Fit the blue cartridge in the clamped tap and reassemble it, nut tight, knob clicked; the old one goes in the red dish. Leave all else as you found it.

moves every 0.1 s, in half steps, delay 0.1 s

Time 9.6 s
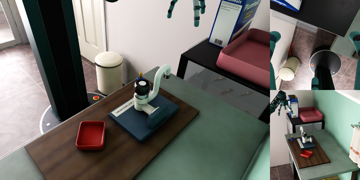C541 R560569449513599498420509441148t500416653i573542653m427542653e481545451

hold
R501500484492496497500t500506500i495497500m505497500
R504500458479490492500t500512500i490494500m510494500
R506500437469484491500t500511500i490494500m510494500
R508498428463482491500t500509500i491495500m509495500
R507496421459480493500t500506500i491495500m509495500
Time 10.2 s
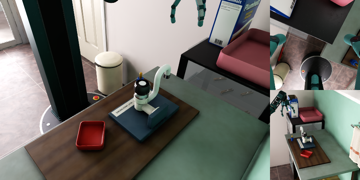C541 R561569439519597483425503434128t500427653i562536653m437536653e481546450

R506492420457478494500t500505500i491495500m509495500
R503488419455476495500t500505500i491495500m509495500
R502486417452474496500t500507500i491495500m509495500
R501482415450472497500t500508500i491495500m509495500
R501478415449470500500t500508500i490494500m510494500
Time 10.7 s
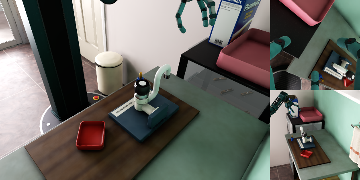C541 R562565414531580448443473423099t500439653i548528653m452528653e479546446

R500474420448468503500t500508500i490494500m510494500
R499470423445468506500t500508500i490494500m510494500
R496470427445466511500t500508500i496497500m504497500
R496470431445464515500t500508500i496497500m504497500
R494472436446464517500t500511500
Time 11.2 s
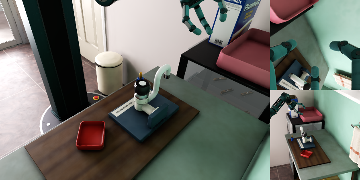C541 R562558396544555429466437430075t500450653i537522653m463522653e477547444

R492474442448464521500t500506499i489494498m511494498
R490476447448462525500t500523494i470483488m530483488
R488478452449462529500t500502499i499499499m501499499
R485486459453462531500t500498501i509505502m491505502
R482490462455460535500
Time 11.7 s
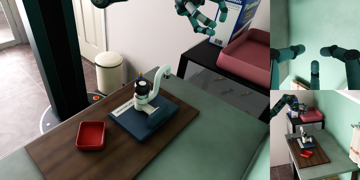C541 R559551381560533427503408461040t500466651i522513649m478513649e474548441

R479496466456460539500
R476502469460462541500
R472510474463464544500
R469514477466464545500
R463520478470464548500
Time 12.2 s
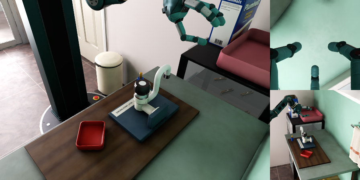C541 R553551373572533439544410503063t500460652i534520652m466520652e470549437

R457524479472466549500
R453526480475468550500
R449528482479468550500
R446528484484470550500
R439530485487472551500
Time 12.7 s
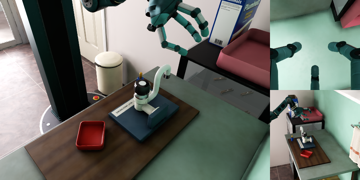C541 R541558368570554452571442539063t500460652i534520652m466520652e467550435

R436528486488474550500
R435528489492476548500
R435524489496478546500
R436522491497480546500
R436518491498482543500
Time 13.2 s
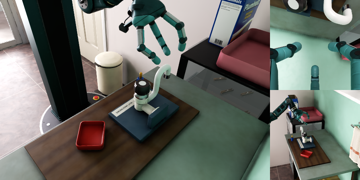C541 R521567365548579462578482560063t500460652i534520652m466520652e464551433

R437516494499482540500
R438514496503484539500
R441510497504486536500
R459506497503492525500
R481504498501496511500
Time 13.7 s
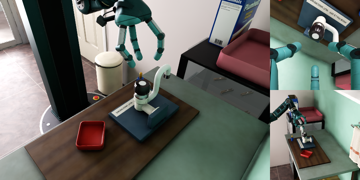C541 R507570365526591469571503570063t500460652i534520652m466520652e462552432

hold
hold
hold
R501498502
Re505508497
Re510516493
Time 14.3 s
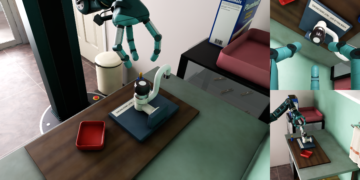C541 R505570365524592469571505571063t500460652i534520652m466520652e462552432

Re511522490
Re511520490
R501500497e510516493
hold
hold
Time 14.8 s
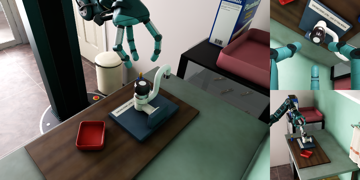C541 R506570365524592469571505571063t500460652i534520652m466520652e464557430

hold
hold
R505514493511500510500
R511528486523500520500
R516534481529500524500
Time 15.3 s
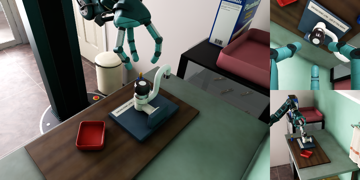C541 R506572364520594474571504571063t500460652i534520652m466520652e465556429

R514534482529502524500
R513532485528502522500
R510536489526500521500
R505546493517500512500
R503556496506500504500
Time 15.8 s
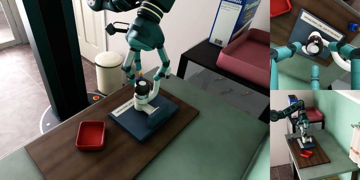C541 R509582360500600499571501571063t500460652i534520652m466520652e475544418

R501550497
R502536499
R500518500
hold
R500500500
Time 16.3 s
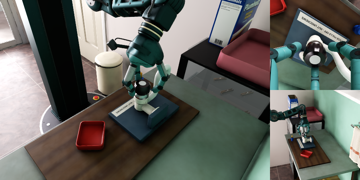C541 R509591360500600500571500571063t500460652i534520652m466520652e474544418

hold
Rt500503500i498499500m502499500
Rt500508500i493496500m507496500
Rt500512500i490494500m510494500
Rt500511500i490494500m510494500
Rt500509497i489493496m511493496
Rt500521490i474485485m527484485
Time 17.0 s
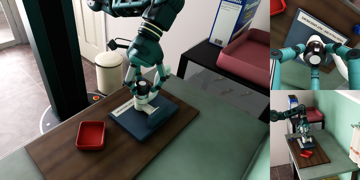C541 R509591360500600500571500571046t500469653i527516653m472516653e474544418

Rt500534481i460477471m541477470
Rt500536480i459476469m542476468
R500496500
R500482500t500534481i460477470
R500466500
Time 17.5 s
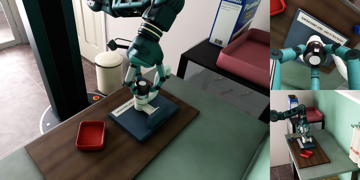C541 R509591360500600500571500571042t500471652i525514651m474515652e474544418

R497454499
R492464497
R472484487
R449504473
R429522463
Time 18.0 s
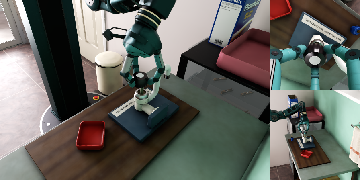C541 R505584358500600500571500571042t500471651i525514651m474515652e474543417

R418530457
R411534458
R411534458
R413536457
R415534456
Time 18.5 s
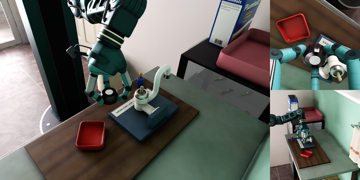C541 R483592348500600500571500571042t500471651i525514651m474515652e462549414

R412534456
R412534456
R410534456
R411534458
R413536457
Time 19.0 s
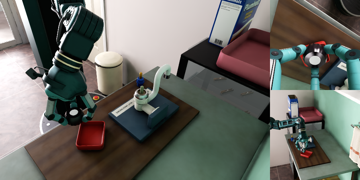C541 R460601336500600501571499571042t500471651i525514651m474515652e450551410

R420538458
R441546470
R468554484
R489548496
R499530498
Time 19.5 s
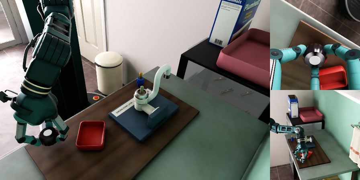C541 R444614329500600501571499571042t500471651i525514651m474515652e443549406

R502514499
hold
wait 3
Rt500518492i477487489m524485488
Rt500499500i499500500m501500500
Ri501500500m499500500
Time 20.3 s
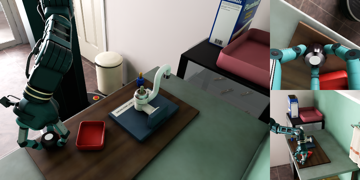C541 R444616329500600500571500571043t500471651i525514651m474515652e443548405

Rt500499500i501501500m499501500
Rt500499500i501501500m499501500
Rt500498500i501501500m499501500
Rt500492500i507504500m494504500
Rt500492500i507504500
Rt500495500
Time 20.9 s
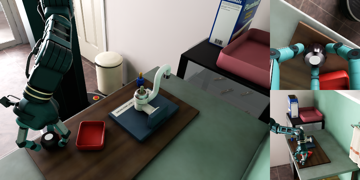C541 R444616329500600500571500571056t500463652i531518652m468518652e443548405

hold
R500486500
R500460500
R510444506
R527442514
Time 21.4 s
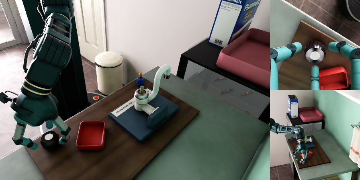C541 R445611329500600500571500571064t500460652i535520652m465520652e442549406

R551452527
R576460539
R592466545
R596468547
R596470547
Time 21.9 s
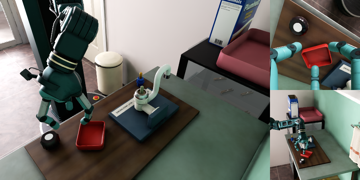C541 R462599337500600499571500571064t500460652i535520652m465520652e449551410

R594470548
R593468546
R595468545
R596468547
R597468549
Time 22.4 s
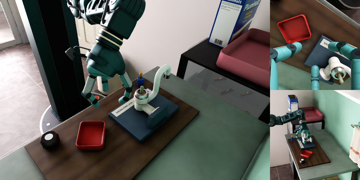C541 R487591349500600499571500571064t500460652i535520652m465520652e461549414

R593472546
R590480545
R569506533
R535544517
R509560505
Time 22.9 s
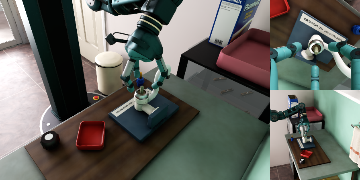C541 R509588360500600500571501571064t500460652i535520652m465520652e474544417

R498548501
R497526499
hold
R500502500
hold
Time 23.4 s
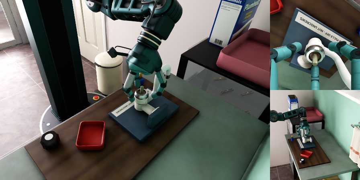C541 R509597360500600500571500571064t500460652i535520652m465520652e474545418

hold
Rt500504500i496498500m505497500
Rt500510500i491495500m509495500
Rt500511500i490494500m510494500
Rt500511500i490494500m510494500
Rt500500501i499499500m502499500
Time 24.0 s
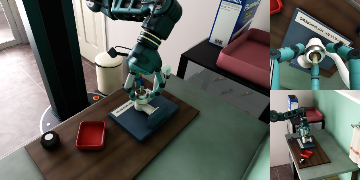C541 R509597360500600500571500571047t500469652i528516652m472516652e474545418

Rt500502499i496498498m505497498
Rt500506497i492495496m509495496
hold
R500486500t500507498i492495497m509495496
R500460500m509495497
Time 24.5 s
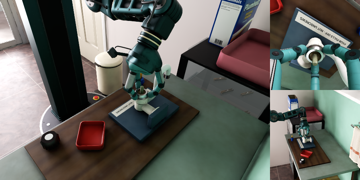C541 R509597360500600500571500571040t500472652i524514651m476514652e474545418

R500440500
R497432499
R479450501500496500500
R452484501501490502500
R428524501501486502500
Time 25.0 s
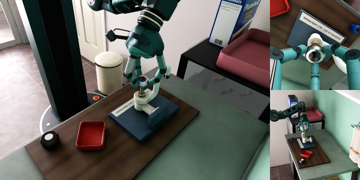C541 R507584360501600499570500572039t500472652i524514651m476514652e474544417

R416550500500484500500
R412566502500482500500
R410570503500482500500
R412570502500484500500
R414568501500484500500
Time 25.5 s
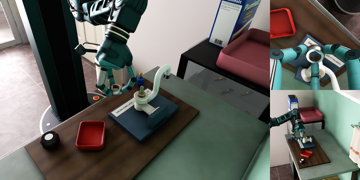C541 R484598361500600500557500582039t500472652i524514651m476514652e454559427

R428570501500486500500
R452574501498490501500
R476566500
R492546502
R500524500500500500500
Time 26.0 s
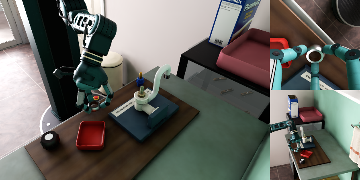C541 R470615361500600500550500587039t500472652i524514651m476514652e446564433

R502510499
hold
R500502500
hold
Rt500503499i496498499m504498499
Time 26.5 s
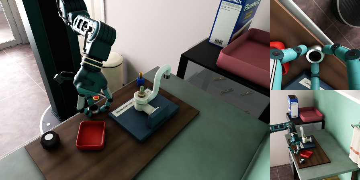C541 R470618361500600500550500587039t500472652i524514651m476514652e446564433

Rt500499500i499500500m500500501
Ri501500500m499501500
Rt500498500i501501500m498501500
Rt500498500i502501500m497501500
Rt500497500i503502500m497502500
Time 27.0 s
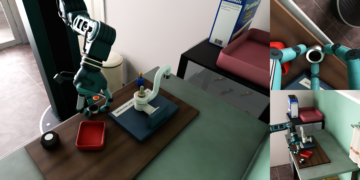C541 R470618361500600500550500587042t500470652i525515651m475514652e446564434

Rt500493500i507504500m492504500
Rt500491501i507504501m491505501
Rt500491501i504502501m491505501
Rt500493501m492504502
R500488500t500495501
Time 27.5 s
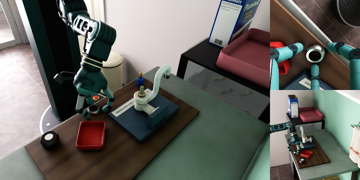C541 R470618361500600500550500587058t500462652i532518652m468518652e446564434

R502462499t500498500i499499500m497502501
R508442498t500506499i495497499m506496499
R517434499500502500500t500510498i490494497m512493497
R533434500500508500500t500501500i501500500m501499500
R559434498500514500500t500498501i505503501m498501501
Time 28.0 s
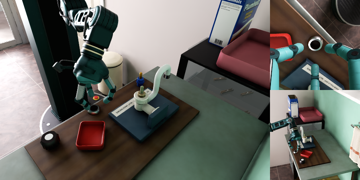C541 R473606361500600500551500586048t500466651i526515651m472516651e447563432

R579436498500518500500
R590438499501520502500
R590438499503522501500
R590438499502522499500
R583448498500520500500
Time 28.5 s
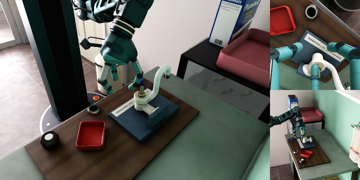C541 R494589360500600500565500576058t500462653i532519652m468518653e462554422

R571462499500518500500
R550482498500522500500
R530500499499528498500
R515514499499532498500
R507522501500534500500
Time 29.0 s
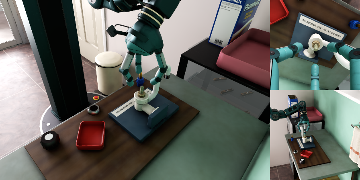C541 R508583360500600499580501560058t500462653i532519652m468518653e476541416

R504526500500534500500
R504532500502534499500
R502536499502536499500
R499538498500538500500
R499538498499536498500
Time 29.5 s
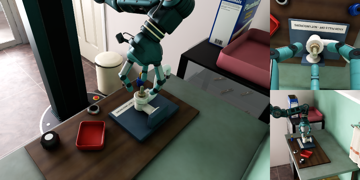C541 R509591360500600500595500531058t500462653i532519652m468518653e479536412

R499538498499536498500
R500534500500530500500
R500528500500520500500
R500520500
R500510500500502500500
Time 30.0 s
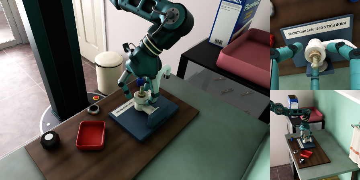C541 R509600360500600500600500507058t500462653i532519652m468518653e482528407

hold
hold
Rt500503500i498499500m503498500
Rt500509500i493496500m508495500
Rt500512500i490494500m510494500
Rt500507500i491495500m505497500
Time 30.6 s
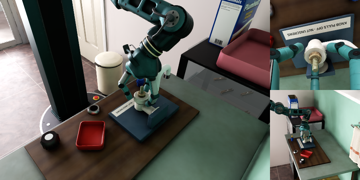C541 R509601360500600500600500506052t500466653i531518652m471517653e482527407

Rt500501500i499499500m501500500
Rt500519492i478487489m524486488
Rt500532483i463479475m539477473
Rt500533482i462478473m540477471
R500500500500494500500m538478472
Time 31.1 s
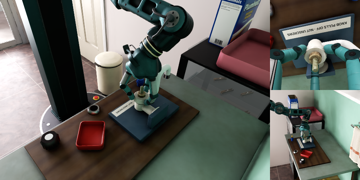C541 R509601360500600500600500507040t500472652i525515652m476514652e482527407

R500498500500466500500t500536478i457475466m543475465
R501498502500432500500t500542472i452472456m548472455
R499498503500412500500t500544468i450471450m550471449
R499498503500404500500
R499498503500398500500t500544469i450471451
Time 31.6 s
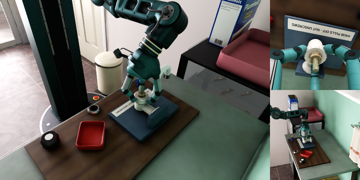C541 R509601360500600501580500560039t500473651i525514652m477513652e476542416

R499498503500396500500
R497498504499396498500
R496498502499400498500
R496498502498428501500
R496498502498466501500
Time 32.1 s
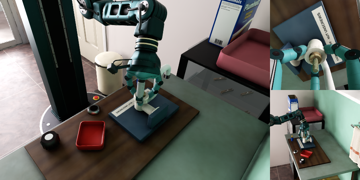C541 R509601360500600500512500599039t500473651i525514651m477513652e466553424

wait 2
Rt500541474i453473458m547473457
Rt500521491i474485486m526485486
Rt500499500i500500501m501500500
Rt500499500m499500500
Rt500499500i501501500m499500500
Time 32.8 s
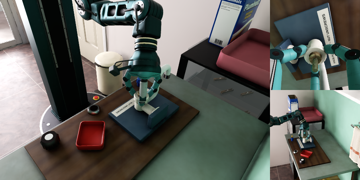C541 R509601360500600500503500600042t500471652i526515652m475514653e464554425

Rt500499499i501501499m500500499
Rt500497499i503502499m499501499
R500500500m498501499
Rt500498500
Rt500501500
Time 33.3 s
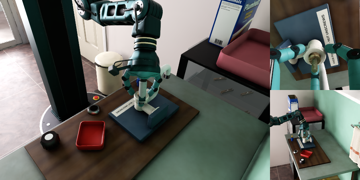C541 R509601360500600500504500600049t500467651i528516652m472516652e464554425

Rt500500501m498501500
R500500500500530500500t500499501
R500500500500570500500t500498501i501501501m498501501
R502500499500594500500
R502500499500600500500t500499500
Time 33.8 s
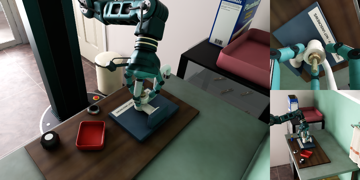C541 R509601360500600500535500594053t500466652i530517652m470517652e467552423

R502500499500602500500t500499500
R502498499500600500500
R499498498500596500500
R499498498500592500500
R500500500500574500500
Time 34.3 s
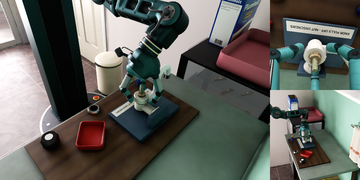C541 R509601360500600500597500523054t500465652i531518653m469518653e480533410

R500500500500540500500
R498500501
hold
hold
R500500500500496500500t500504500i495497500m505497500
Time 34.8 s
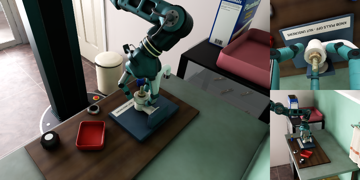C541 R509601360500600500600500506054t500465652i531518653m469518653e482527407

hold
R500500500500496500500t500504500i495497500m505497500
R500500500500488500500t500504499i494497498m506497498
R500500500500458500500t500515495i480489491m519489491
R500500500500426500500t500522490i470483483m529483483
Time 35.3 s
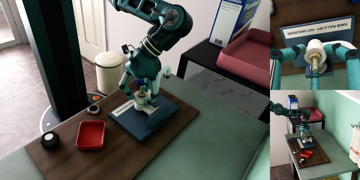C541 R509601360500600500599500514043t500470652i526515653m474515652e481529408

R500500500500408500500
R498498501500402500500t500520491i472484484m527485485
R499498503498402501500
R499498503498400501500t500520491i471483483m528484484
R499498503500400500500
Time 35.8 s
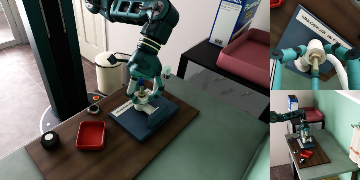C541 R509601360500600500556500583040t500472651i525514652m475514651e473546419

R498498501500406500500
R498498501500438500500
R498498501499474498500
hold
hold
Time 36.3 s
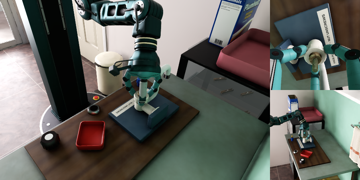C541 R509601360500600499503501600040t500472651i525514652m475514651e465554425

R498498501500502500500t500517493i476486488m524487488
R498498501500504500500t500507498i490495497m509495497
R498498501500506500500t500499500i501500500m500500501
R498498501500512500500t500499500m499500500
R498500501502542499500t500498500i501501500m499501500
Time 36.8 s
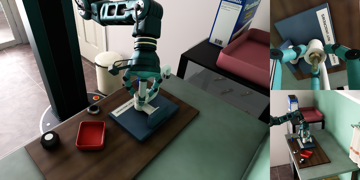C541 R509601360500600499507501600043t500471652i526515652m474515653e465554425

R500502500502576499500t500498500i502501500m499501499
R502500499501596502500t500498500m499501499
R502500499501600502500i502501500
R502500499500600500500
R500500500500598500500t500499500i502501500m499501500
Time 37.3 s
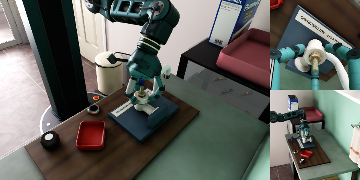C541 R509601360500600500571499570049t500468652i528516652m472516652e473546419

R500498500500594500500t500498500
R500498500500588500500i502501500m498501501
R499498498500562500500t500498501
R499498498501528502500
hold
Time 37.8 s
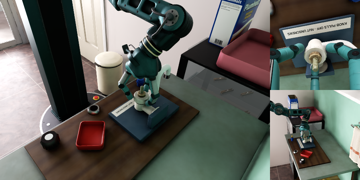C541 R509601360500600500600500507053t500465652i530517652m470517652e481529408

hold
R501500502500498500500t500501500i499500500m501499500
R500500500500496500500t500505500i496498500m504497500
R500502500500494500500t500505500
R500502500500488500500t500505500i496498500m504497500
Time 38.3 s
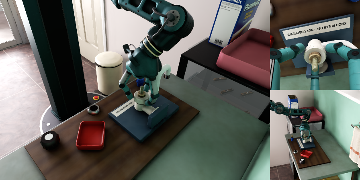C541 R509601360500600500600500508049t500468653i529517652m472516653e482527407

R500500500499458498500t500504499i495497499m505497499
R501500502499426498500t500516494i481489492m519489491
R499500503500408500500t500526488i469482482m530483482
R498500501498404501500t500524489i472484484m528484484
R498498501498402501500t500521491i475486487m525486487
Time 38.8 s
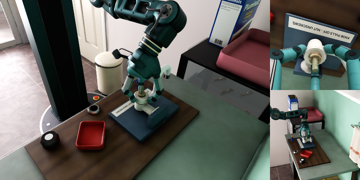C541 R509601360500600501581499558040t500472652i525514652m476514651e477540415

R498498501500400500500t500519492i476486488m523487488
R498498501500400500500i477487488
R498498501499406498500t500518492i478487489m522487489
R498498501497436499500m521488489
hold
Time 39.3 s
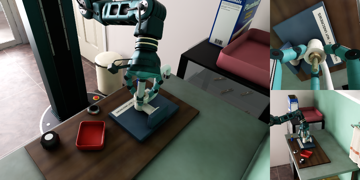C541 R509601360500600500509500600040t500471652i525514652m476514651e466553424

R497498499500494500500
hold
hold
R498498501500504500500t500515494i482489492m518490492
R498498501500506500500t500506498i493496497m507496497
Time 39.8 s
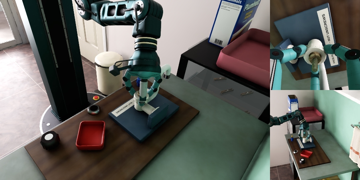C541 R509601360500600500503500600040t500471652i525514652m476514651e464554425

R498498501502506499500t500499500i501500500m499500500
R497498499502512499500t500499500
R498500501502544499500t500499500i501501500m499501500
R500500500500578500500t500498500i502501500m499501500
R502500499500596500500t500497500i503502500m498501500
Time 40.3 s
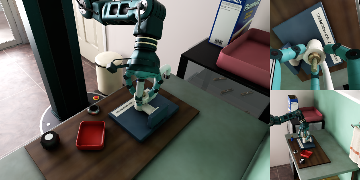C541 R509601360500600500525499597046t500469652i526515652m473516652e466553424

R502500499500600500500
R502500499500600500500
R502498499500598500500m499501500
R499498498500594500500t500499500i501501500
R499498498500590500500m499501500
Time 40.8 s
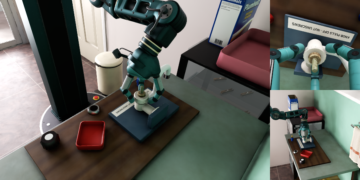C541 R509601360501600500594499533051t500466652i529517652m471517652e479536412

R499500498501562502500m499501500
R500500500501526502500
R499500503
hold
hold
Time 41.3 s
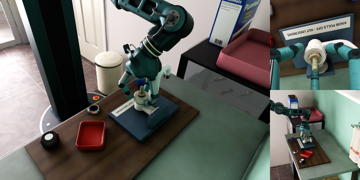C541 R509601360500600500600500506053t500465652i530517652m470517652e482527407

R500500500500498500500t500501500i499500500m501499500
R499500498500496500500t500505500i497498500m504498500
R500500500500494500500
R500500500500488500500t500505500i497498500m504498500
R502500499500458500500t500500501i499500500m501500500
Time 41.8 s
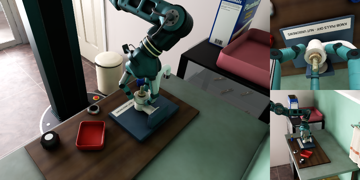C541 R509601360500600500600500509046t500469652i528516652m473516652e482528408

R502500499500422500500t500510497i488493496m513492495
R501500502500404500500t500523489i472484485m528484484
R498500501500402500500t500532483i463479476m536479476
R498500501500402500500t500527486i468481480m531482481
R498498501500400500500t500524489i470483483m528484484
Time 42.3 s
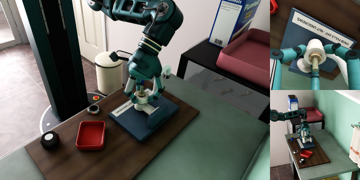C541 R509601360500600501568500573040t500472652i525514651m476514651e475543417

R496498502499400498500t500523489i472483484m527484485
R498498501499408498500i472484484m526485485
R498498501497442499500t500522490i473484485m526485486
R497498499500476500500
R497498499500496500500
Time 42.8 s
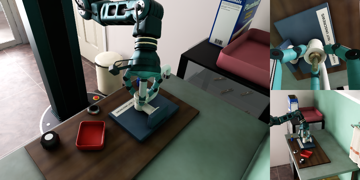C541 R509601360500600500503500600040t500472652i525514651m476514651e465554425

hold
Rt500521491i474484486m525486487
Rt500516493i480488490m519489490
Rt500506498i493496497m507496497
R497498499502504499500t500499500i501500500m499500500
R497498499502506499500t500499500
R498500501500514500500t500499500i501501500m499501500
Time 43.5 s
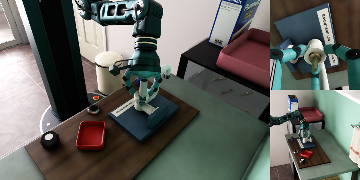C541 R509601360500600500504500600043t500470652i526515652m475514651e464554425

R500500500500544500500t500498500i502501500m499500500
R500500500502578499500t500497500m499501500
R502500499500596500500
R502500499500600500500
R502500499500598500500
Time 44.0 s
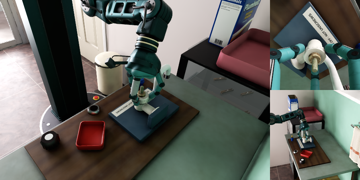C541 R509601360500600500550500586049t500467652i528516652m472516652e470549421

R500498500500598500500i501501500m499501500
R500498500501594502500t500499500m498501500
R499500498500590500500
R499500498500562500500i501501500
Ri501501501m499501501
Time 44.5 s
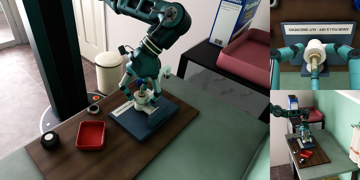C541 R509601360500600500598500518052t500466652i529517652m471517652e481531410

hold
hold
Rt500504500i497498500m504498500
R500498500500496500500i495497500m505497500
R500500500500494500500t500504500m505497500
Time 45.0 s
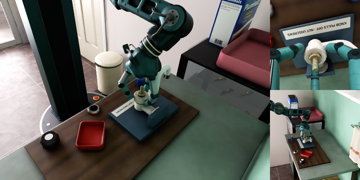C541 R509601360500600500600500507052t500466652i530517653m470517653e482528407

R500500500500488500500t500504499i494497498m506497498
R500500500500458500500t500516494i479488490m521488490
R501500502500424500500t500526488i467481480m532481480
R501500502500404500500t500526488i467481480m532481480
R501498502500400500500i468482481
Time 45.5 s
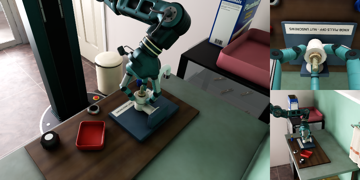C541 R509601360500600500593500536041t500472651i525515652m475514652e479536412

R499498503500400500500t500523489i469482482m531482482
R499498503500400500500t500522490i470483483m530483483
R499498503500402500500i471483483m529483483
R498498501499408498500i471484484
R498498501499440498500t500521491m528484484
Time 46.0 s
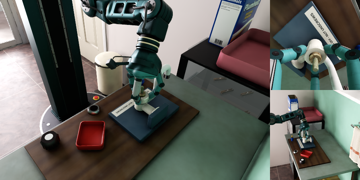C541 R509601360499600501530500595040t500472651i525514652m476514651e468551423

Ri472484484
R498498501500496500500
hold
hold
R498498501500504500500t500516493i478488489m522488489
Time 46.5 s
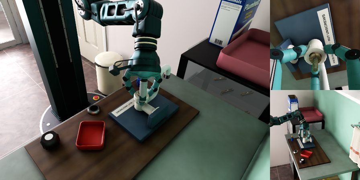C541 R509601360500600500503500600040t500472651i525514652m475514651e464554425

Rt500506498i492496497m508496497
R498498501500506500500t500499500i501500500m499500500
R498498501502512499500t500499500
R498500501502544499500t500498500i501501500m499501500
R500500500500578500500t500498500i502501500m499501500
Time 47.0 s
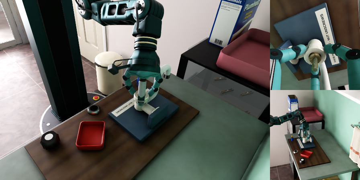C541 R509600360500600500512500599045t500470652i526515652m473516652e465554424

R503500501500594500500t500498500i503501500m499501500
R502500499500598500500
R502500499500598500500m499501500
R500498500500600500500t500499500i501501500
R500498500500600500500t500498500m498501500
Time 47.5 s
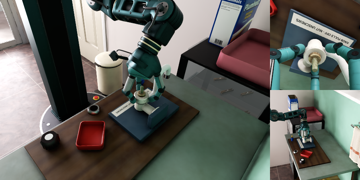C541 R509601360501600500583500556049t500468652i529517652m471517652e475543417

R499498498501592502500i501501500
R499498498501558502500t500498501
R498500501500522500500
R499502503500504500500
hold
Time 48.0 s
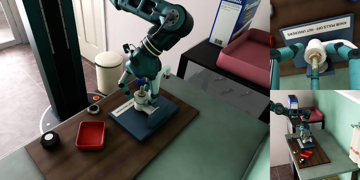C541 R509601360500600500600500506053t500465652i530517652m470517652e482528407

hold
hold
hold
hold
R502500499
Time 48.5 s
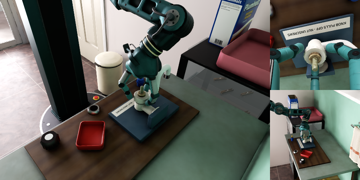C541 R509600360500600500600500506053t500465653i530517652m470517652e482528407

hold
hold
hold
R498500501500498500500t500505500i497498501m504498501
R498500501500496500500
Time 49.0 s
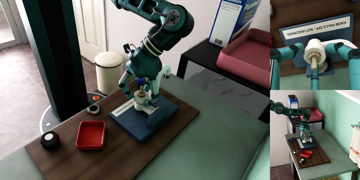C541 R509600360500600500600500506053t500465653i530517652m470517652e482527407

R500502500500494500500t500505500i496498500m504498500
R501500497500488500500t500504499i495497498m506497498
R500500500500460500500t500514495i483490493m518490492
R500500500500428500500t500523490i473484486m527485486
R500500500500408500500t500523490i472484485m526485486
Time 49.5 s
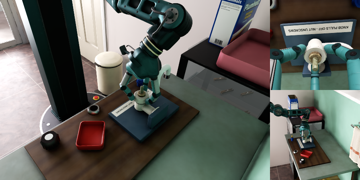C541 R509601360500600500596500528041t500471652i526515652m476514652e481531410

R498498501500402500500t500521491i474485486m524486487
R499498503500400500500i475485487m522487488
R498498501500402500500t500519492i477486488m521488489
R498498501500402500500m521488490
R498498501499406498500i477486489
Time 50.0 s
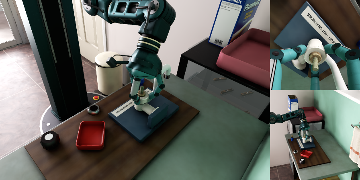C541 R509601360500600501540500592040t500471652i525515652m476514651e471549421

R497498499499436498500t500518493i478486489m520488490
hold
R497498499500494500500
R497498499500500500500i479487490m520489491
Rt500514495i483489492m516491493
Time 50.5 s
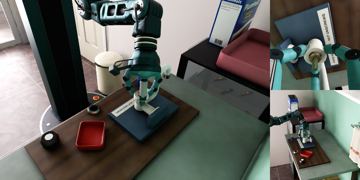C541 R509601360500600500503500600040t500471652i525515652m476514652e464554425

R497498499500504500500t500505498i493496498m506496498
R497498499500506500500t500499500i501500500m499500500
Rt500499500
R499500498503510501500t500499500i501501500m499501500
R500502500503540501500t500498500i502501500m499501500
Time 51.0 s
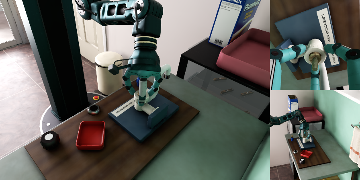C541 R509600360500600499506501600045t500469652i527515652m474515652e464554425

R500500500500576500500t500496500i503502500m498501500
R500500500500596500500t500497500m499501499
R502500499500600500500
R502500499500600500500m499501500
R502498499500598500500
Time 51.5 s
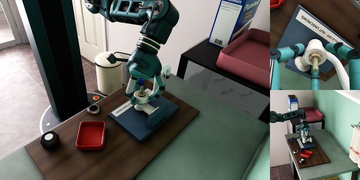C541 R509601360500600500570500571051t500466652i530517652m472516652e472546419

R500498500500594500500t500499500m498501501
R500500500500588500500
R499500498500564500500i501500500
R499498498501532502500
hold
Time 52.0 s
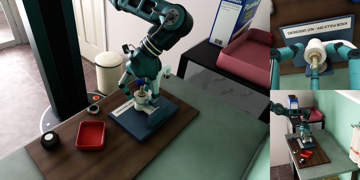C541 R509601360500600500600500507053t500465652i530517652m470517652e481529408

hold
hold
hold
R500500500499498498500t500503500i497498500m503498500
R500500500499496498500t500505500i496498500m504497500
R498500501500494500500i496498500
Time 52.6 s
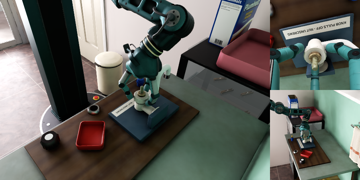C541 R509600360500600500600500507052t500466652i530517652m470517652e482527407

R500500500500488500500t500501500i499500500m501499500
R500500500500458500500t500511496i485491494m515491494
R500500500500422500500t500524489i470482483m530483483
R501500502500404500500t500533482i460477472m539477472
R498498501500400500500t500530485i463479475m536479475
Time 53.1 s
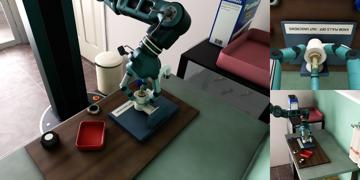C541 R509601360500600500593499536041t500471651i525515652m476514652e479536412

R498498501500402500500t500528486i465480477m535480477
R499498503498402501500t500526487i466480478m534481478
R499498503498400501500t500525488i467481479m533481479
R498498501500406500500i467481480m532482480
R498498501499440498500i468481480
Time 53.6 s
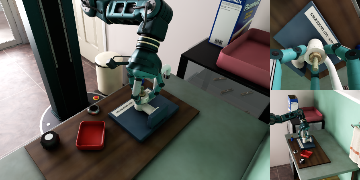C541 R509601360500600500530500595040t500472651i525514651m476514651e468551423

hold
Rt500524489i468482481m531482481
hold
Rt500518492i475486487m524486487
R498498501500502500500t500506498i491495497m509495497
R498498501500504500500t500499500i501500500m500500501
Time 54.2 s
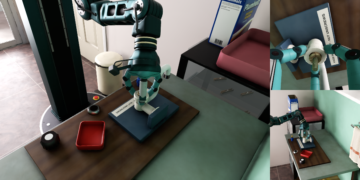C541 R509601360500600500504500600040t500472651i525514651m476514651e464554425

R498498501500504500500t500499500m499500500
R500500500500510500500t500499500i501501500m499501500
R500500500500542500500t500499500i502501500m499501499
R500500500500578500500t500498500
R502500499500596500500
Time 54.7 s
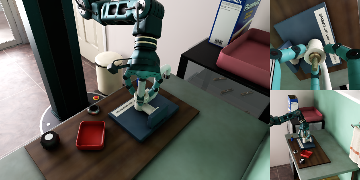C541 R509600360501600500525500597046t500469652i528516652m473516652e468551423

R502500499501598502500
R502500499500600500500t500500499
R500498500500598500500t500499500i501501500m498501500
R499498498500594500500t500498501m497502501
R499498498500590500500i502501500
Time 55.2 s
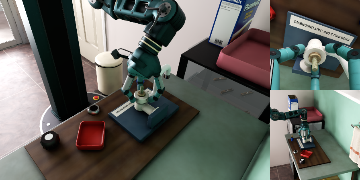C541 R509601360500600500587500549048t500468651i529516652m472516652e477540415

R499500498500560500500t500498501
R500500500500526500500
hold
hold
hold
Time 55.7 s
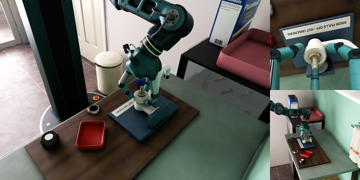C541 R509600360500600499600500506053t500465652i530518652m470517653e482528407

hold
R499500498t500504500i497498500m504498500
R499500498503496501500t500505500
Rt500505500i497498500m505497500
R500498500500488500500t500503500i497498500
R501500502499456498500t500506498i493496498m508495497
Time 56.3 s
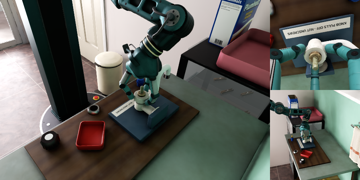C541 R509600360500600501600500509045t500469653i528516652m474515653e482528407

R501500502500422500500t500519492i476486489m524486488
R499500503500406500500t500530485i465480478m535480477
R498500501498402501500t500527487i468481481m531482480
R498498501497400499500t500524489i471483483m528484483
R496498502499400498500t500522490i473484485m525485485
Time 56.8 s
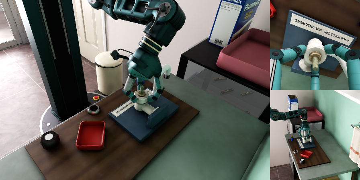C541 R509600360500600501575499567040t500472652i525515651m477513651e475543417

R496498502500402500500t500521491i475485486m524486486
R497498499498408501500t500520491i476486487m524486487
R497498499497440499500m523486487
R497498499499476498500t500520492i476486488
Rm523487488
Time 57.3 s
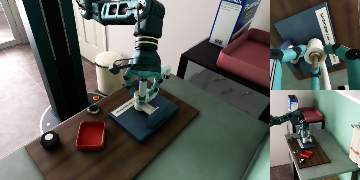C541 R509600360500600500504500600040t500471652i525515651m477513652e465554425

hold
Rt500515494i482489491m517490491
R497498499500502500500t500505498i494496498m506496498
R497498499500504500500t500499500i501500500m499500500
R497498499500506500500t500499500
R497500499500514500500t500498500i501501500m499500500
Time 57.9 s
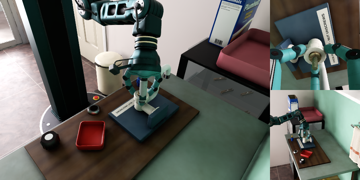C541 R509600360500600500504500600044t500470652i526515652m475515652e465554425

R499500498502544499500t500498500i502501500m499500500
R500500500502578499500t500497500i503502500m499501500
R502500499500596500500t500498500i502501500m499500499
R502500499500600500500t500499500
R502500499500598500500
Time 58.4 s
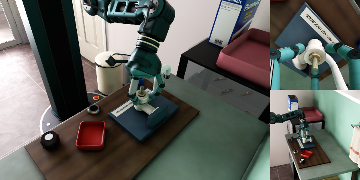C541 R509600360500600500558500582050t500466652i529517652m472516652e470549421

R500500500500598500500m498501500
R499500498501598502500t500499500i501500500
R499498498501592502500m498501501
R499496498500560500500i501501501m498501501
R498500501500524500500
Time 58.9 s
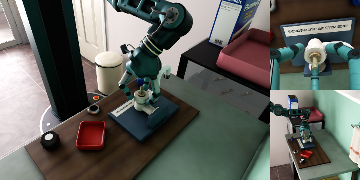C541 R509600360500600500599500511052t500465652i529517652m471517652e481530409

hold
hold
hold
hold
R500500500500498500500t500504501i495497500m504497500
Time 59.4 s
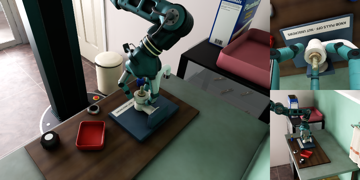C541 R509600360500600500600500506053t500465652i530518653m470517653e482527407

R500500500500496500500
R500500500500494500500t500505500i495497500m504497500
R500500500500488500500t500505498i494496498m506497498
R500500500500458500500t500513495i483490492m516491493
R502500499500422500500t500515494i479488490m520488491
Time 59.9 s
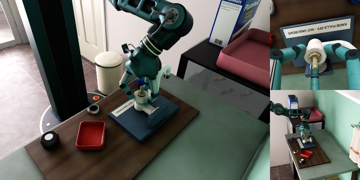C541 R509600360500600500599500514043t500470652i526515653m474515652e481529408

R500498500500404500500t500517493i477486488m522487489
R500498500500402500500t500519492i474485486m524486487
R500498500500400500500t500519492
R500498500499400498500
R498498501499400498500
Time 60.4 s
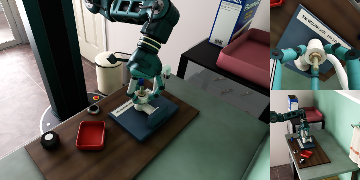C541 R509600360500600501554499584040t500472651i525515652m476514651e473546419

R498498501497408499500
R500498500498442501500
R500498500500478500500
hold
hold
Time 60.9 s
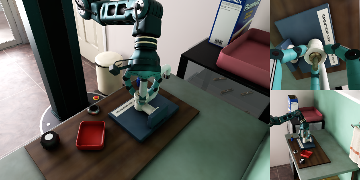C541 R509600360500600500503500600040t500472651i525514652m475514651e465554424

hold
hold
R498496501
hold
R498496501t500518493i475486487m524487488
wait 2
R498496501500502500500t500509497i487492495m513493495
R498496501500504500500t500500499i499500500m501500500
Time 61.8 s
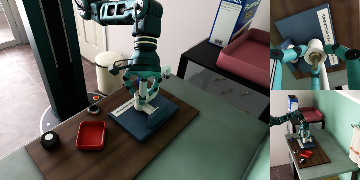C541 R509600360500600500504500600041t500472652i525514652m475514652e464554424

R498496501500504500500t500499500i501500500m499500500
R498496501500512500500t500499500i501501500m499501500
R498498501500544500500t500499500i502501500
R501500502500576500500t500498500i502501500m499501500
R501502502500594500500t500497499i502501499m498501499
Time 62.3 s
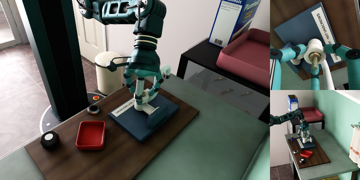C541 R509600360501600500526500597046t500469652i527516652m473516652e466553424

R502500499501598502500
R502500499501598502500t500498500i502501500
R500498500500598500500m499501501
R499500498500600500500t500499501
R499498498500594500500t500499501
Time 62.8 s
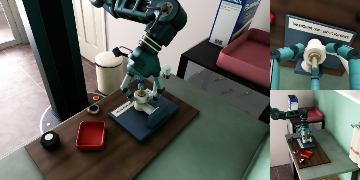C541 R509600360500600500595500532052t500466652i530517652m470517652e479536412

R497498499500558500500m499500500
R498500501500522500500
hold
hold
hold
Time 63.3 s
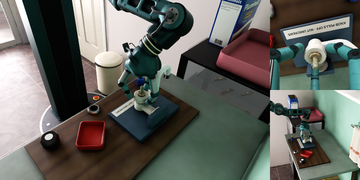C541 R509600360500600500600500506053t500465652i530517652m470518652e481529408

hold
R501502497
hold
hold
R500500500
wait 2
R500500500500498500500t500505500i496498500m504498500
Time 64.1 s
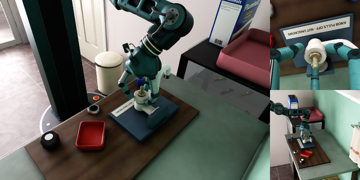C541 R509600360500600500600500507053t500465652i530517652m469518652e481528407

R500500500500496500500
R500500500500496500500t500505500i496498500m504498500
R500500500500490500500t500504499i495497499m505497499
R502500499500458500500t500517493i479488490m521488490
R502502499500422500500t500528486i465480478m534480479
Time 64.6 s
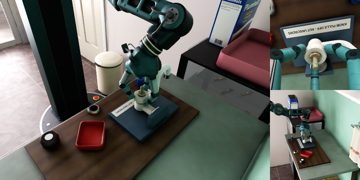C541 R509600360500600500599500514044t500470652i526515652m474515652e481529408

R500500500500404500500t500529485i465480477m533481478
R501498502500402500500t500526487i468481480m530483482
R499498503500402500500t500525488i469482481m528484483
R498498501500400500500t500524489i470482482m528484484
R498498501499400498500
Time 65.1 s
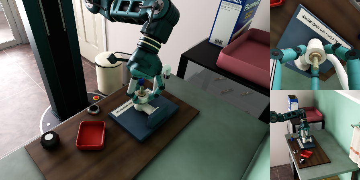C541 R509600360500600501554499584040t500472651i525515651m476514651e473546419

R498498501497406499500m527484484
R498498501497440499500
Ri471482483
Rt500523489
hold
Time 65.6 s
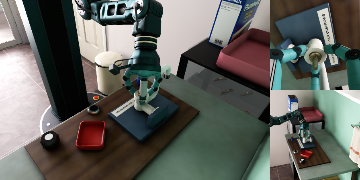C541 R509600360500600500503500600040t500472651i525514651m476514651e465554425

Rt500518493i477486489m521488490
R497498499500502500500t500506498i492495497m507496497
R497498499500504500500t500499500i501500500m499500500
R500500500500504500500t500499500
R500500500500512500500t500499500i502501500m499500500
R500500500502542499500t500498500i502501500m499500500
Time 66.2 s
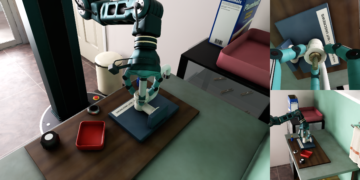C541 R509600360500600500506500600045t500470652i527515652m474515652e465554424

R500500500502578499500t500498500i502501500m499501500
R500500500501596502500
R502500499501598502500
R502500499500598500500
R500500500500600500500t500499500m499501500
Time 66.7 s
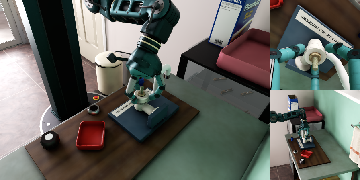C541 R509600360501600501571499570049t500467652i529517652m472516652e473546419

R500498500501600502500t500498500i501501500m498501500
R500498500501592502500
R497498499500558500500m498501500
R497500499500524500500
Ri501501501
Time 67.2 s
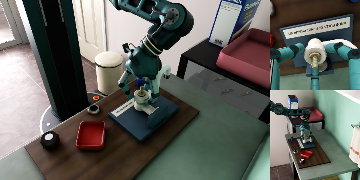C541 R509600360500600500600500507052t500466652i530517652m470517652e481528408

Rt500499501m499500501
R501500502500498500500t500502500i498499500m501499500
R500502500500496500500t500504500i495497500m504498500
R500502500500496500500t500505500
R500500500500496500500t500504500i496498500m504498500
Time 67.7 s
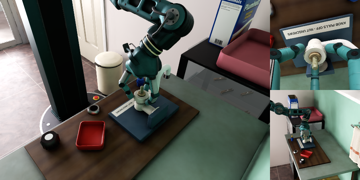C541 R509600360500600500600500507048t500468652i528516653m472516652e482528407

R500498500500488500500t500503499i495497498m504497499
R500500500500456500500t500516493i478487489m521488490
R502500499500422500500t500528486i465480477m534481479
R500500500500404500500t500529486i464479476m534480478
R500498500499402498500t500527487m533481479
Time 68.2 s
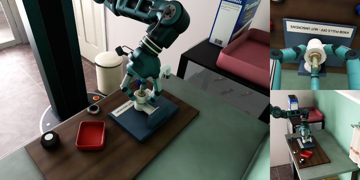C541 R509600360500600501589500545040t500472651i525514651m476514651e479536412

R501498502497402499500i465480477
R501498502498402501500t500525487i466480478m532482480
R501498502500400500500t500525488i467481479m531482481
R500498500500406500500i467481480
R500498500499440498500
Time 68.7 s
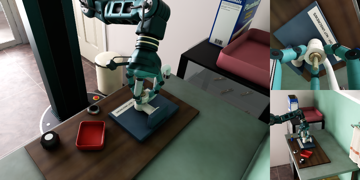C541 R509600360500600501521499598040t500472651i525514651m476514651e468551423

hold
R500498500500496500500
hold
Rt500524489i468481480m530483482
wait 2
R498496501
hold
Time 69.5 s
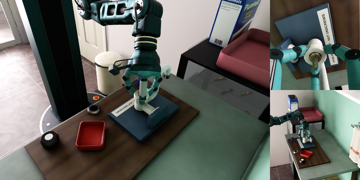C541 R509600360500600500503500600040t500472651i525514651m476514651e465554424

hold
R499496503500502500500t500518492i475485487m524487488
R499496503500504500500t500506498i491495497m509495497
R498496501500506500500t500499500i501500500m499500500
R498496501500512500500t500499500
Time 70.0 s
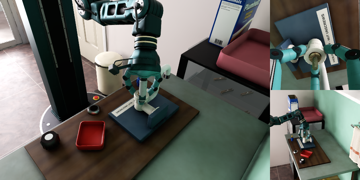C541 R509600360500600500505500600042t500471651i525515652m475514652e465554424

R498498501500542500500t500499500i501501500m499501500
R501500502500576500500t500498500i502501500m499501500
R501500502500596500500
R500500500501600502500t500499499m499501499
R502500499501598502500
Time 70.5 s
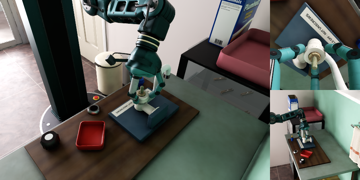C541 R509600360501600500558499582048t500468652i528516652m472516652e470549421

R502500499500598500500
R499498498500600500500t500500501i501501500m499500501
R499498498500594500500t500500501
R497498499501558502500t500498501m499501501
R498500501501522502500i501501500
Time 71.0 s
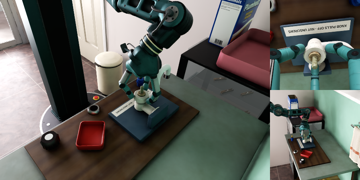C541 R509599360500600500599500510050t500468652i529517652m471517652e481531409

R499500503500504500500m499501500
Rt500499500
hold
Rt500502500i498499500m502499500
R501502497500498500500t500504500i496498500m504498500
R501502497500496500500
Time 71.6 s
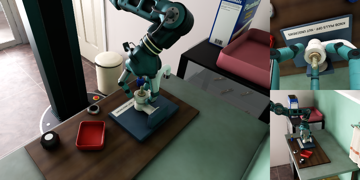C541 R509599360500600500600500506052t500466652i530517652m470517652e481528408

R500500500500494500500t500504500i496498500m504498500
R501500502500488500500t500504499i494497498m506497498
R501500502500456500500t500519492i475486487m525486487
R500500500500422500500t500532483i461477472m540477472
R500498500500406500500t500534481i460477470m540477470
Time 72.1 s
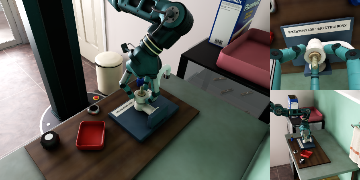C541 R509600360500600500598500521042t500471652i525514651m475514651e480532410

R500498500500402500500t500532482i462478472m538478472
R500498500499402498500t500531484i464479475m537478474
R500498500499400498500t500530485i465479476m536479475
R500498500500400500500
R500498500500408500500t500529485
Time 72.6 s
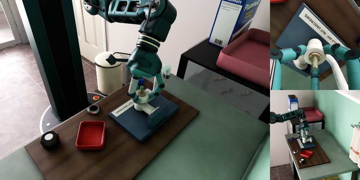C541 R509600360500600501546499589040t500472651i524514651m476514651e470549421

R500498500497442499500
R500498500497476499500i466480477m535479476
R500498500500496500500
hold
Rt500523490i473484484m528483484
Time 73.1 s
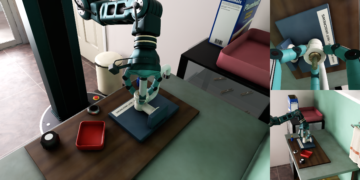C541 R509600360500600500503500600040t500472651i524514651m476514651e464554425

R500498500500502500500t500508497i490494496m510494496
R500498500500504500500t500499500i500500501m500500501
R500498500500506500500t500499500i501500500m499500500
R500500500500512500500t500499500i501501500m499501500
R500502500500542500500t500498499i501501499m499501499
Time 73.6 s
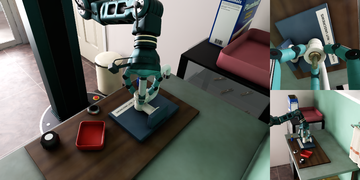C541 R509599360500600500507500600044t500469651i526515652m473515652e465554424

R500502500500576500500
R500500500500596500500t500499500
R500500500501600502500t500501500
R502500499501598502500
R502498499500598500500i501500500m499500500
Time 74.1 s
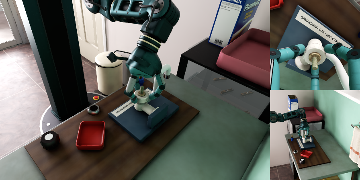C541 R509600360500600500571500570047t500468651i527515651m472516651e473546419

R499498498500600500500
R500498500500592500500
R498498501500558500500
R498500501500522500500t500499500i501501500
hold
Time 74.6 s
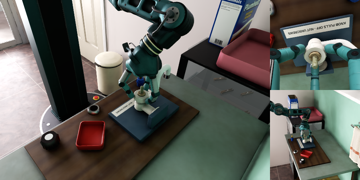C541 R509600360500600500600500507047t500469651i528516651m472516651e481529408

R500500500500500500500t500498501i502501501m499501501
Rt500498501m498501501
Rt500498501i502501501
Rt500498501
hold
R500500500
R502502499
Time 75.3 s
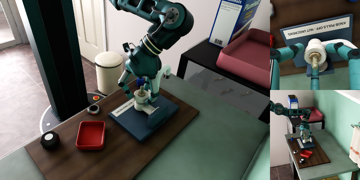C541 R509600360500600500600500507053t500465652i530517652m470517652e481528408

hold
hold
hold
R500500500500498500500t500503500i498499500m502499500
R500500500500496500500t500505500i496498500m504498500
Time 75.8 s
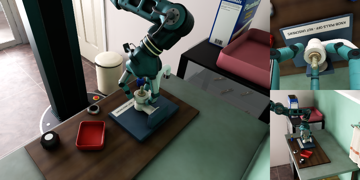C541 R509600360500600500600500507053t500465652i530517652m470517652e482528407

R500500500500496500500t500505500
R500500500500490500500t500504500i496498500m504498500
R500500500500458500500t500510496i487493495m512493495
R500500500500422500500t500522490i473484485m527485485
R498500501500404500500t500530485i464479477m534481478
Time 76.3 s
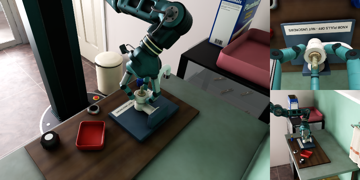C541 R509600360500600500596500528042t500471652i526515652m476514651e480532410

R498498501500402500500t500527487i467481479m531482481
R498498501500402500500i467481480m530483482
R498498501500400500500i468481480
R498498501499400498500t500526488i469482481m529483483
R497496499499408498500
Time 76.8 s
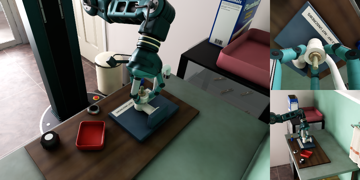C541 R509600360500600501537499593040t500471651i525514651m477513651e470549421

R497496499499442498500
R497498499500478500500
R499498498500496500500
Rt500525489i470482482m528484484
Rt500519492i477486488m522487489
R497498499500504500500t500507498i492495497m508495497
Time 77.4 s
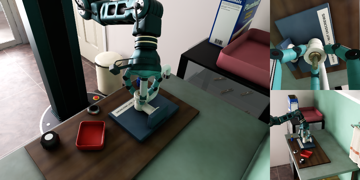C541 R509600360500600500503500600040t500472651i525514651m477514651e465554424

R497498499500506500500t500499500i501500500m499500500
R499498498500506500500t500499500
R499498498502512499500t500498500i501501500m499501500
R500500500502544499500t500498500i501501500m499500500
R500500500502578499500t500498500i502501500m499501500
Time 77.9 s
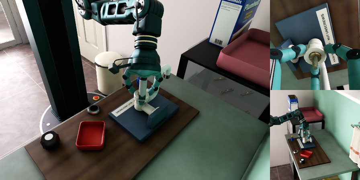C541 R509600360500600500508500600045t500469652i527516652m474515652e465553424

R500500500501596502500
R500500500501598502500m500500499
R502500499500600500500
R502500499500600500500
R500498500500598500500t500499500m499501501
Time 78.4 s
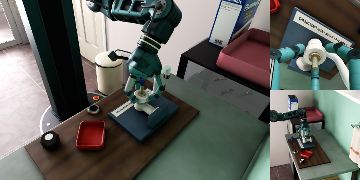C541 R509600360501600500577499564048t500467652i529517652m473516651e475543417

R500498500501592502500i501501500m498501501
R497498499501560502500t500498500m497502501
hold
hold
hold
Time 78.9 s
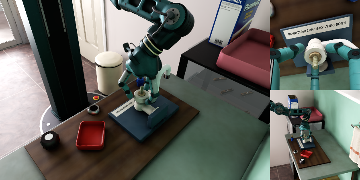C541 R509600360500600500600500506052t500465652i530517652m471517652e482528407

R501500502500498500500t500502500i499499500m502499500
R502502499500496500500t500504500i497498500m503498500
R500502500500494500500
R500500500500488500500t500504501i497498501m503498501
R501500502500458500500t500499500i500500501m500500501
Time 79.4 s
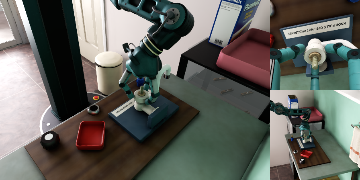C541 R509600360500600500600500510047t500469652i527516652m473516652e481529408

R501500502499424498500t500511496i486492494m514492494
R500500500499404498500t500523489i472484484m528484484
R500498500500402500500t500530485i465480477m535480477
R500496500498402501500t500529485i465480477m534480477
R498494501498400501500t500531484i464479475m535480475
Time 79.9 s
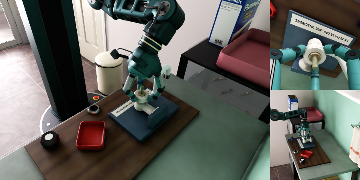C541 R509600360500600501574499567040t500471651i525514651m476514651e475543417

R498492501499400498500m535480476
R498492501499408498500
R499492498497440499500
hold
R500500500
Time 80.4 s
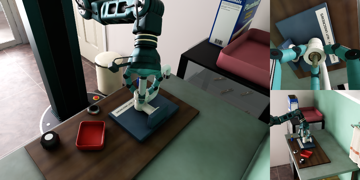C541 R509599360500600500505500600040t500471651i524514651m477514651e465554424

hold
R500498500t500528487i467481479m532482480
R498478501t500524489i471483483m528484484
R498454501t500521491i474485486m525486487
R500442500503504501500t500519492i476486488m522487488
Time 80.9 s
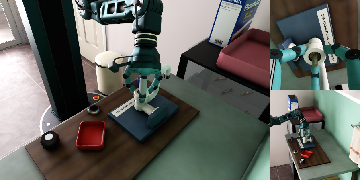C541 R509596360500600499504501600040t500471651i525514651m476514651e465553424

R500442500503506501500t500518493i478487489m521488490
R495446504500506500500t500517494i479487490m520489491
R490454511500508500500t500516494i480488490m519489491
R479484521500518500500i481488491m518490491
R470518530500530500500t500516494i482489491
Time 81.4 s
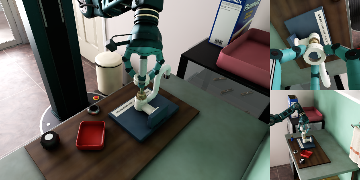C541 R508583361500600500509500600041t500471651i525514651m476514651e467551422

R460548537501536502500i482489492m517490492
R457562540501536502500i482489492
R455568544501536502500t500515494i482489492
R455568544500538500500
R455568544500538500500
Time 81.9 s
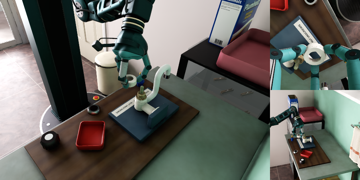C541 R497596372500600500541500591041t500471651i525514651m476514651e458560433

R455570541501534502500
R468572531501524502500i483489492
R482570518500514500500
R493554508500506500500
R498534501i483489492m516490493
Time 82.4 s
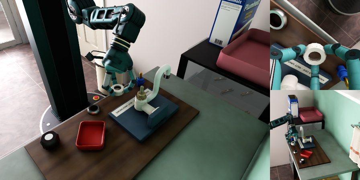C541 R489613380500600500560500580041t500471651i525514651m476514651e452564439

R500516500i483489492
Ri483489492
R500500500i483488492
Ri483488492
Rt500511496i487491494m513493494
Rt500504499i495497499m504497499
Rt500499500i501500500m499500500
Rt500499500
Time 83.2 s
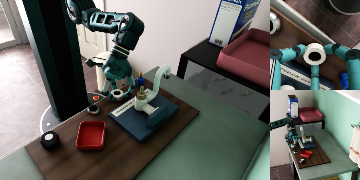C541 R489617380500600500561500579042t500470652i525515652m476514652e452564439

Rt500498500i501501500m499501500
Rt500498500i502501500m498501500
Rt500495500i505503500m495503500
Rm494503500
hold
hold
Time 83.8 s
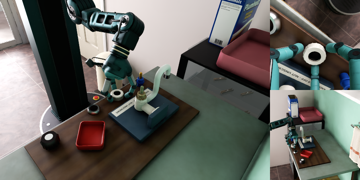C541 R489617380500600500561500579055t500464652i531518652m470518652e452564439

R500496500t500499501
R500476500
R502454499
R506440495i501500501
R510438489
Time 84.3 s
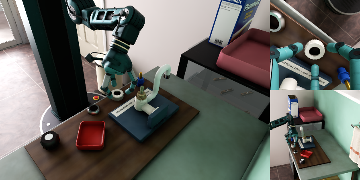C541 R489611380500600500561500579058t500462653i532518652m468518652e452564439

R524436475500504500500
R538436464502508499500
R552436451502510499500
R556440446500510500500
R559438443500510500500
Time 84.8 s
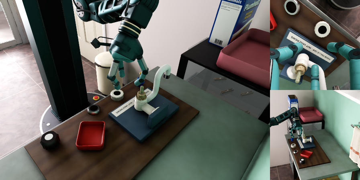C541 R498594371500600500565499576058t500462653i532519653m468518652e462557430

R555446447500510500500
R543474460500508500500
R528504475
R513514489500502500500
R505506496
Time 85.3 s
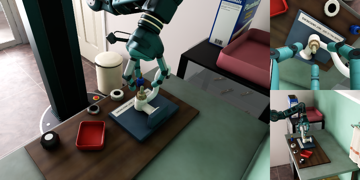C541 R509587360500600501570500572058t500462653i532519653m468518652e475544417

hold
hold
R500516500t500504500i497498500m501499501
R500534500t500506500i495497500m503498501
R500542500t500506500i495497500
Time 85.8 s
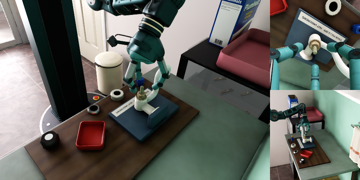C541 R509590360500600501570500571056t500464653i531518653m468518652e475543417

R500538500t500506500i495497500m505497500
R498532501497500499500i496498500m505497500
R498524501t500504499i495497499m505497499
Rt500509497i489494496m511494496
Rt500500499i499500500m501499500
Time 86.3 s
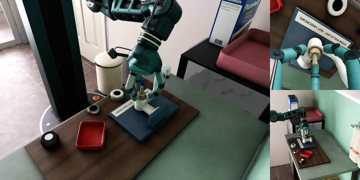C541 R509598360500600500570500571039t500472652i524514652m475514652e474545418

R500500500t500498501
hold
Rt500501501i499499501m501499501
Rt500508500i492496500m507496500
Rt500512500i489494500m511494500
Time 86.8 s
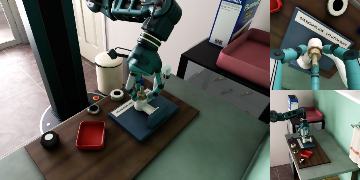C541 R509598360500600500570500571036t500473653i523513653m477513653e474545419

Ri492496500m508495500
Rt500509496i487493494m513493494
Rt500521487i473484480m528484480
Rt500532477i461477463m540477463
Rt500533476i460477461m541477461
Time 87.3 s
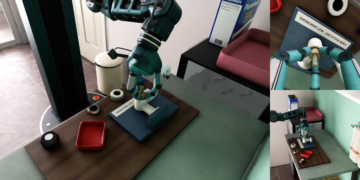C541 R509598360500600500570500571019t500482652i515509653m484509653e474545419

R500496500t500532478
R500484500
R500468500
R499454498m541476460
R493454495
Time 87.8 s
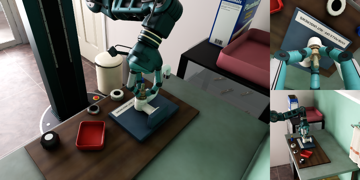C541 R509594360500600500570500571018t500484651i515509653m484509653e474545418

R476470483
R455498471
R436516455
R425526445
R419530441t500530480i459477460
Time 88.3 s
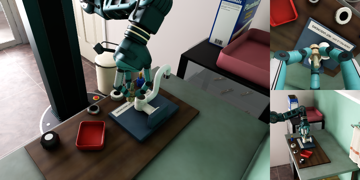C541 R499592353500600500570500571018t500484650i515509652m484509653e470545416

R417528442
R419528441
R422526444
R433522452
R450518464
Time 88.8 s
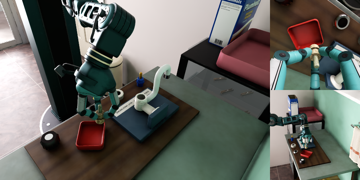C541 R477599338500600500570500571018t500484651i515509652m484509653e459546409

R473510482
hold
hold
Rt500529481i459478460m542477459
R500502500i459478460m542477459
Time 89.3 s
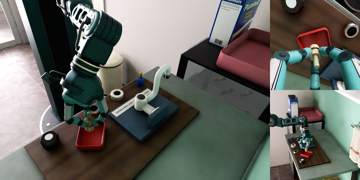C541 R472601334500600500570500571018t500484651i515509652m484509653e456546407

R500518500i459478460m542477459
R500534500i459478460m542477459
R500540500i459478460m542477459
R500536500i459478460m542477459
R500528500500502500500i459478460m542477459
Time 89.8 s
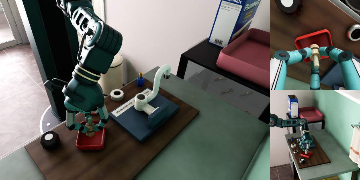C541 R472608334500600500570500571018t500484651i515509652m484509653e456546406

R500520500i459478460m542477459
R500508500500500500500i459478459m542477458
Ri458478460m542478459
R501504502i458478459m542478458
Ri458478459m542478458
Rt500522487i466482472m535482472
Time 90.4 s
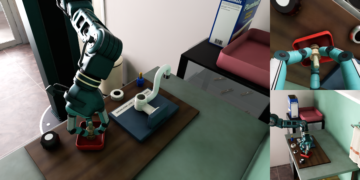C541 R472611334500600500570500571018t500484651i515509652m484509653e456545406

Rt500508496i487493493m514493493
Rt500499500i501500500m499500500
Rt500499500i501501500m499501500
Rt500499500i502501500m498501500
Rt500499500i502501500m498501500
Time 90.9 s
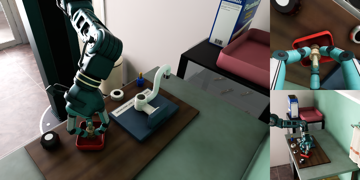C541 R472611334500600500570500571023t500481651i517510653m482510653e456545406

Rt500495500i506504500m494503500
Rt500490501i509505500m492505500
hold
Rt500496501i504502500m497502500
R500494500m500500499
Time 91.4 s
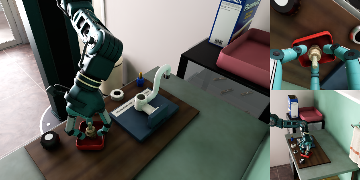C541 R472612335500600500570500571041t500471652i525514653m475515653e456545406

R499474498i499500500m501499500
R500450500
R501436502
R505438511
R522458536500492500500
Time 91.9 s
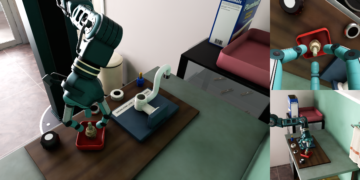C541 R473601335500600500571500571040t500472652i525514653m475514653e456546407

R538480566501486502500
R550494585501482502500
R553500592502482499500
R554502594502480499500
R554502594502480499500
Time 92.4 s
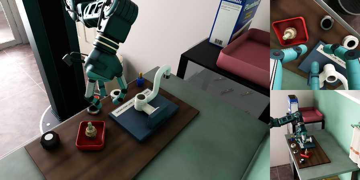C541 R484597353500600500560500580040t500472652i525514653m475514653e458554419

R554502594500480500500
R554502594500482500500
R556500593502482499500
R556500593502482499500
R553502592503482501500
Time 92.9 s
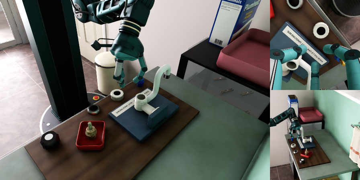C541 R499597378500600499546500589040t500472652i525514653m475514653e459560434

R551502589503482501500
R543500575502484499500
R532500558500488500500
R519500531
R507500510502498499500
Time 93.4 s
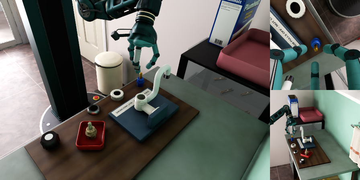C541 R510597397500600499533501594040t500472652i525514653m475514653e461562443

hold
hold
hold
hold
R499524498
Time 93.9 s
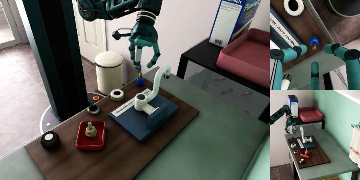C541 R510597398500600500533500594040t500472652i525514653m475514653e461562444

R498548496
R498560496
R499556498
R500544500
R500530500
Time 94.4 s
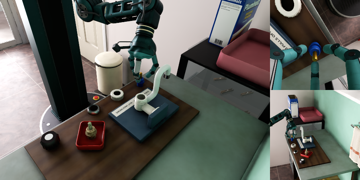C541 R510609397500600500533500594040t500472652i525514653m475514653e459563445

R500514500
R500506500
hold
hold
Rt500503500i497498500m503498500
Rt500508500i493496500m508495500
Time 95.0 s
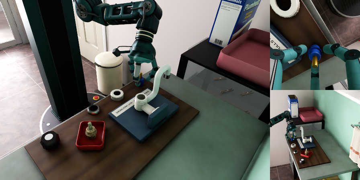C541 R510612397500600500533500594040t500472652i525514653m475514653e458563445

Rt500512500i489494500m511494500
Rt500512500i489494500m511494500
Rt500504499i495497498m506497498
Rt500505496i493496495m508495494
R500498500i492495494m509495493
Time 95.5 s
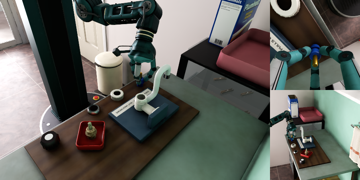C541 R510612397500600500533500594022t500481654i517510654m483510654e458563445

R499474498t500510496i488493495m513493494
R500450491i489494496
R500434471500508500500m512493496
R498430450500518500500m512493495
R499426434500524500500
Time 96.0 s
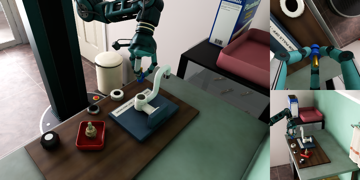C541 R510604395500600500535500594020t500482652i516509653m484509653e460562443

R500424427500526500500
R501424424501526502500
R499424423499526503500
R499422423498528501500
R499430428500526500500
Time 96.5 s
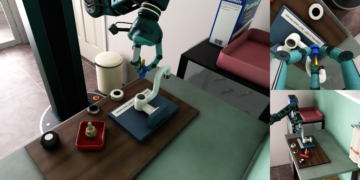C541 R510584376500600500555500583020t500482653i516509653m484509653e471552428

R499458434500524500500
R499494443498520501500
R499544465498512501500
R500580487
R500586500
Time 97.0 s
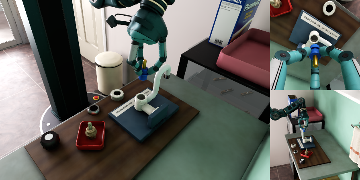C541 R509580360499600500570500571020t500482653i516509653m484509653e476542417

R501566502499500498500
R500536500
hold
hold
hold
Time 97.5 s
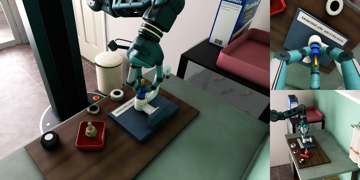C541 R509592360500600500570500571020t500482653i516509653m484509653e474544418

hold
R500508500
R500518500
R500522500
R500520500
R500522500
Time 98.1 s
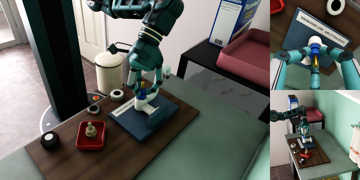C541 R509594360500600500570500571020t500482652i516509653m484509653e474544418

R500528500
R500530500
R500536500
R500536500
R500534500
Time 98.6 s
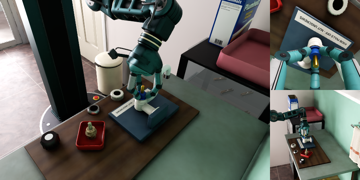C541 R509598360500600499570500571020t500482652i516509653m484509653e474544418

R498534501
hold
hold
R500538500
R500540500
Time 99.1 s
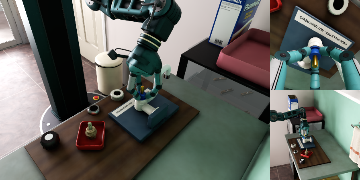C541 R509599360501600499570500571020t500482653i516509652m484509652e474544418

hold
R500540500
hold
hold
R505506493501500502500
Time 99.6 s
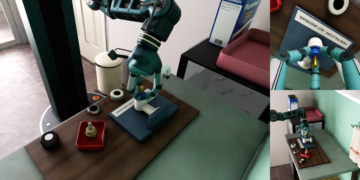C541 R509599360501600499570500571020t500482653i516509652m484509652e474544418

hold
hold
hold
hold
R505510496t500505498i494496497m506497497
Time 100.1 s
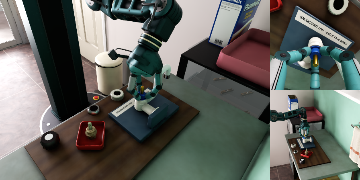C541 R509598360501600500570500571020t500482653i517510653m485509653e474544417

Rt500501500i500500501m501500500
Rt500499500i501500500m499500500
Rt500498500i501501500m498501500
Rt500498500i502501500m498501500
Rt500497500i502501501m497502500
Rt500492500i508504501m492505500
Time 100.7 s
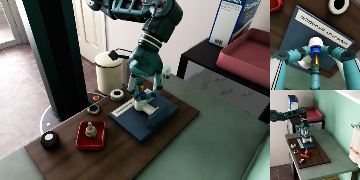C541 R510599359501600500570500571024t500480653i519511652m483510653e474544417

Rt500487500i514508501m488507500
Rt500485500i519511500m487508500
Ri515508500
Ri503502500
Ri497498500
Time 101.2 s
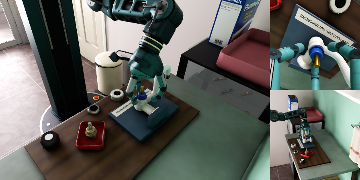C541 R510600359501600500570500571058t500464653i536521652m470518653e474544418

R500484500
R500460500
R500440500
R498434501
R488450512500498500500
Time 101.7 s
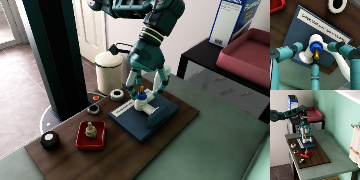C541 R510592359501600499570500571059t500462653i533519652m468519653e475543417

R470480530500496500500
R453520545501492502500
R445552553501490502500
R443570556500490500500
R443576556500492500500
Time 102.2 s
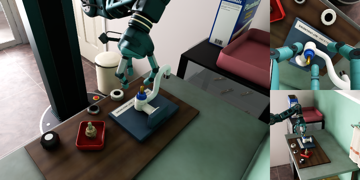C541 R500593369501600499566500575059t500462653i533519652m468519653e464556428

R446570550500492500500
R457556540500494500500
R473536526500496500500
R488518512
hold
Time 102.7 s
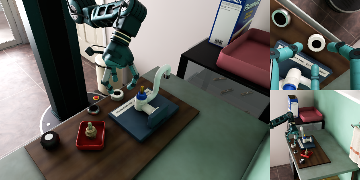C541 R490606379501600499562500579059t500462653i533519652m468519653e453563438

hold
hold
R500520500
R497538499
R497546499
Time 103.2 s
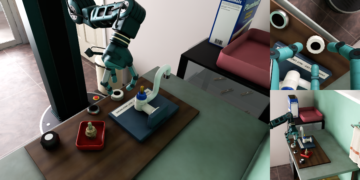C541 R490608379501600499562500579059t500462653i533519652m468519653e453564438

R499540498500500500500
R500532500
R500522500
hold
R500508500
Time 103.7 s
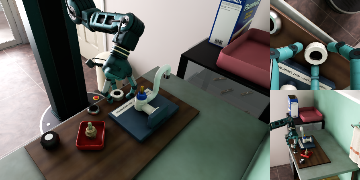C541 R489617379501600499562500579059t500462653i533519652m468519652e452564439

Rt500501500
hold
Rt500503500i498499500m502499500
Rt500509500i493496500m507496500
Rt500513500i490494500m510494500
Ri493496500m511494500
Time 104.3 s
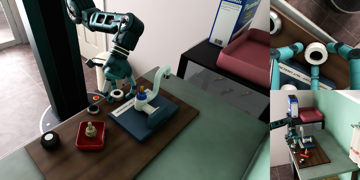C541 R489617379501600498562501579055t500464653i531518653m470518653e452564439

Rt500504498i495497498m501499499
Rt500506496i490495495m503499497
R504504503t500509496i486492494m506497496
R505480502t500508497
R507452497i488493496m505497498
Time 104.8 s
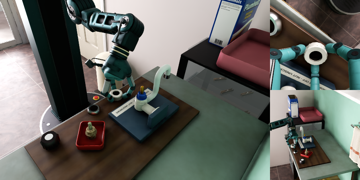C541 R488618379500600499561501579042t500470651i528516652m477513650e452564439

R509434491500496500500i490494496
R515432486500488500500
R526434476500478500500
R537436467500468500500
R543438460500464500500
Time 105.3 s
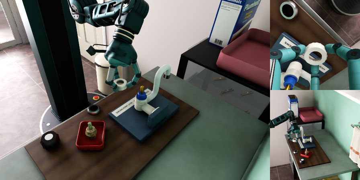C541 R493601375501600499552501585042t500470651i527516652m477513650e456562436

R545438456500464500500
R545440456500464500500
R545442459500464500500
R540456463500464500500
R534474468500466500500
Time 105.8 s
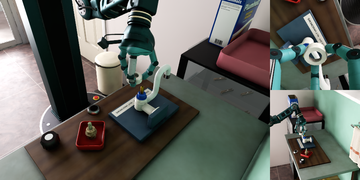C541 R506585363500600499518501598042t500470651i527516652m477513650e466553424

R523514478500474500500
R515550486499484498500
R506568495499490498500
R502560499499492498500
R500536500
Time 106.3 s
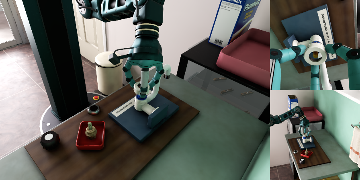C541 R510594360500600500503500600042t500470651i527516652m477513650e466553423

R500514500
hold
hold
R503508501i491495497m504496498
R504516503m504496498
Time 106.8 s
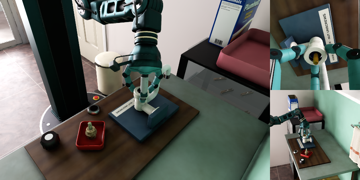C541 R510597359501600499502501600042t500470651i527516652m477513650e465554424

R504522503m504496498
R502520499m504496498
R500514500m504496498
Ri490495497m504496498
Rm504496498
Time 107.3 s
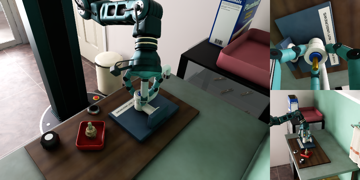C541 R510601360501600499502501600042t500471651i528516652m477513650e465554425

Rm504496499
R501504497500506500500i490495497m504496499
R501504497500542500500i490495497m504496499
R501504497502580499500i490495497m504496498
R499504498502602499500i490495497m504495498
R500504500500606500500i490495497m504496498
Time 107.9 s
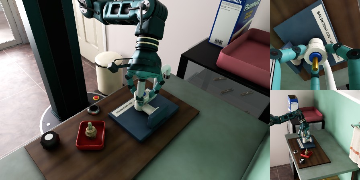C541 R510601360501600499529500596042t500471651i528516652m477513650e468551423

R500502500501606502500i490495497m504496498
R500502500503604501500i490495497m504496498
R498502501502594499500i490495497m504496498
R500502500502582499500i490495497m504496498
R501502502502568499500i490495497m504495498
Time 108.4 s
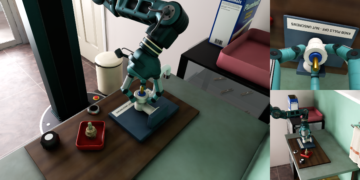C541 R510601359501600499594500535042t500470651i527516652m477513650e479536412

R501502502500542500500i491496497m504495498
R501502502i491496497m504495498
Ri491496497m504495498
Ri491496497m504495498
Rt500504499i494497498m503496499
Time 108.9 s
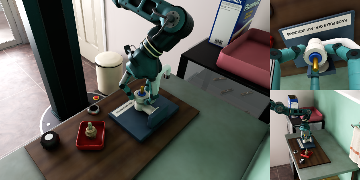C541 R509601359501600498600500503042t500470651i527516651m477513650e483525406

R501502502502498499500t500501500i498499500m501499500
R501500502502496499500t500499500i501500500m499500500
R501500502500494500500t500499500i501501500m499501500
R503502501500486500500t500499500
R503500501500458500500t500499500
R500500500500432500500
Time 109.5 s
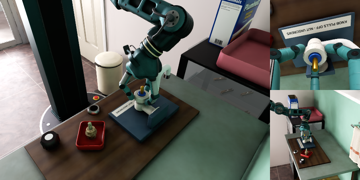C541 R510601359501600499600499508045t500468651i528516652m476514650e482528407

R498500501498412501500
R500498500498404501500
R498498501499398503500t500501500
R498498501499398503500
R498500501498398501500
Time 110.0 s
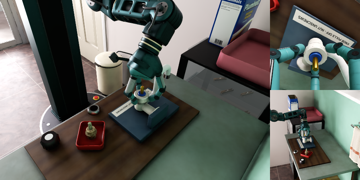C541 R510601360501600500566500575046t500467651i529517652m476514650e473545419

R500500500500400500500
R499500498498428501500
R499500498498468501500
R498500501500492500500
hold
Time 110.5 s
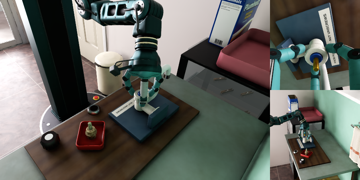C541 R510601359500600499502501600047t500468651i529517652m474515651e465554425

hold
Rm501499499
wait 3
R498500501m502499499
hold
hold
R499500498500502500500t500499501i501500501m497502502
R499500498500504500500t500502501i497498501m496502502
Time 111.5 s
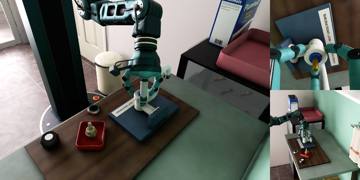C541 R509601360500600499502501600047t500468651i529517652m475515650e464554425

R500500500500506500500t500503501
R500500500500512500500i496498500m498501501
R501500502502544499500t500509497i487492495m513492496
R503500501502578499500t500522490i471484484m529483485
R503500501499598498500t500529484i464479475m536479477
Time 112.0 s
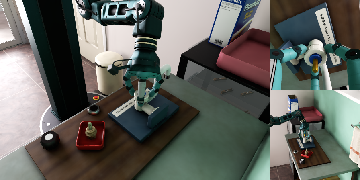C541 R509601360500600500517500599044t500471652i526515652m473516652e466553424

R502498499499602498500t500525487i467481479m531482481
R504498500500604500500t500523489i469482481m530483483
R504498500500602500500i470482482
R504498498500594500500i469482481
R505498497502588499500
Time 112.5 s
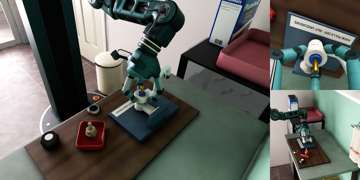C541 R509601360501600499588500548040t500473651i525514651m475515651e477540415

R504498498502566499500
R504496498500534500500
hold
Ri470482482
R504498498499500498500
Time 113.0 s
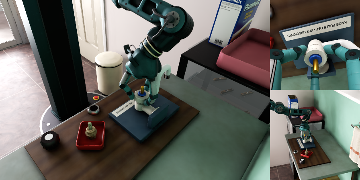C541 R509601360500600499600500504040t500473651i525514651m475514651e482526406

hold
hold
R504498498499498498500t500512496i484490493m516491494
R504496498499496498500t500499500i499500500m501500500
R504498498500494500500i501500500m499500500
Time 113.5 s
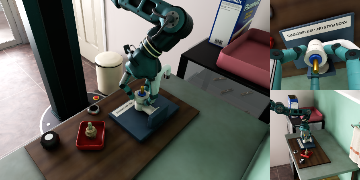C541 R509601360500600499600500504040t500473651i525514652m475515651e482527407

R504498498500488500500t500499500i501501500m499501500
R504500498500460500500t500499500i501501500m499501500
R502500499500428500500t500499500i501501500m498501500
R500500500500408500500t500499499i502501499
R498500501500400500500t500499499
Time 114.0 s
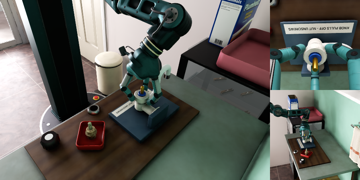C541 R510601359501600499595500532047t500469652i528516652m473516652e479535412

R498502501498398501500t500499499
R498502501498398501500
R499500503498398501500t500499500m499501500
R498500501498400501500t500498501i501501501m498501500
R497500499498430501500t500497501m498501501
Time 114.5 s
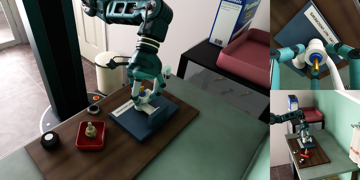C541 R510601360501600500533500595050t500467651i529517651m471516652e468551423

Rm498501501
R500500500500494500500
Ri501500500
Rt500499501
Rt500500501i499499500m502499500
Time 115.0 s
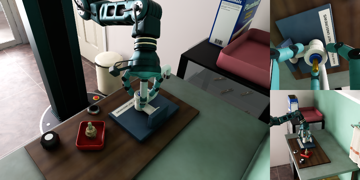C541 R509601359500600499501501600055t500464652i531518652m469518653e464554425

R500500500500502500500t500504500i496498500m504497500
R500500500500504500500t500505500
R500500500500506500500t500505500i496498500m504497500
R500500500500508500500t500502499m503498499
R501500502502536499500t500514495i482489493m519489492
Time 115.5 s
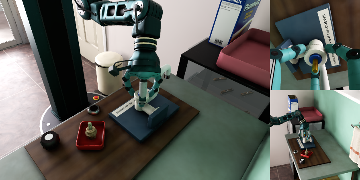C541 R509601360500600499505501600046t500469652i527516652m473516653e464554425

R501500502502574499500t500526487i467481480m534481479
R502498499500596500500t500531484i462478473m538478473
R501498497500602500500t500528486i466480477m534480477
R501498497500602500500t500526487i467481478m533481478
R502498499499602498500i467481479m533481479
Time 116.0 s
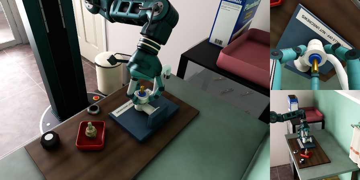C541 R509601360501600500569500572040t500472651i525514651m476514651e472547420

R501498497499596498500
R501498497502588499500
R501498497502570499500
R502496499500540500500t500527487i466480478
hold
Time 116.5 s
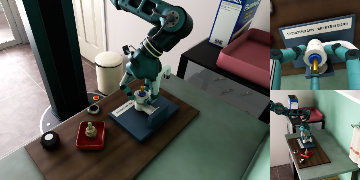C541 R509601360500600499600500506040t500472651i525514651m476514651e482528407

hold
R502496499501498497500t500523490i471483483m529483483
R502498499499496498500t500510497i487492495m513492495
R502498499499494498500t500499500i500500501m500500501
R502498499500488500500t500499500i501500500m499500500
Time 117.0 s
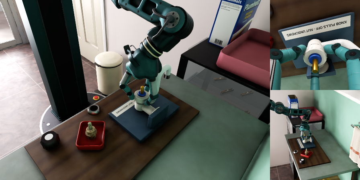C541 R509601360500600499600500505041t500471651i525515652m476514652e482526407

R501500497500460500500t500499499i501501499m499501499
R500500500500430500500t500499499i501501499m498501499
R499502503500412500500t500499499
R499500503498404501500t500499500
R498500501498398501500
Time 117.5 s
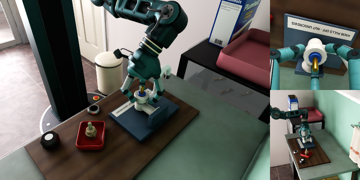C541 R510601360501600500584499554047t500468651i528516652m473515651e477539414

R498500501498398501500
R497500499498398501500t500501500
R498500501498400501500
R499500498498426501500
R499500498i501500500m499500500
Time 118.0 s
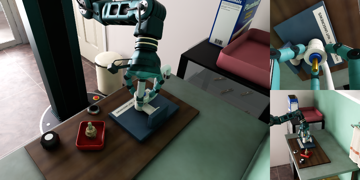C541 R509601360501600499509501600047t500468651i528516652m473516651e466553424

R500500500500492500500m498501500
hold
hold
R498502501500504500500t500498502i500500501m499500501
R498502501500506500500t500501502i497498501m503498501
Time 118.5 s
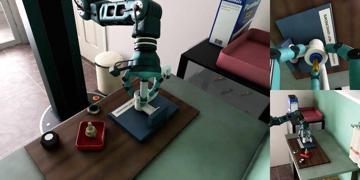C541 R509601359501600499501501600049t500468651i529517652m471517652e464554425

Rt500502501
R502498499500510500500t500504500i496498500m504498500
R502500499502544499500t500510497i487493495m512493496
R502500499502580499500t500520492i475485487m525486488
R502500499500600500500t500518492i476486488m523487488
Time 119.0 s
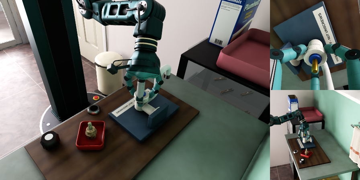C541 R509601360501600500524500597042t500471652i526515652m474515652e466553424

R502498499500604500500t500516494i479488490m520488490
R502498499500602500500t500514494i481489491m519489491
R502498499500600500500
R502498499500594500500m518489491
R504498498502586499500
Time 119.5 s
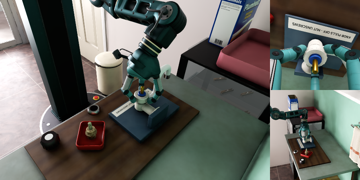C541 R509601360500600499591500541041t500472652i525514652m475514652e477540415

R502498499502566499500t500516494i479488490m520488490
R501496497502536499500t500518493i478487489m521487489
Ri477487488m522487488
Rm522487489
Ri478487489m521487489
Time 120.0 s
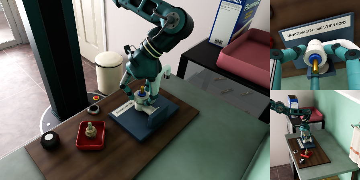C541 R509601360500600500600500503041t500472652i525514652m475514652e483525406

Rt500510497i487492495m512493495
R502498499499498498500t500501500i499499500m501499500
R502498499499496498500t500499500i501500500m499500500
R502498499500494500500t500499500i501501500m499501500
R502500499500478500500t500498499i501501499m499501499
R502500499500448500500t500498499i502501499m498501499
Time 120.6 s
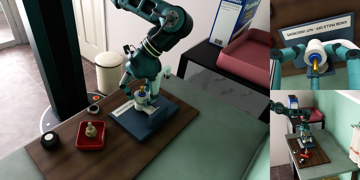C541 R509601360500600499600500506045t500469652i527516653m474515652e482526407

R500502500500422500500t500497499i503502499m497502500
R498500501498406501500t500497500
R497500504498400501500t500499500i502501500
R499500503498398501500t500499501m498501501
R500500500498398501500t500499501
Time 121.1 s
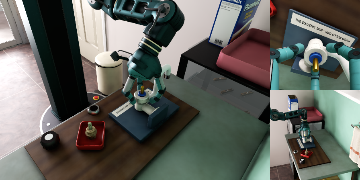C541 R509601360501600500574500567052t500466651i530517652m471517652e474544418

R497500499498398501500i501500501
R497500499498406501500t500499500m499501500
R497500499498442501500
R500500500
hold
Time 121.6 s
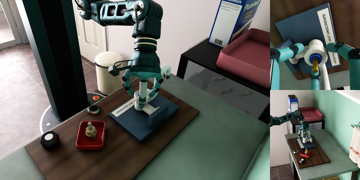C541 R509601359500600499503501600055t500464652i531518653m469518653e464554425

hold
hold
Ri499500500m501500500
R498500501500502500500t500504500i495497500m504497500
R498500501500504500500
R500500500500504500500t500504500i495497500m504497500
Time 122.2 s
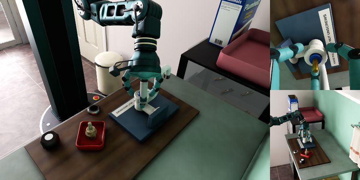C541 R509601360501600499502501600053t500465652i530517653m470517653e464554425

R502500499502512499500t500504500i497498500m504498500
R500500500502544499500t500504499i494496498m506496498
R500500500502580499500t500515494i479488490m521488490
R502500499500598500500t500520491i472484484m528484484
R502500499500602500500
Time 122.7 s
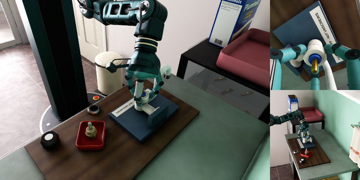C541 R509601360501600500533500594042t500471652i525515652m475515652e468551423

R502498499500602500500t500521490i470483482m530483482
R502498499500602500500t500524489i467481480m532482481
R502498499500594500500t500525488i466480478m533481479
R503498496502584499500
R503498496502566499500
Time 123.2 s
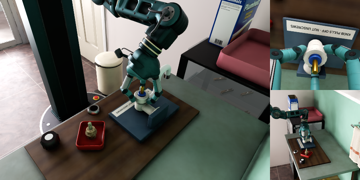C541 R509602360500600499594500533040t500472651i525514652m475514651e479536412

R501496497499536498500
hold
hold
hold
R502498499502498499500t500514495i480488491m519489491
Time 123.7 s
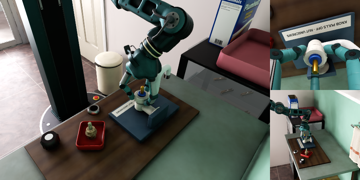C541 R509602360500600499600500503040t500472651i525514652m476514651e482526407

R502498499500496500500t500501500i498499500m502499500
R502498499500494500500t500499500i501500500m499500500
R502498499499488498500t500499500i501500500m499501500
R502500499499460498500t500499499i501501499m499501499
R500502500500430500500t500498499i501501499m498501499
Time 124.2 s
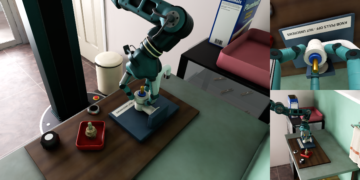C541 R509601360500600499600500508045t500470651i527516653m474515652e482527407

R500502500501410502500m498501500
R500500500498404501500
R499500503498400501500t500501500
R497500504498398501500
R498500501498398501500
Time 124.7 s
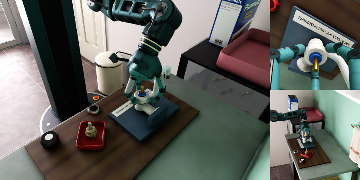C541 R510601360501600499566500575049t500468651i529517652m472516652e473546419

R497500499498398501500i501500500m499501500
R499500498498426501500t500498501
Ri501501501m498501501
R500500500500494500500t500497502
hold
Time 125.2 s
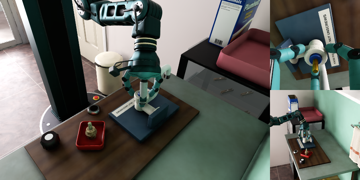C541 R509601359501600499502501600051t500467651i530517652m471517652e464554425

Rt500499501i499500500m501500500
Rt500505500i495497500m504497500
R500500500500504500500
Rt500503500i498499500m502499500
R500500500500506500500t500512495i484491493m516491493
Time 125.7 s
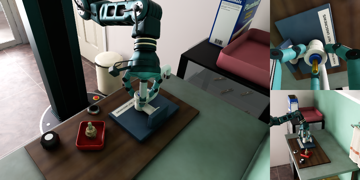C541 R509601360501600499503501600045t500470652i527516653m473516653e464554425

R501502502502534499500t500520491i473485486m526485486
R503500501502572499500
R502500499502594499500t500520491i473485485m526485485
R502498499500602500500t500521490i472484484m527484485
R502498499500602500500t500522490i471483483m528484484
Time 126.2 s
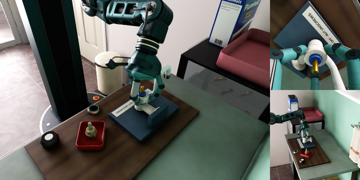C541 R509602360501600500553500585040t500473651i525515652m475514651e470550422

R502498499500602500500i470483483m529483484
R502498499500596500500
R502498499500586500500
R502498499502574499500i471483483m528484484
R502498499502546499500
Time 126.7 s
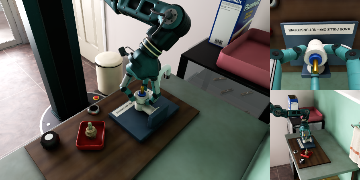C541 R509602360500600499598500518040t500472651i525515652m476514651e480533411

R502498499499518498500
R502498499499504498500t500521491i472483484m527485485
hold
hold
hold
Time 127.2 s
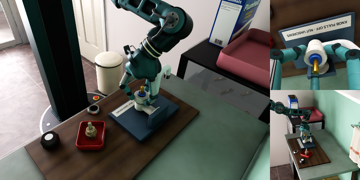C541 R509602360500600499600500503040t500472651i525515652m476514651e482526406

hold
R502498499500498500500t500511496i485491494m514492494
R502498499500496500500t500501500i499500500m501500500
R502498499500496500500t500499500i501500500m499500500
R502500499499490498500t500499500i501501500m499501500
R502500499500462500500t500499499i501501499m499501499
R500502500500434500500t500498500i501501500m498501500
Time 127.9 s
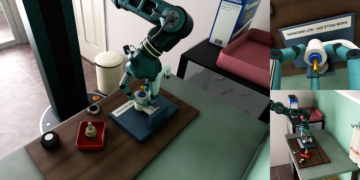C541 R509601360501600499599499511045t500469652i528516652m474515652e481530409

R500502500500414500500t500498499i502501499m498501500
R499502503498404501500i501501500
R499500503498398501500
R498500501498398501500m499501500
R497500499498398501500t500499501m498501500
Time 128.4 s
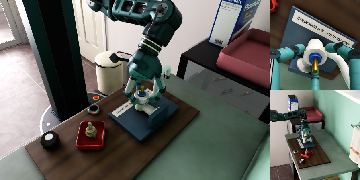C541 R510601360501600499560500580049t500467651i529517652m472516652e471548421

R498500501499398503500t500498502i501500501m498501501
R498500501498424501500m498501501
R499500498498464501500
hold
hold
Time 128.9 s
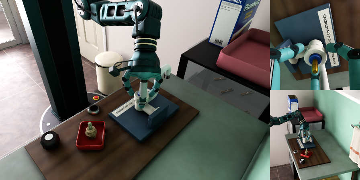C541 R509601360500600499502501600053t500465653i530518653m470517652e464554425

Rt500501500i499499500m501500500
R498500501502502499500t500506500i495497500m504497500
R498500501502504499500
R500500500500506500500m504497500
R500500500500512500500t500509497i488493496m511493496
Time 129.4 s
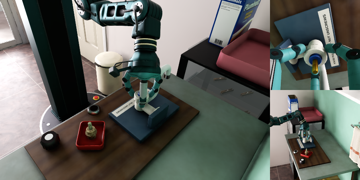C541 R509602360501600499503500600046t500470653i527516653m473516653e464554425

R501500502500544500500t500515494i481489491m519489491
R502500499500578500500t500514494i482490492m517490492
R502498499500598500500t500511496i486492494m514492494
R502498499499604498500
R502498499499604498500
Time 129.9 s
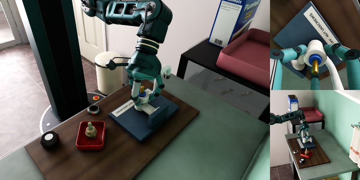C541 R509602360500600500549500587041t500472652i525514652m475515652e470549421

R504498498502602499500t500511496m514492494
R504498498502592499500
R504498498500582500500
R504498498500566500500i485491494m515491494
R501498497500538500500t500512495i485491493
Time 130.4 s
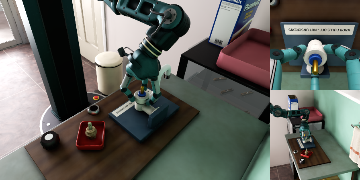C541 R509602360500600499598500520041t500472652i525514652m475515652e481532410

hold
hold
R501498497501498497500t500511496i486492494m514492494
R501498497501496497500t500505499i494496498m506496498
R504498498499496498500t500499500i501500500m499500500
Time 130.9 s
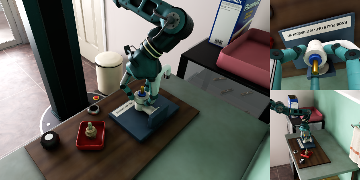C541 R509602360500600499600500504041t500472652i525514652m475515652e483525406

R504498498500490500500t500499500
R504498498500462500500t500498500i501501500m498501500
R502500499500432500500i501501500m498501500
R498502501500414500500t500497500i502501500m497502500
R498500501498404501500t500497499i502501499
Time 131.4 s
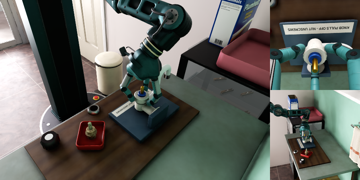C541 R510601359501600500595500530047t500468653i528516653m473516652e480534411

R498500501498400501500
R499500503498398501500t500500499
R498500501498396501500t500500501i501501500
R498500501500398500500m499501500
R499500498498424501500t500499501
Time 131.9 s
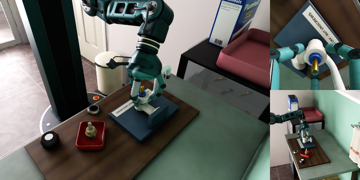C541 R510601360501600499536500593052t500466652i530517652m471517652e469551423

R499500498498464501500
hold
hold
Rt500504500i498499501m502499501
R498500501500504500500t500506500i497498501m504498501
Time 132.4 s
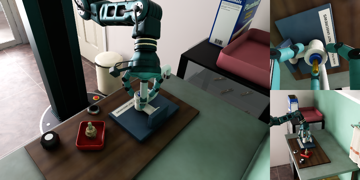C541 R509602359500600499502501600053t500465653i530517652m470518652e464554425

R498500501500506500500m504498500
R500500500500512500500t500501500m502499500
R502500499502544499500t500509497i489494496m511493496
R503500501502580499500t500516494i480489491m520488491
R502500499500598500500t500520492i476486488m524486488
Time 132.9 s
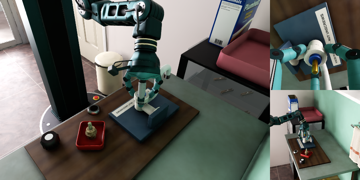C541 R509602360501600499517500599044t500471652i526515652m474515653e466553424

R502498499500602500500t500517493i478488490m521488490
R503498501500602500500t500515494i481489491m519489491
R502498499500602500500t500513495i482490492m517490492
R502498499502592499500t500512495i484491493m516491493
R504498498501580497500
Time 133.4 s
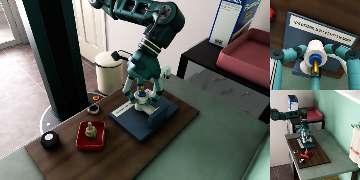C541 R509602360500600499588500548041t500473652i526515652m475514652e477539415

R504498498499564498500t500512496i485491494m515492494
R502498499500538500500t500513495i483490493m516491493
R502498499502514499500t500514495i482490492m517490492
hold
Rt500513495i483490493m517491493
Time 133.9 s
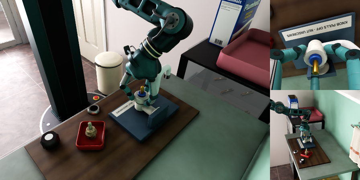C541 R509602360500600499600500503041t500472652i526515652m475514652e483525406

Rt500509497i489493496m511494496
R504498498500498500500t500502499i497498499m503498499
R504498498500496500500t500499500i501500500m499500500
R502498499499494498500t500499500i501501500m499501500
R502500499499484498500t500499500i501501500m498501500
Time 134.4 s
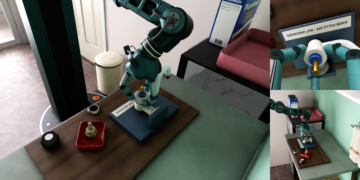C541 R509602360500600499600500505044t500471652i527515652m474515652e483524406

R502500499500456500500t500498500i502501500m498501500
R500500500500428500500t500497500i503502500m497502500
R499502503498412501500
R499502503498404501500t500498500i501500500
R498500501499400503500t500498500m499501500
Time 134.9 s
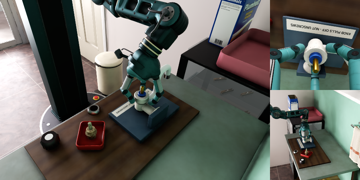C541 R510602359501600499587499549051t500467652i530517653m471517652e477539414

R498500501499398503500
R498500501498398501500
R498500501500400500500
R499500498498430501500m499500500
R499500498
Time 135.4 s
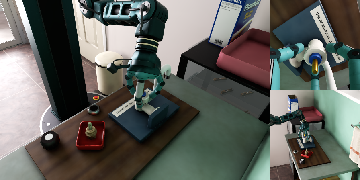C541 R509602360500600500515500599053t500465652i530517653m470517652e466553424

R500500500500494500500
hold
hold
R500500500500504500500t500502500i498499500m501499500
Rt500505500i496497500m504498500
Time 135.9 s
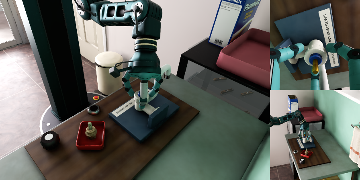C541 R509602359500600499502501600053t500465652i530517653m470518652e464554425

R500500500500504500500
R500500500500512500500t500504500i496498500m504498500
R501500502502544499500t500503499i495497498m505497498
R501500502502580499500t500513495i482490492m517490493
R502500499500598500500t500521490i473485485m526485486
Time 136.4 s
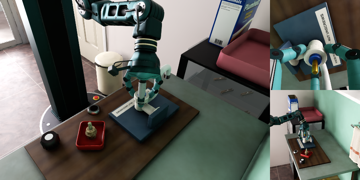C541 R509602360500600500516500599044t500470652i526515653m473515652e466553424

R502500499500602500500t500522490i473484485m527484485
R502498499499604498500t500522490i473484485
R501498497500600500500t500524489i471483483m529483483
R501498497500590500500
R501498497502578499500
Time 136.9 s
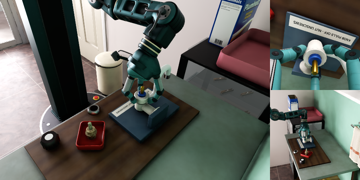C541 R509602360501600499588500548040t500472651i524514651m475514651e477539415

R501498497501566497500i471483483m529483483
R501498497500540500500
hold
hold
R501498497501500497500
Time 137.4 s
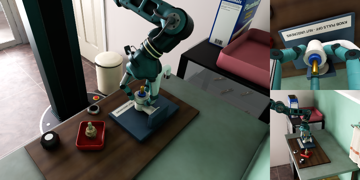C541 R509602360499600499600501503040t500472651i524514651m475514651e483524406

hold
hold
R501498497499498498500t500517493i479487490m521487490
R501498497499496498500t500505498i494496498m506496498
R501498497500494500500t500499500i501500500m499500500
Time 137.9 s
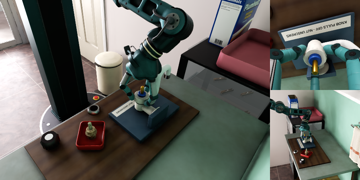C541 R509602360500600499600500504040t500472651i524514651m475514651e483525406

R501498497500488500500t500499500
R502500499500464500500t500499500i501501500m499501500
R500500500500436500500t500498500m498501500
R501500502500416500500i501500499
R498500501498406501500t500498500m498501500
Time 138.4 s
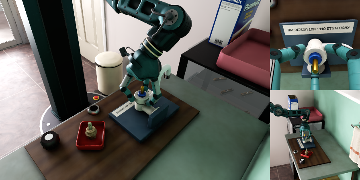C541 R510602359501600500596500529046t500469652i528516652m474515652e480534411

R498502501498400501500t500499500
R498502501498398501500
R500500500500398500500
R500500500500398500500
R500500500498420501500i501500501m499501500
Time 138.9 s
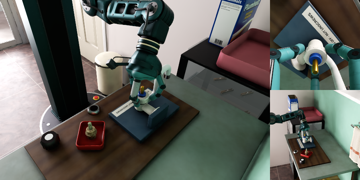C541 R509602360501600500537500593049t500467652i528516651m472516652e469550422

R497500499498460501500
hold
Rt500499500i501500500
Rt500498500m499501500
Rt500504501i496498501m503498501
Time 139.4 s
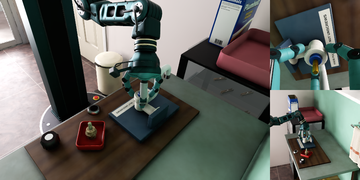C541 R509602359500600499502501600051t500467652i529517652m471517652e464554425

R499500503500504500500t500504501
Ri496498500
R500500500500504500500t500503499i495497498m504498499
R502500499500526500500t500511496i486492494m513492495
R502500499502564499500t500516493i479488490m521488490
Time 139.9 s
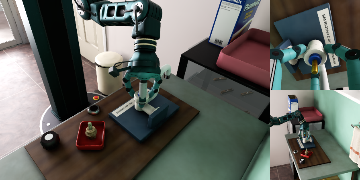C541 R509602360500600499504501600045t500470653i526515653m473516653e464554425

R502500499502592499500t500516493i478487489m522488489
R502500499500602500500
R502498499500602500500t500516493i477487488m522487489
R502498499500602500500t500517493i475486487m524487488
R502498499500596500500t500518492m524486487
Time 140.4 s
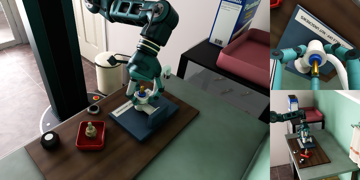C541 R509602360501600500571500570041t500472651i525514652m475515652e474545418

R504498498500584500500i474485486
R504498498500576500500
R504498498500556500500
Rt500519492m525486487
R501498497501506497500
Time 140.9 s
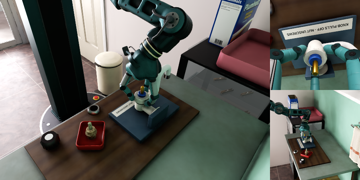C541 R509602360500600499600500506040t500472651i525514652m475514651e483525407

hold
hold
Rt500518493i475486487m524487488
R504498498500498500500t500509497i487493495m512493495
R504498498500496500500t500499500i499500500m500500501
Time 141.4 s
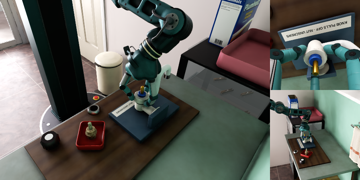C541 R509602360500600500600500504040t500472651i525514652m475514652e483525406

Ri501500500m499500500
R502498499499490498500t500499500i501501500m499501500
R502500499499462498500t500499499i501501499m498501499
R502500499500434500500t500498500i502501500m497502500
R500500500498416501500i502501500m498501500
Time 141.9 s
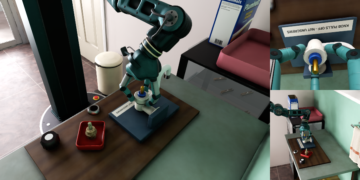C541 R510602359501600500595499530047t500468652i528516652m472516652e480534411

R498500501498408501500t500499500
R499502503499400503500
R500500500498398501500t500499500m499501500
R498500501498398501500t500498500i501501500
R498500501500398500500
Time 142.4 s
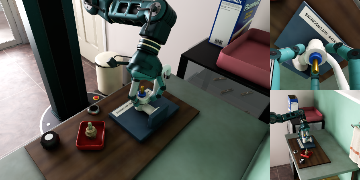C541 R510602360501600499546500589050t500467652i529517652m471517652e471548421

R498500501498420501500m499501500
R497500499498460501500t500499501
hold
hold
hold
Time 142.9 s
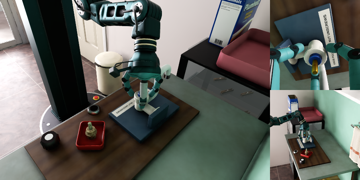C541 R509602360500600499501501600053t500465653i530517652m470517652e464554425

R500500500500502500500t500505500i496498500m503498501
R500500500500504500500
R500500500500506500500t500505500i496498500m504498500
R500500500502512499500t500501500i499499500m502499500
R501500502502544499500t500508497i489494496m511494496
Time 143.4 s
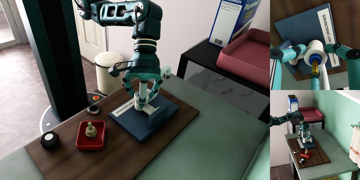C541 R509602360500600499505501600046t500470653i527516652m473516653e464554425

R500500500500580500500t500517493i478488490m522488490
R502500499500598500500t500523489i472484485m528484484
R502500499500602500500t500522490i474485486m526485486
R502498499500602500500t500521491i475486487m524486487
R502498499500600500500
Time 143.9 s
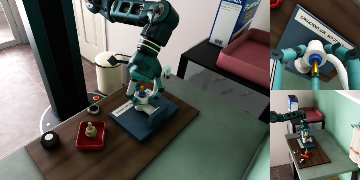C541 R509602360500600499572500569040t500472652i525514651m476514651e473546419

R502498499502588499500m524486487
R502498499501576497500
R502498499499566498500
R502498499500540500500
hold
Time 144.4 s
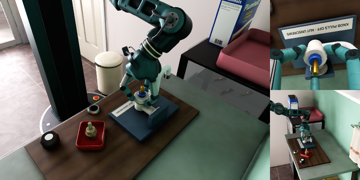C541 R509602360500600499600500506040t500472652i525514652m476514651e482528408

hold
R502498499499500498500
hold
hold
R502498499500498500500t500516494i481488491m518489491
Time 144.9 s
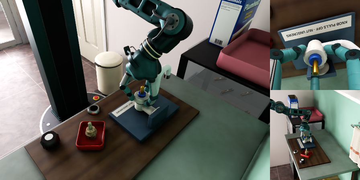C541 R509602360500600499600500504040t500472652i525514652m476514651e483525406

R502498499500496500500t500505498i493496498m506496498
R502498499500496500500t500499500i501500500m499500500
R502498499499490498500t500499500m499501500
R502500499499464498500t500499500i501501500m499501500
R500502500500438500500t500499500i501501500m498501500
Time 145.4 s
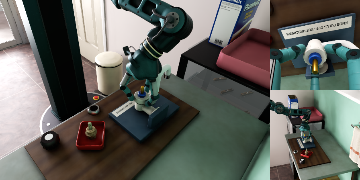C541 R510602359501600499599499510045t500469652i527516652m474515652e482526407

R498502501499420503500t500498500i502501500m497502500
R498500501498408501500t500498499
R499500503498400501500
R498500501498398501500
R498500501499398503500t500499501m499501501
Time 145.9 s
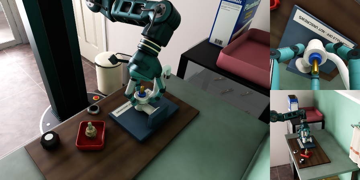C541 R510602360501600499563500578050t500466651i529517652m472516652e474545418

R498500501501400502500t500499501i501501500
R500500500500418500500t500499501m498501500
R499500498497456499500
hold
R500500500500498500500
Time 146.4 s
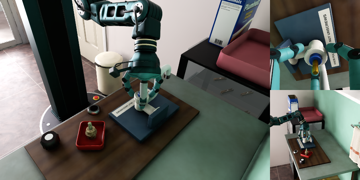C541 R509602359501600499502501600053t500465652i530517652m470517652e464554425

hold
hold
R498500501500504500500t500505500i496498500m503498500
hold
R501500502500504500500t500505500i496498500
R501502502500512500500t500503500i497498500m503498500
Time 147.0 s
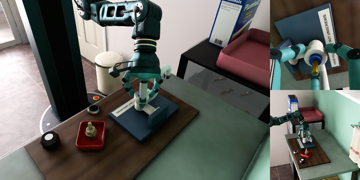C541 R509602359501600499503501600048t500469652i528516652m471517652e464554425

R500502500502544499500t500501500i499500500m500500501
R500500500502580499500t500512496i485491494m514492495
R502498499502598499500t500524489i472484484m528484485
R502500499500602500500t500527487i467481480m532482481
R502498499500602500500t500523489i472484484m526485485
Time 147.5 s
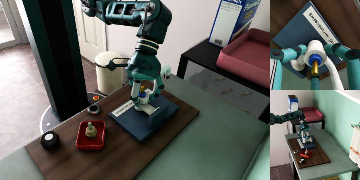C541 R509602360501600500557500582040t500472652i525515652m475514651e472546419

R502498499500602500500t500520491i474485486m523486488
R502498499500588500500t500519492i476486488m522487489
R502496499502574499500t500518492i477486488m521488490
R504498498502564499500m520488490
R502498499502542499500t500517493i478487489
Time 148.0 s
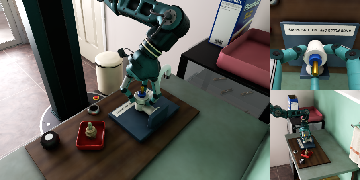C541 R509602360500600499597500522040t500472652i525515652m475514651e480532410

R502496499499518498500t500518492i477486488
hold
hold
R502498499500498500500t500515494i481488491m517490492
R502498499500496500500t500506498i493495497m507496497
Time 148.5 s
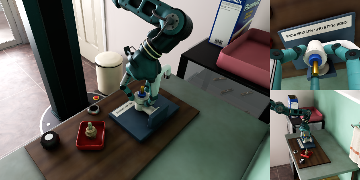C541 R509602360500600499600500503041t500472652i525515652m475514651e483525406

R502498499500494500500t500499500i501500500m499500500
R502498499500490500500t500499500
R502498499500466500500t500498500i501501500m499501500
R502500499500438500500i501501500m498501500
R498502501500420500500t500498500i502501500m497502500
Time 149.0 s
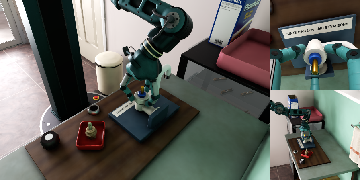C541 R510602359500600499599500515045t500469652i527516652m474515652e482529408

R498500501500408500500t500498499m498501500
R498500501498400501500
R500500500498398501500t500499500m499501500
R498502501498398501500t500499501i501501500
R498500501500398500500t500499501m498501501
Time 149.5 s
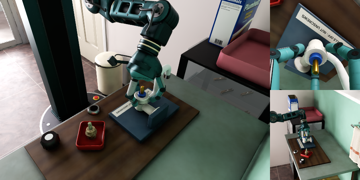C541 R510602360501600499555500583050t500466652i529517652m472516652e472548420

R498500501498416501500
R499500498498456501500t500499500
R500500500
hold
R500500500500500500500
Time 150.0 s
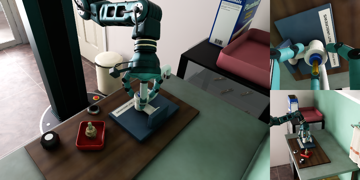C541 R509602359500600499502501600054t500465652i530517652m470518653e464554425

hold
R498500501
R498500501500502500500t500505500i496498500m504497500
R500500500500504500500
R500502500500504500500t500505500i496498500m505497500
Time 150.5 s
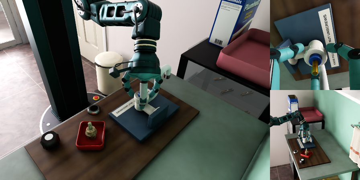C541 R509602360501600499502501600052t500466652i530517652m470517653e464554425

R501500502500504500500t500503499i497498499m504498499
R501500502500522500500t500513495i482490493m518490492
R500500500502560499500t500523489i471483484m529483483
R500500500502590499500t500525488i469482482m531482481
R502500499500600500500
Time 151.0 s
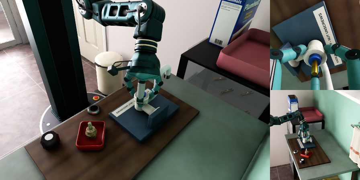C541 R509602360501600499523500597041t500471651i525514652m475514652e467552424

R502498499500602500500t500525489m531482481
R502498499500602500500t500525488i469482481m532481480
R502498499500596500500
R501498497500582500500
R501498497501570497500
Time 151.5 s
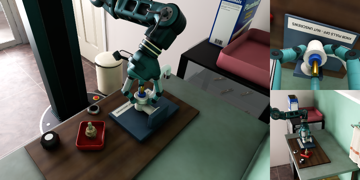C541 R509603360500600499593501536040t500472651i524514651m475514651e480534411

R501498497501556497500
R501498497499534498500
hold
Rm531481481
hold
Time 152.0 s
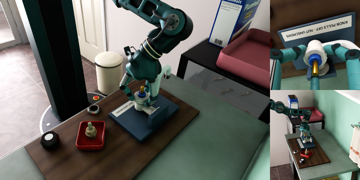C541 R509603360500600499600500503040t500472651i525514651m476514651e483525406

Rt500517493i479488489m521487489
R502498499500498500500t500504498i495497498m505497498
R502498499500496500500t500499500i501500500m499500500
R502498499500494500500t500499500m499501500
R502500499500486500500t500499500i501500500m499501500
R502500499500460500500t500498500i501501500m498501500
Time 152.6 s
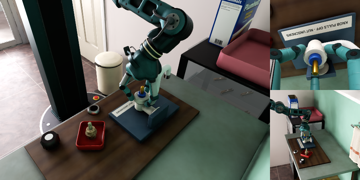C541 R509602360500600499600500506045t500470651i527515652m474515652e483525406

R500500500500436500500
R498502501500420500500
R498500501500410500500
R498500501500402500500t500501500
R498500501498398501500
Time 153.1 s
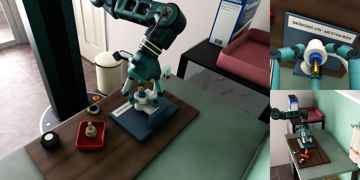C541 R510602359501600500581500559048t500468651i528516652m472516652e476541416

R498500501498396501500
R500500500498398501500
R500500500498420501500t500499500i501501500m499501500
R497500499498460501500t500498500m498501500
hold
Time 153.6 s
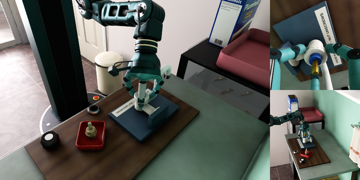C541 R509602360500600499507501600048t500468651i528516652m472516652e465554424

Rt500498500i501501500
Rt500498501
Rt500504501i496498501m504498501
Rt500510501i491495501m509495501
Rt500507498i491495497m509495497
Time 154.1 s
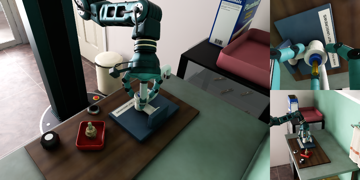C541 R509602359500600499502501600049t500468652i528516653m472516652e464554425

Rt500517493i478487489m523487489
Rt500526486i466480477m535480477
Rt500529485i464479475m537479475
R502498499500522500500
R502498499502562499500
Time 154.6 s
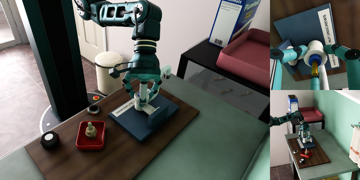C541 R509603360500600499504501600040t500473651i524514651m475515652e464554425

R503498501502592499500t500527486
R503498501499604498500
R503498501500606500500
R503498501500606500500
R502498499500596500500
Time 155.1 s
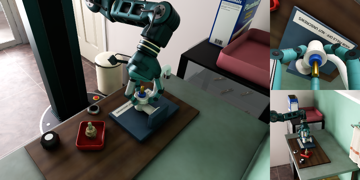C541 R509603360501600499582500557040t500473651i525514651m475514652e476541416

R502496499500582500500
R504498498502570499500
R504498498501558497500
R504496498499536498500
R504496498
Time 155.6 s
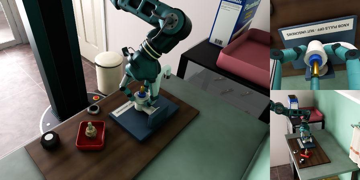C541 R509603360500600499600500506039t500474651i525514651m475514651e483525406

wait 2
Rt500518492i475486487m525486487
Rt500504499i493496498m507496498
Rt500499500i501500500m499500500
Rt500499500
Rt500499500i500500499m498501500
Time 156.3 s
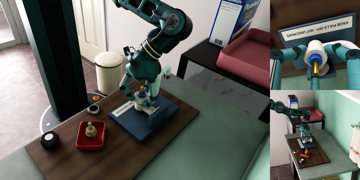C541 R509602360500600499600500505043t500471651i527515652m475515652e483525406

Rt500499500i501500500m498501500
Rt500495500i504502500m495503500
Rt500494500i505503500m495503500
Rt500494500
Ri502501500
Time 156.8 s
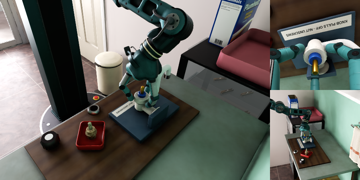C541 R509602359501600499600499503053t500466652i530518652m470517652e483524406

Rt500499501m499501501
hold
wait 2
R500482500503494501500
R500466500503486501500
R500460500503476501500
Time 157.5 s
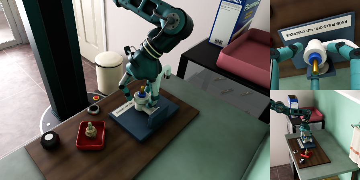C541 R509601359500600499600500505058t500463653i532519652m468519653e483525406

R498462501501468502500
R500462500500464500500
R500464500500464500500
R500466500500466500500
R498466501500466500500
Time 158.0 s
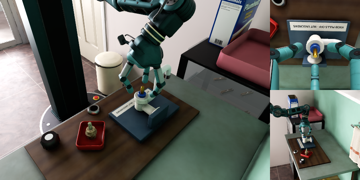C541 R509591359500600500595500532058t500463653i532519652m468519653e479534411

R497470499500466500500
R496474500500466500500
R492480502500464500500
R487486502500466500500
R473498500500472500500
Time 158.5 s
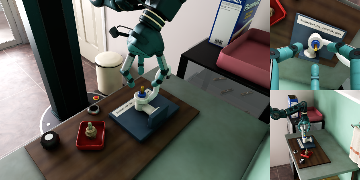C541 R508583360500600500580500560058t500463653i532519652m468519653e476540415

R456512501500480500500
R435534502500482500500
R421552502500482500500
R415560503500482500500
R413562504500480500500
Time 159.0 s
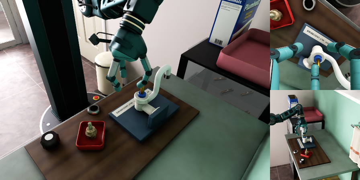C541 R495589360500600501566500575058t500463653i532519652m468519653e465551420

R415562503500480500500
R418560504500482500500
R430550502500484500500
R447538501498488501500
R471522500498494501500
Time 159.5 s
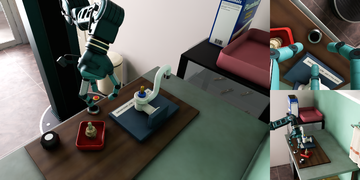C541 R474604361500600501552499585058t500463653i532519652m468519653e449562430

hold
R500500500
hold
R500504500
R498528501
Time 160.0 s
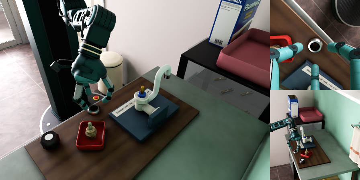C541 R470607361500600500550500587058t500463653i532519652m468519653e447563432

R498552501
R498552501
R500536500
R500518500
hold
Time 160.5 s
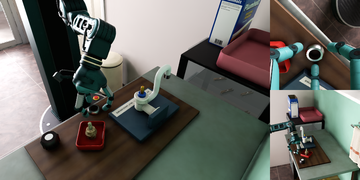C541 R470617361500600501550500587058t500463653i532519652m468519653e446564433

R500502500
hold
Rt500503500i498499501m503498500
Rt500509500i494496501m508496500
Rt500513500i490494500m511494500
Rt500511500i489494500m511494500
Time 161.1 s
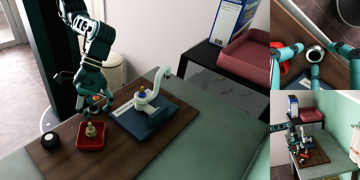C541 R470617361500600500550500587054t500466653i531518653m469518653e446564433

Rt500504499i495497498m506497498
Rt500505497i492495497m510494496
R497500499t500507496i490494495m512493494
R500476500m511494496
R504450500
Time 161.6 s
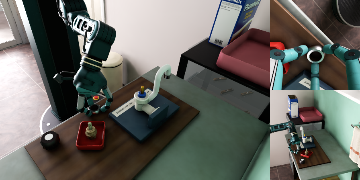C541 R470617361500600500550500587039t500474652i524514652m474515652e446564433

R515434499
R529434500500504500500i491495497
R553434499500510500500
R574434498500516500500
R587436496501518502500
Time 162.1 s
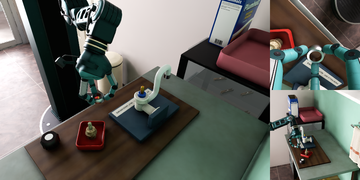C541 R476602361500600500553500585039t500474652i524514652m475515652e450561430

R591438496503518501500
R590440499502516499500
R589444500500516500500
R581474499500516500500
R571508499500514500500
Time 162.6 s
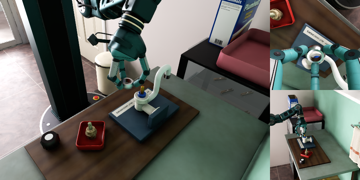C541 R499586360500600500565500576039t500474652i524514652m475515652e468549419

R544540499
R515550499499502498500
R500536500
hold
hold
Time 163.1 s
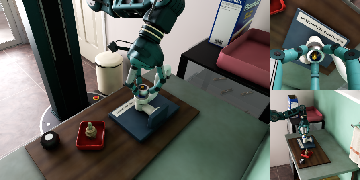C541 R509593360500600500570500571039t500474652i524514652m475515652e474544418

hold
R500510500
R497518499
R497520499i491494496m509493496
R497518499
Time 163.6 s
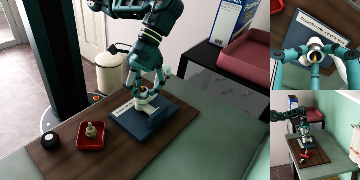C541 R509595360500600500570500571039t500474652i524514652m475515652e474544418

R500512500
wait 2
Rt500505499i494495498m507495498
Rt500502499i498498499m502498499
Rt500499500i501500500m499500500
Rt500499500m499501500
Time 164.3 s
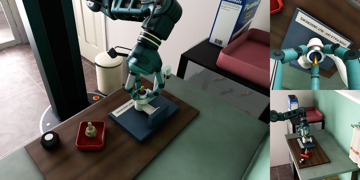C541 R509597360500600500570500571040t500473652i524514652m474515652e474545418

Rt500498500i501501500m499501500
Rt500497500i502501500m498501500
Rt500493500i505503500m495503500
Rt500489500i509505500m492505500
Rm494503500
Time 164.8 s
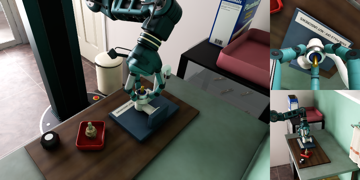C541 R509598360500600500570500571047t500469652i527516652m471517652e474545418

hold
hold
hold
R500496500
R500474500
R499452498
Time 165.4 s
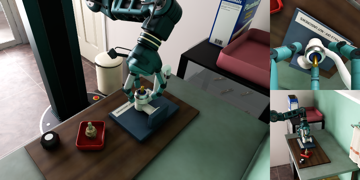C541 R509597360500600500570500571063t500460652i535520652m465520652e474545418

R494440496
R484446494
R457474480
R430504465
R412522456
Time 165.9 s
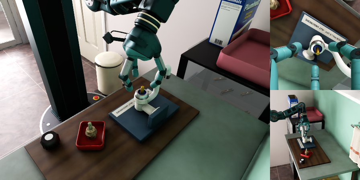C541 R505586358500600500570500571063t500460652i535520652m465520652e472544416

R409526453
R408528455
R409526457500502500500
R408526455
R408528455
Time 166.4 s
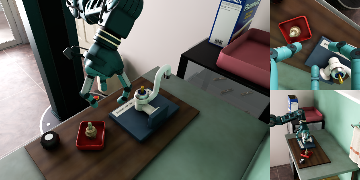C541 R481592346500600501570499571063t500460652i535520652m465520652e459549413

R410528455
R410526455
R410526455
R412524456
R426520462
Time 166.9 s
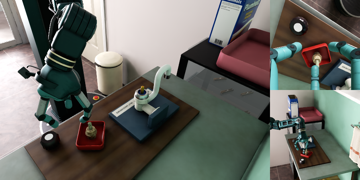C541 R457599335501600501571499571063t500460652i535520652m465520652e448550409

R445516473
R469510486
hold
hold
hold
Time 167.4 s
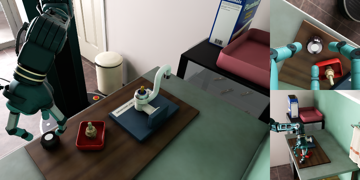C541 R444603329501600501571499571063t500460652i535520652m465520652e442549405

hold
hold
R500522500
R502544499
R502554499
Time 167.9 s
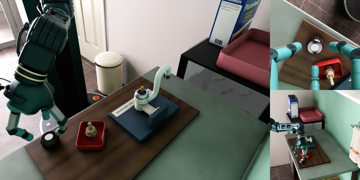C541 R444604329500600500571500571063t500460652i535520652m465520652e442549406

R502548499
R500538500498500501500
R500524500
R500512500
hold
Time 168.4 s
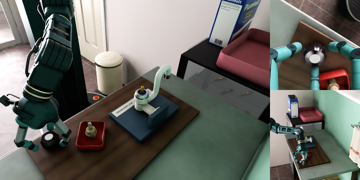C541 R445616329500600500571500571063t500460652i535520652m465520652e443548405

hold
hold
Rt500505500i496498500m505497500
Rt500510500i491495500m510494500
Rt500511500i490494500m510494500
Ri494496500m506497500
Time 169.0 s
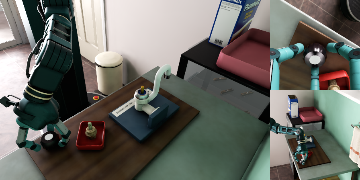C541 R445616329500600500571500571050t500467652i530517652m471517653e443548405

Rt500504499i494497498m507496497
Rt500512495i485491493m517490492
Rt500520491i475486487m526485486
hold
R500486500
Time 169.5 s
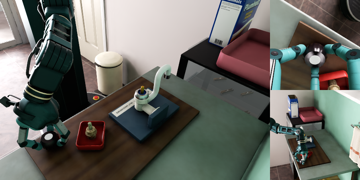C541 R445616329500600500571500571044t500470652i526515651m474515652e443548405

R500462500i477487489
R509444505
R524438513
R546442522
R569452533
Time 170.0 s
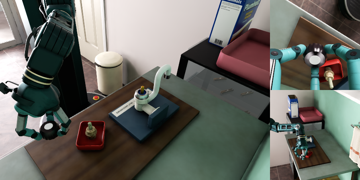C541 R448605330500600499571500571043t500470652i526515651m474515652e443550407

R585460544
R590464545
R593466546
R592466545
R592466545
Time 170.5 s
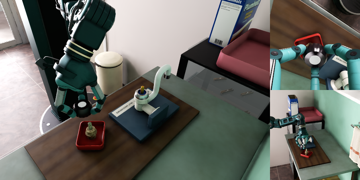C541 R470595341500600499571501571043t500470652i526515651m474515652e453551411

R590464545
R591464547
R593464546
R592466545
R590468545
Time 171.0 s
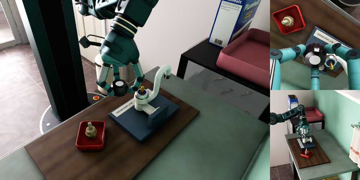C541 R497584354500600499571501571043t500470652i526515651m474515652e469546415

R574484538
R550512525
R524526513m524484487
Rm524484487
Rm524484487
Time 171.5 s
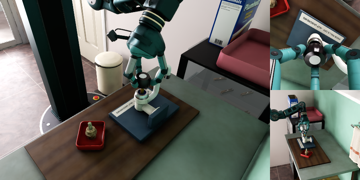C541 R509585360499600500571501571043t500470652i526515651m474515652e475543417

R499500498m524484487
Rm524484487
Rm524484487
Rm524484487
R500502500m524484487
R500510500m524484487
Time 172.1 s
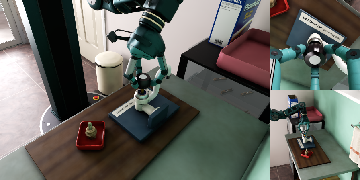C541 R509585360500600500571500571043t500470652i526515651m474515652e475543417

R498518501m524484487
R499524503m524484487
R501524502m524484487
R498526501i478487489m524484487
R498526501m524484487
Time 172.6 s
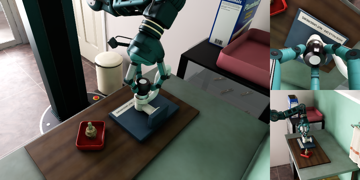C541 R509591360500600500571500571043t500470652i526515651m474515652e475543418

R498526501m524484487
R499530503m524484487
R498530501
R498530501
hold
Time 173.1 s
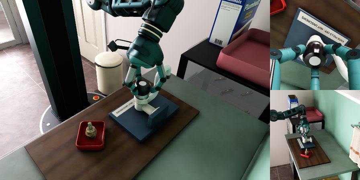C541 R509592360500600499571501571043t500470651i526515650m474515651e475544418

hold
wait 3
R498518501
R498508501
R498500501
R498494501
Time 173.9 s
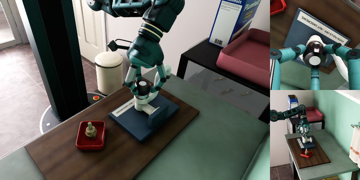C541 R509592360500600500571500571043t500470651i526515651m474515651e475544418

R498494501
R498494501i477487489
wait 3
Rt500510497i488493495m513492495
Rt500499500i499500500m501500500
Ri501500500m499500500
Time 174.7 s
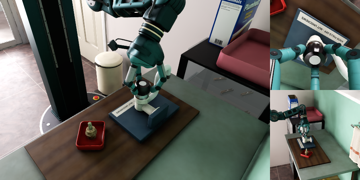C541 R509592360500600500571500571044t500469651i526515651m473515652e475544418

Rt500499500i501501500m499501500
Rt500499500i501501500m499501500
Rt500498500i502501500m499501500
Rt500492500i507504500m494504499
Rt500493501m493504500
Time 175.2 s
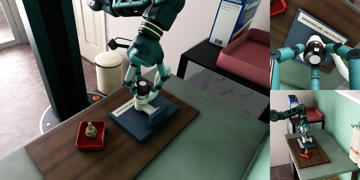C541 R509591360500600500571500571051t500466652i528516652m470517652e475544418

Rt500494501i506503501
Rm498501501
R500484500
R500458500
R497436504499500498500
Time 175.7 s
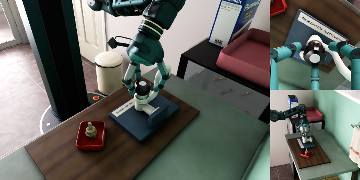C541 R509589360500600500571500571065t500459653i535520653m464521653e475544418

R492430511496500497500
R484436521489500492500
R473450535481500484500
R463462544475500481500
R459466548474500479500
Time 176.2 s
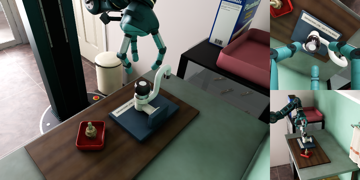C541 R505573365508599490571502571065t500459653i535520653m465520653e472548421

R463468547475500481500
R467472542478500482500
R476480529484500485500
R488490512
hold
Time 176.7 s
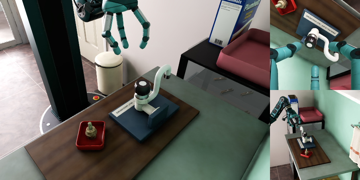C541 R497565375524593471571504570065t500459653i535520653m465520653e461560434

hold
hold
hold
hold
hold
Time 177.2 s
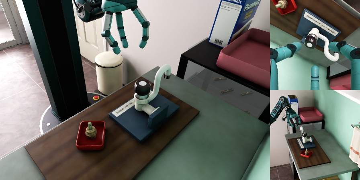C541 R497566375523593471571504570065t500459653i535520653m465520653e461559434

hold
hold
hold
hold
hold
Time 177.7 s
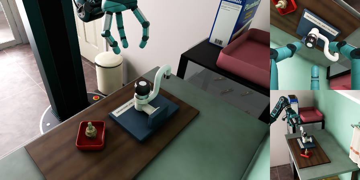C541 R497566375523593471571504570065t500459653i535520653m465520653e461559434

hold
hold
hold
hold
hold
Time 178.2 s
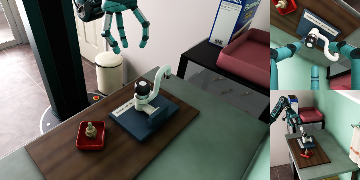C541 R497566375523593471571504570065t500459653i535520653m465520653e461559434

done
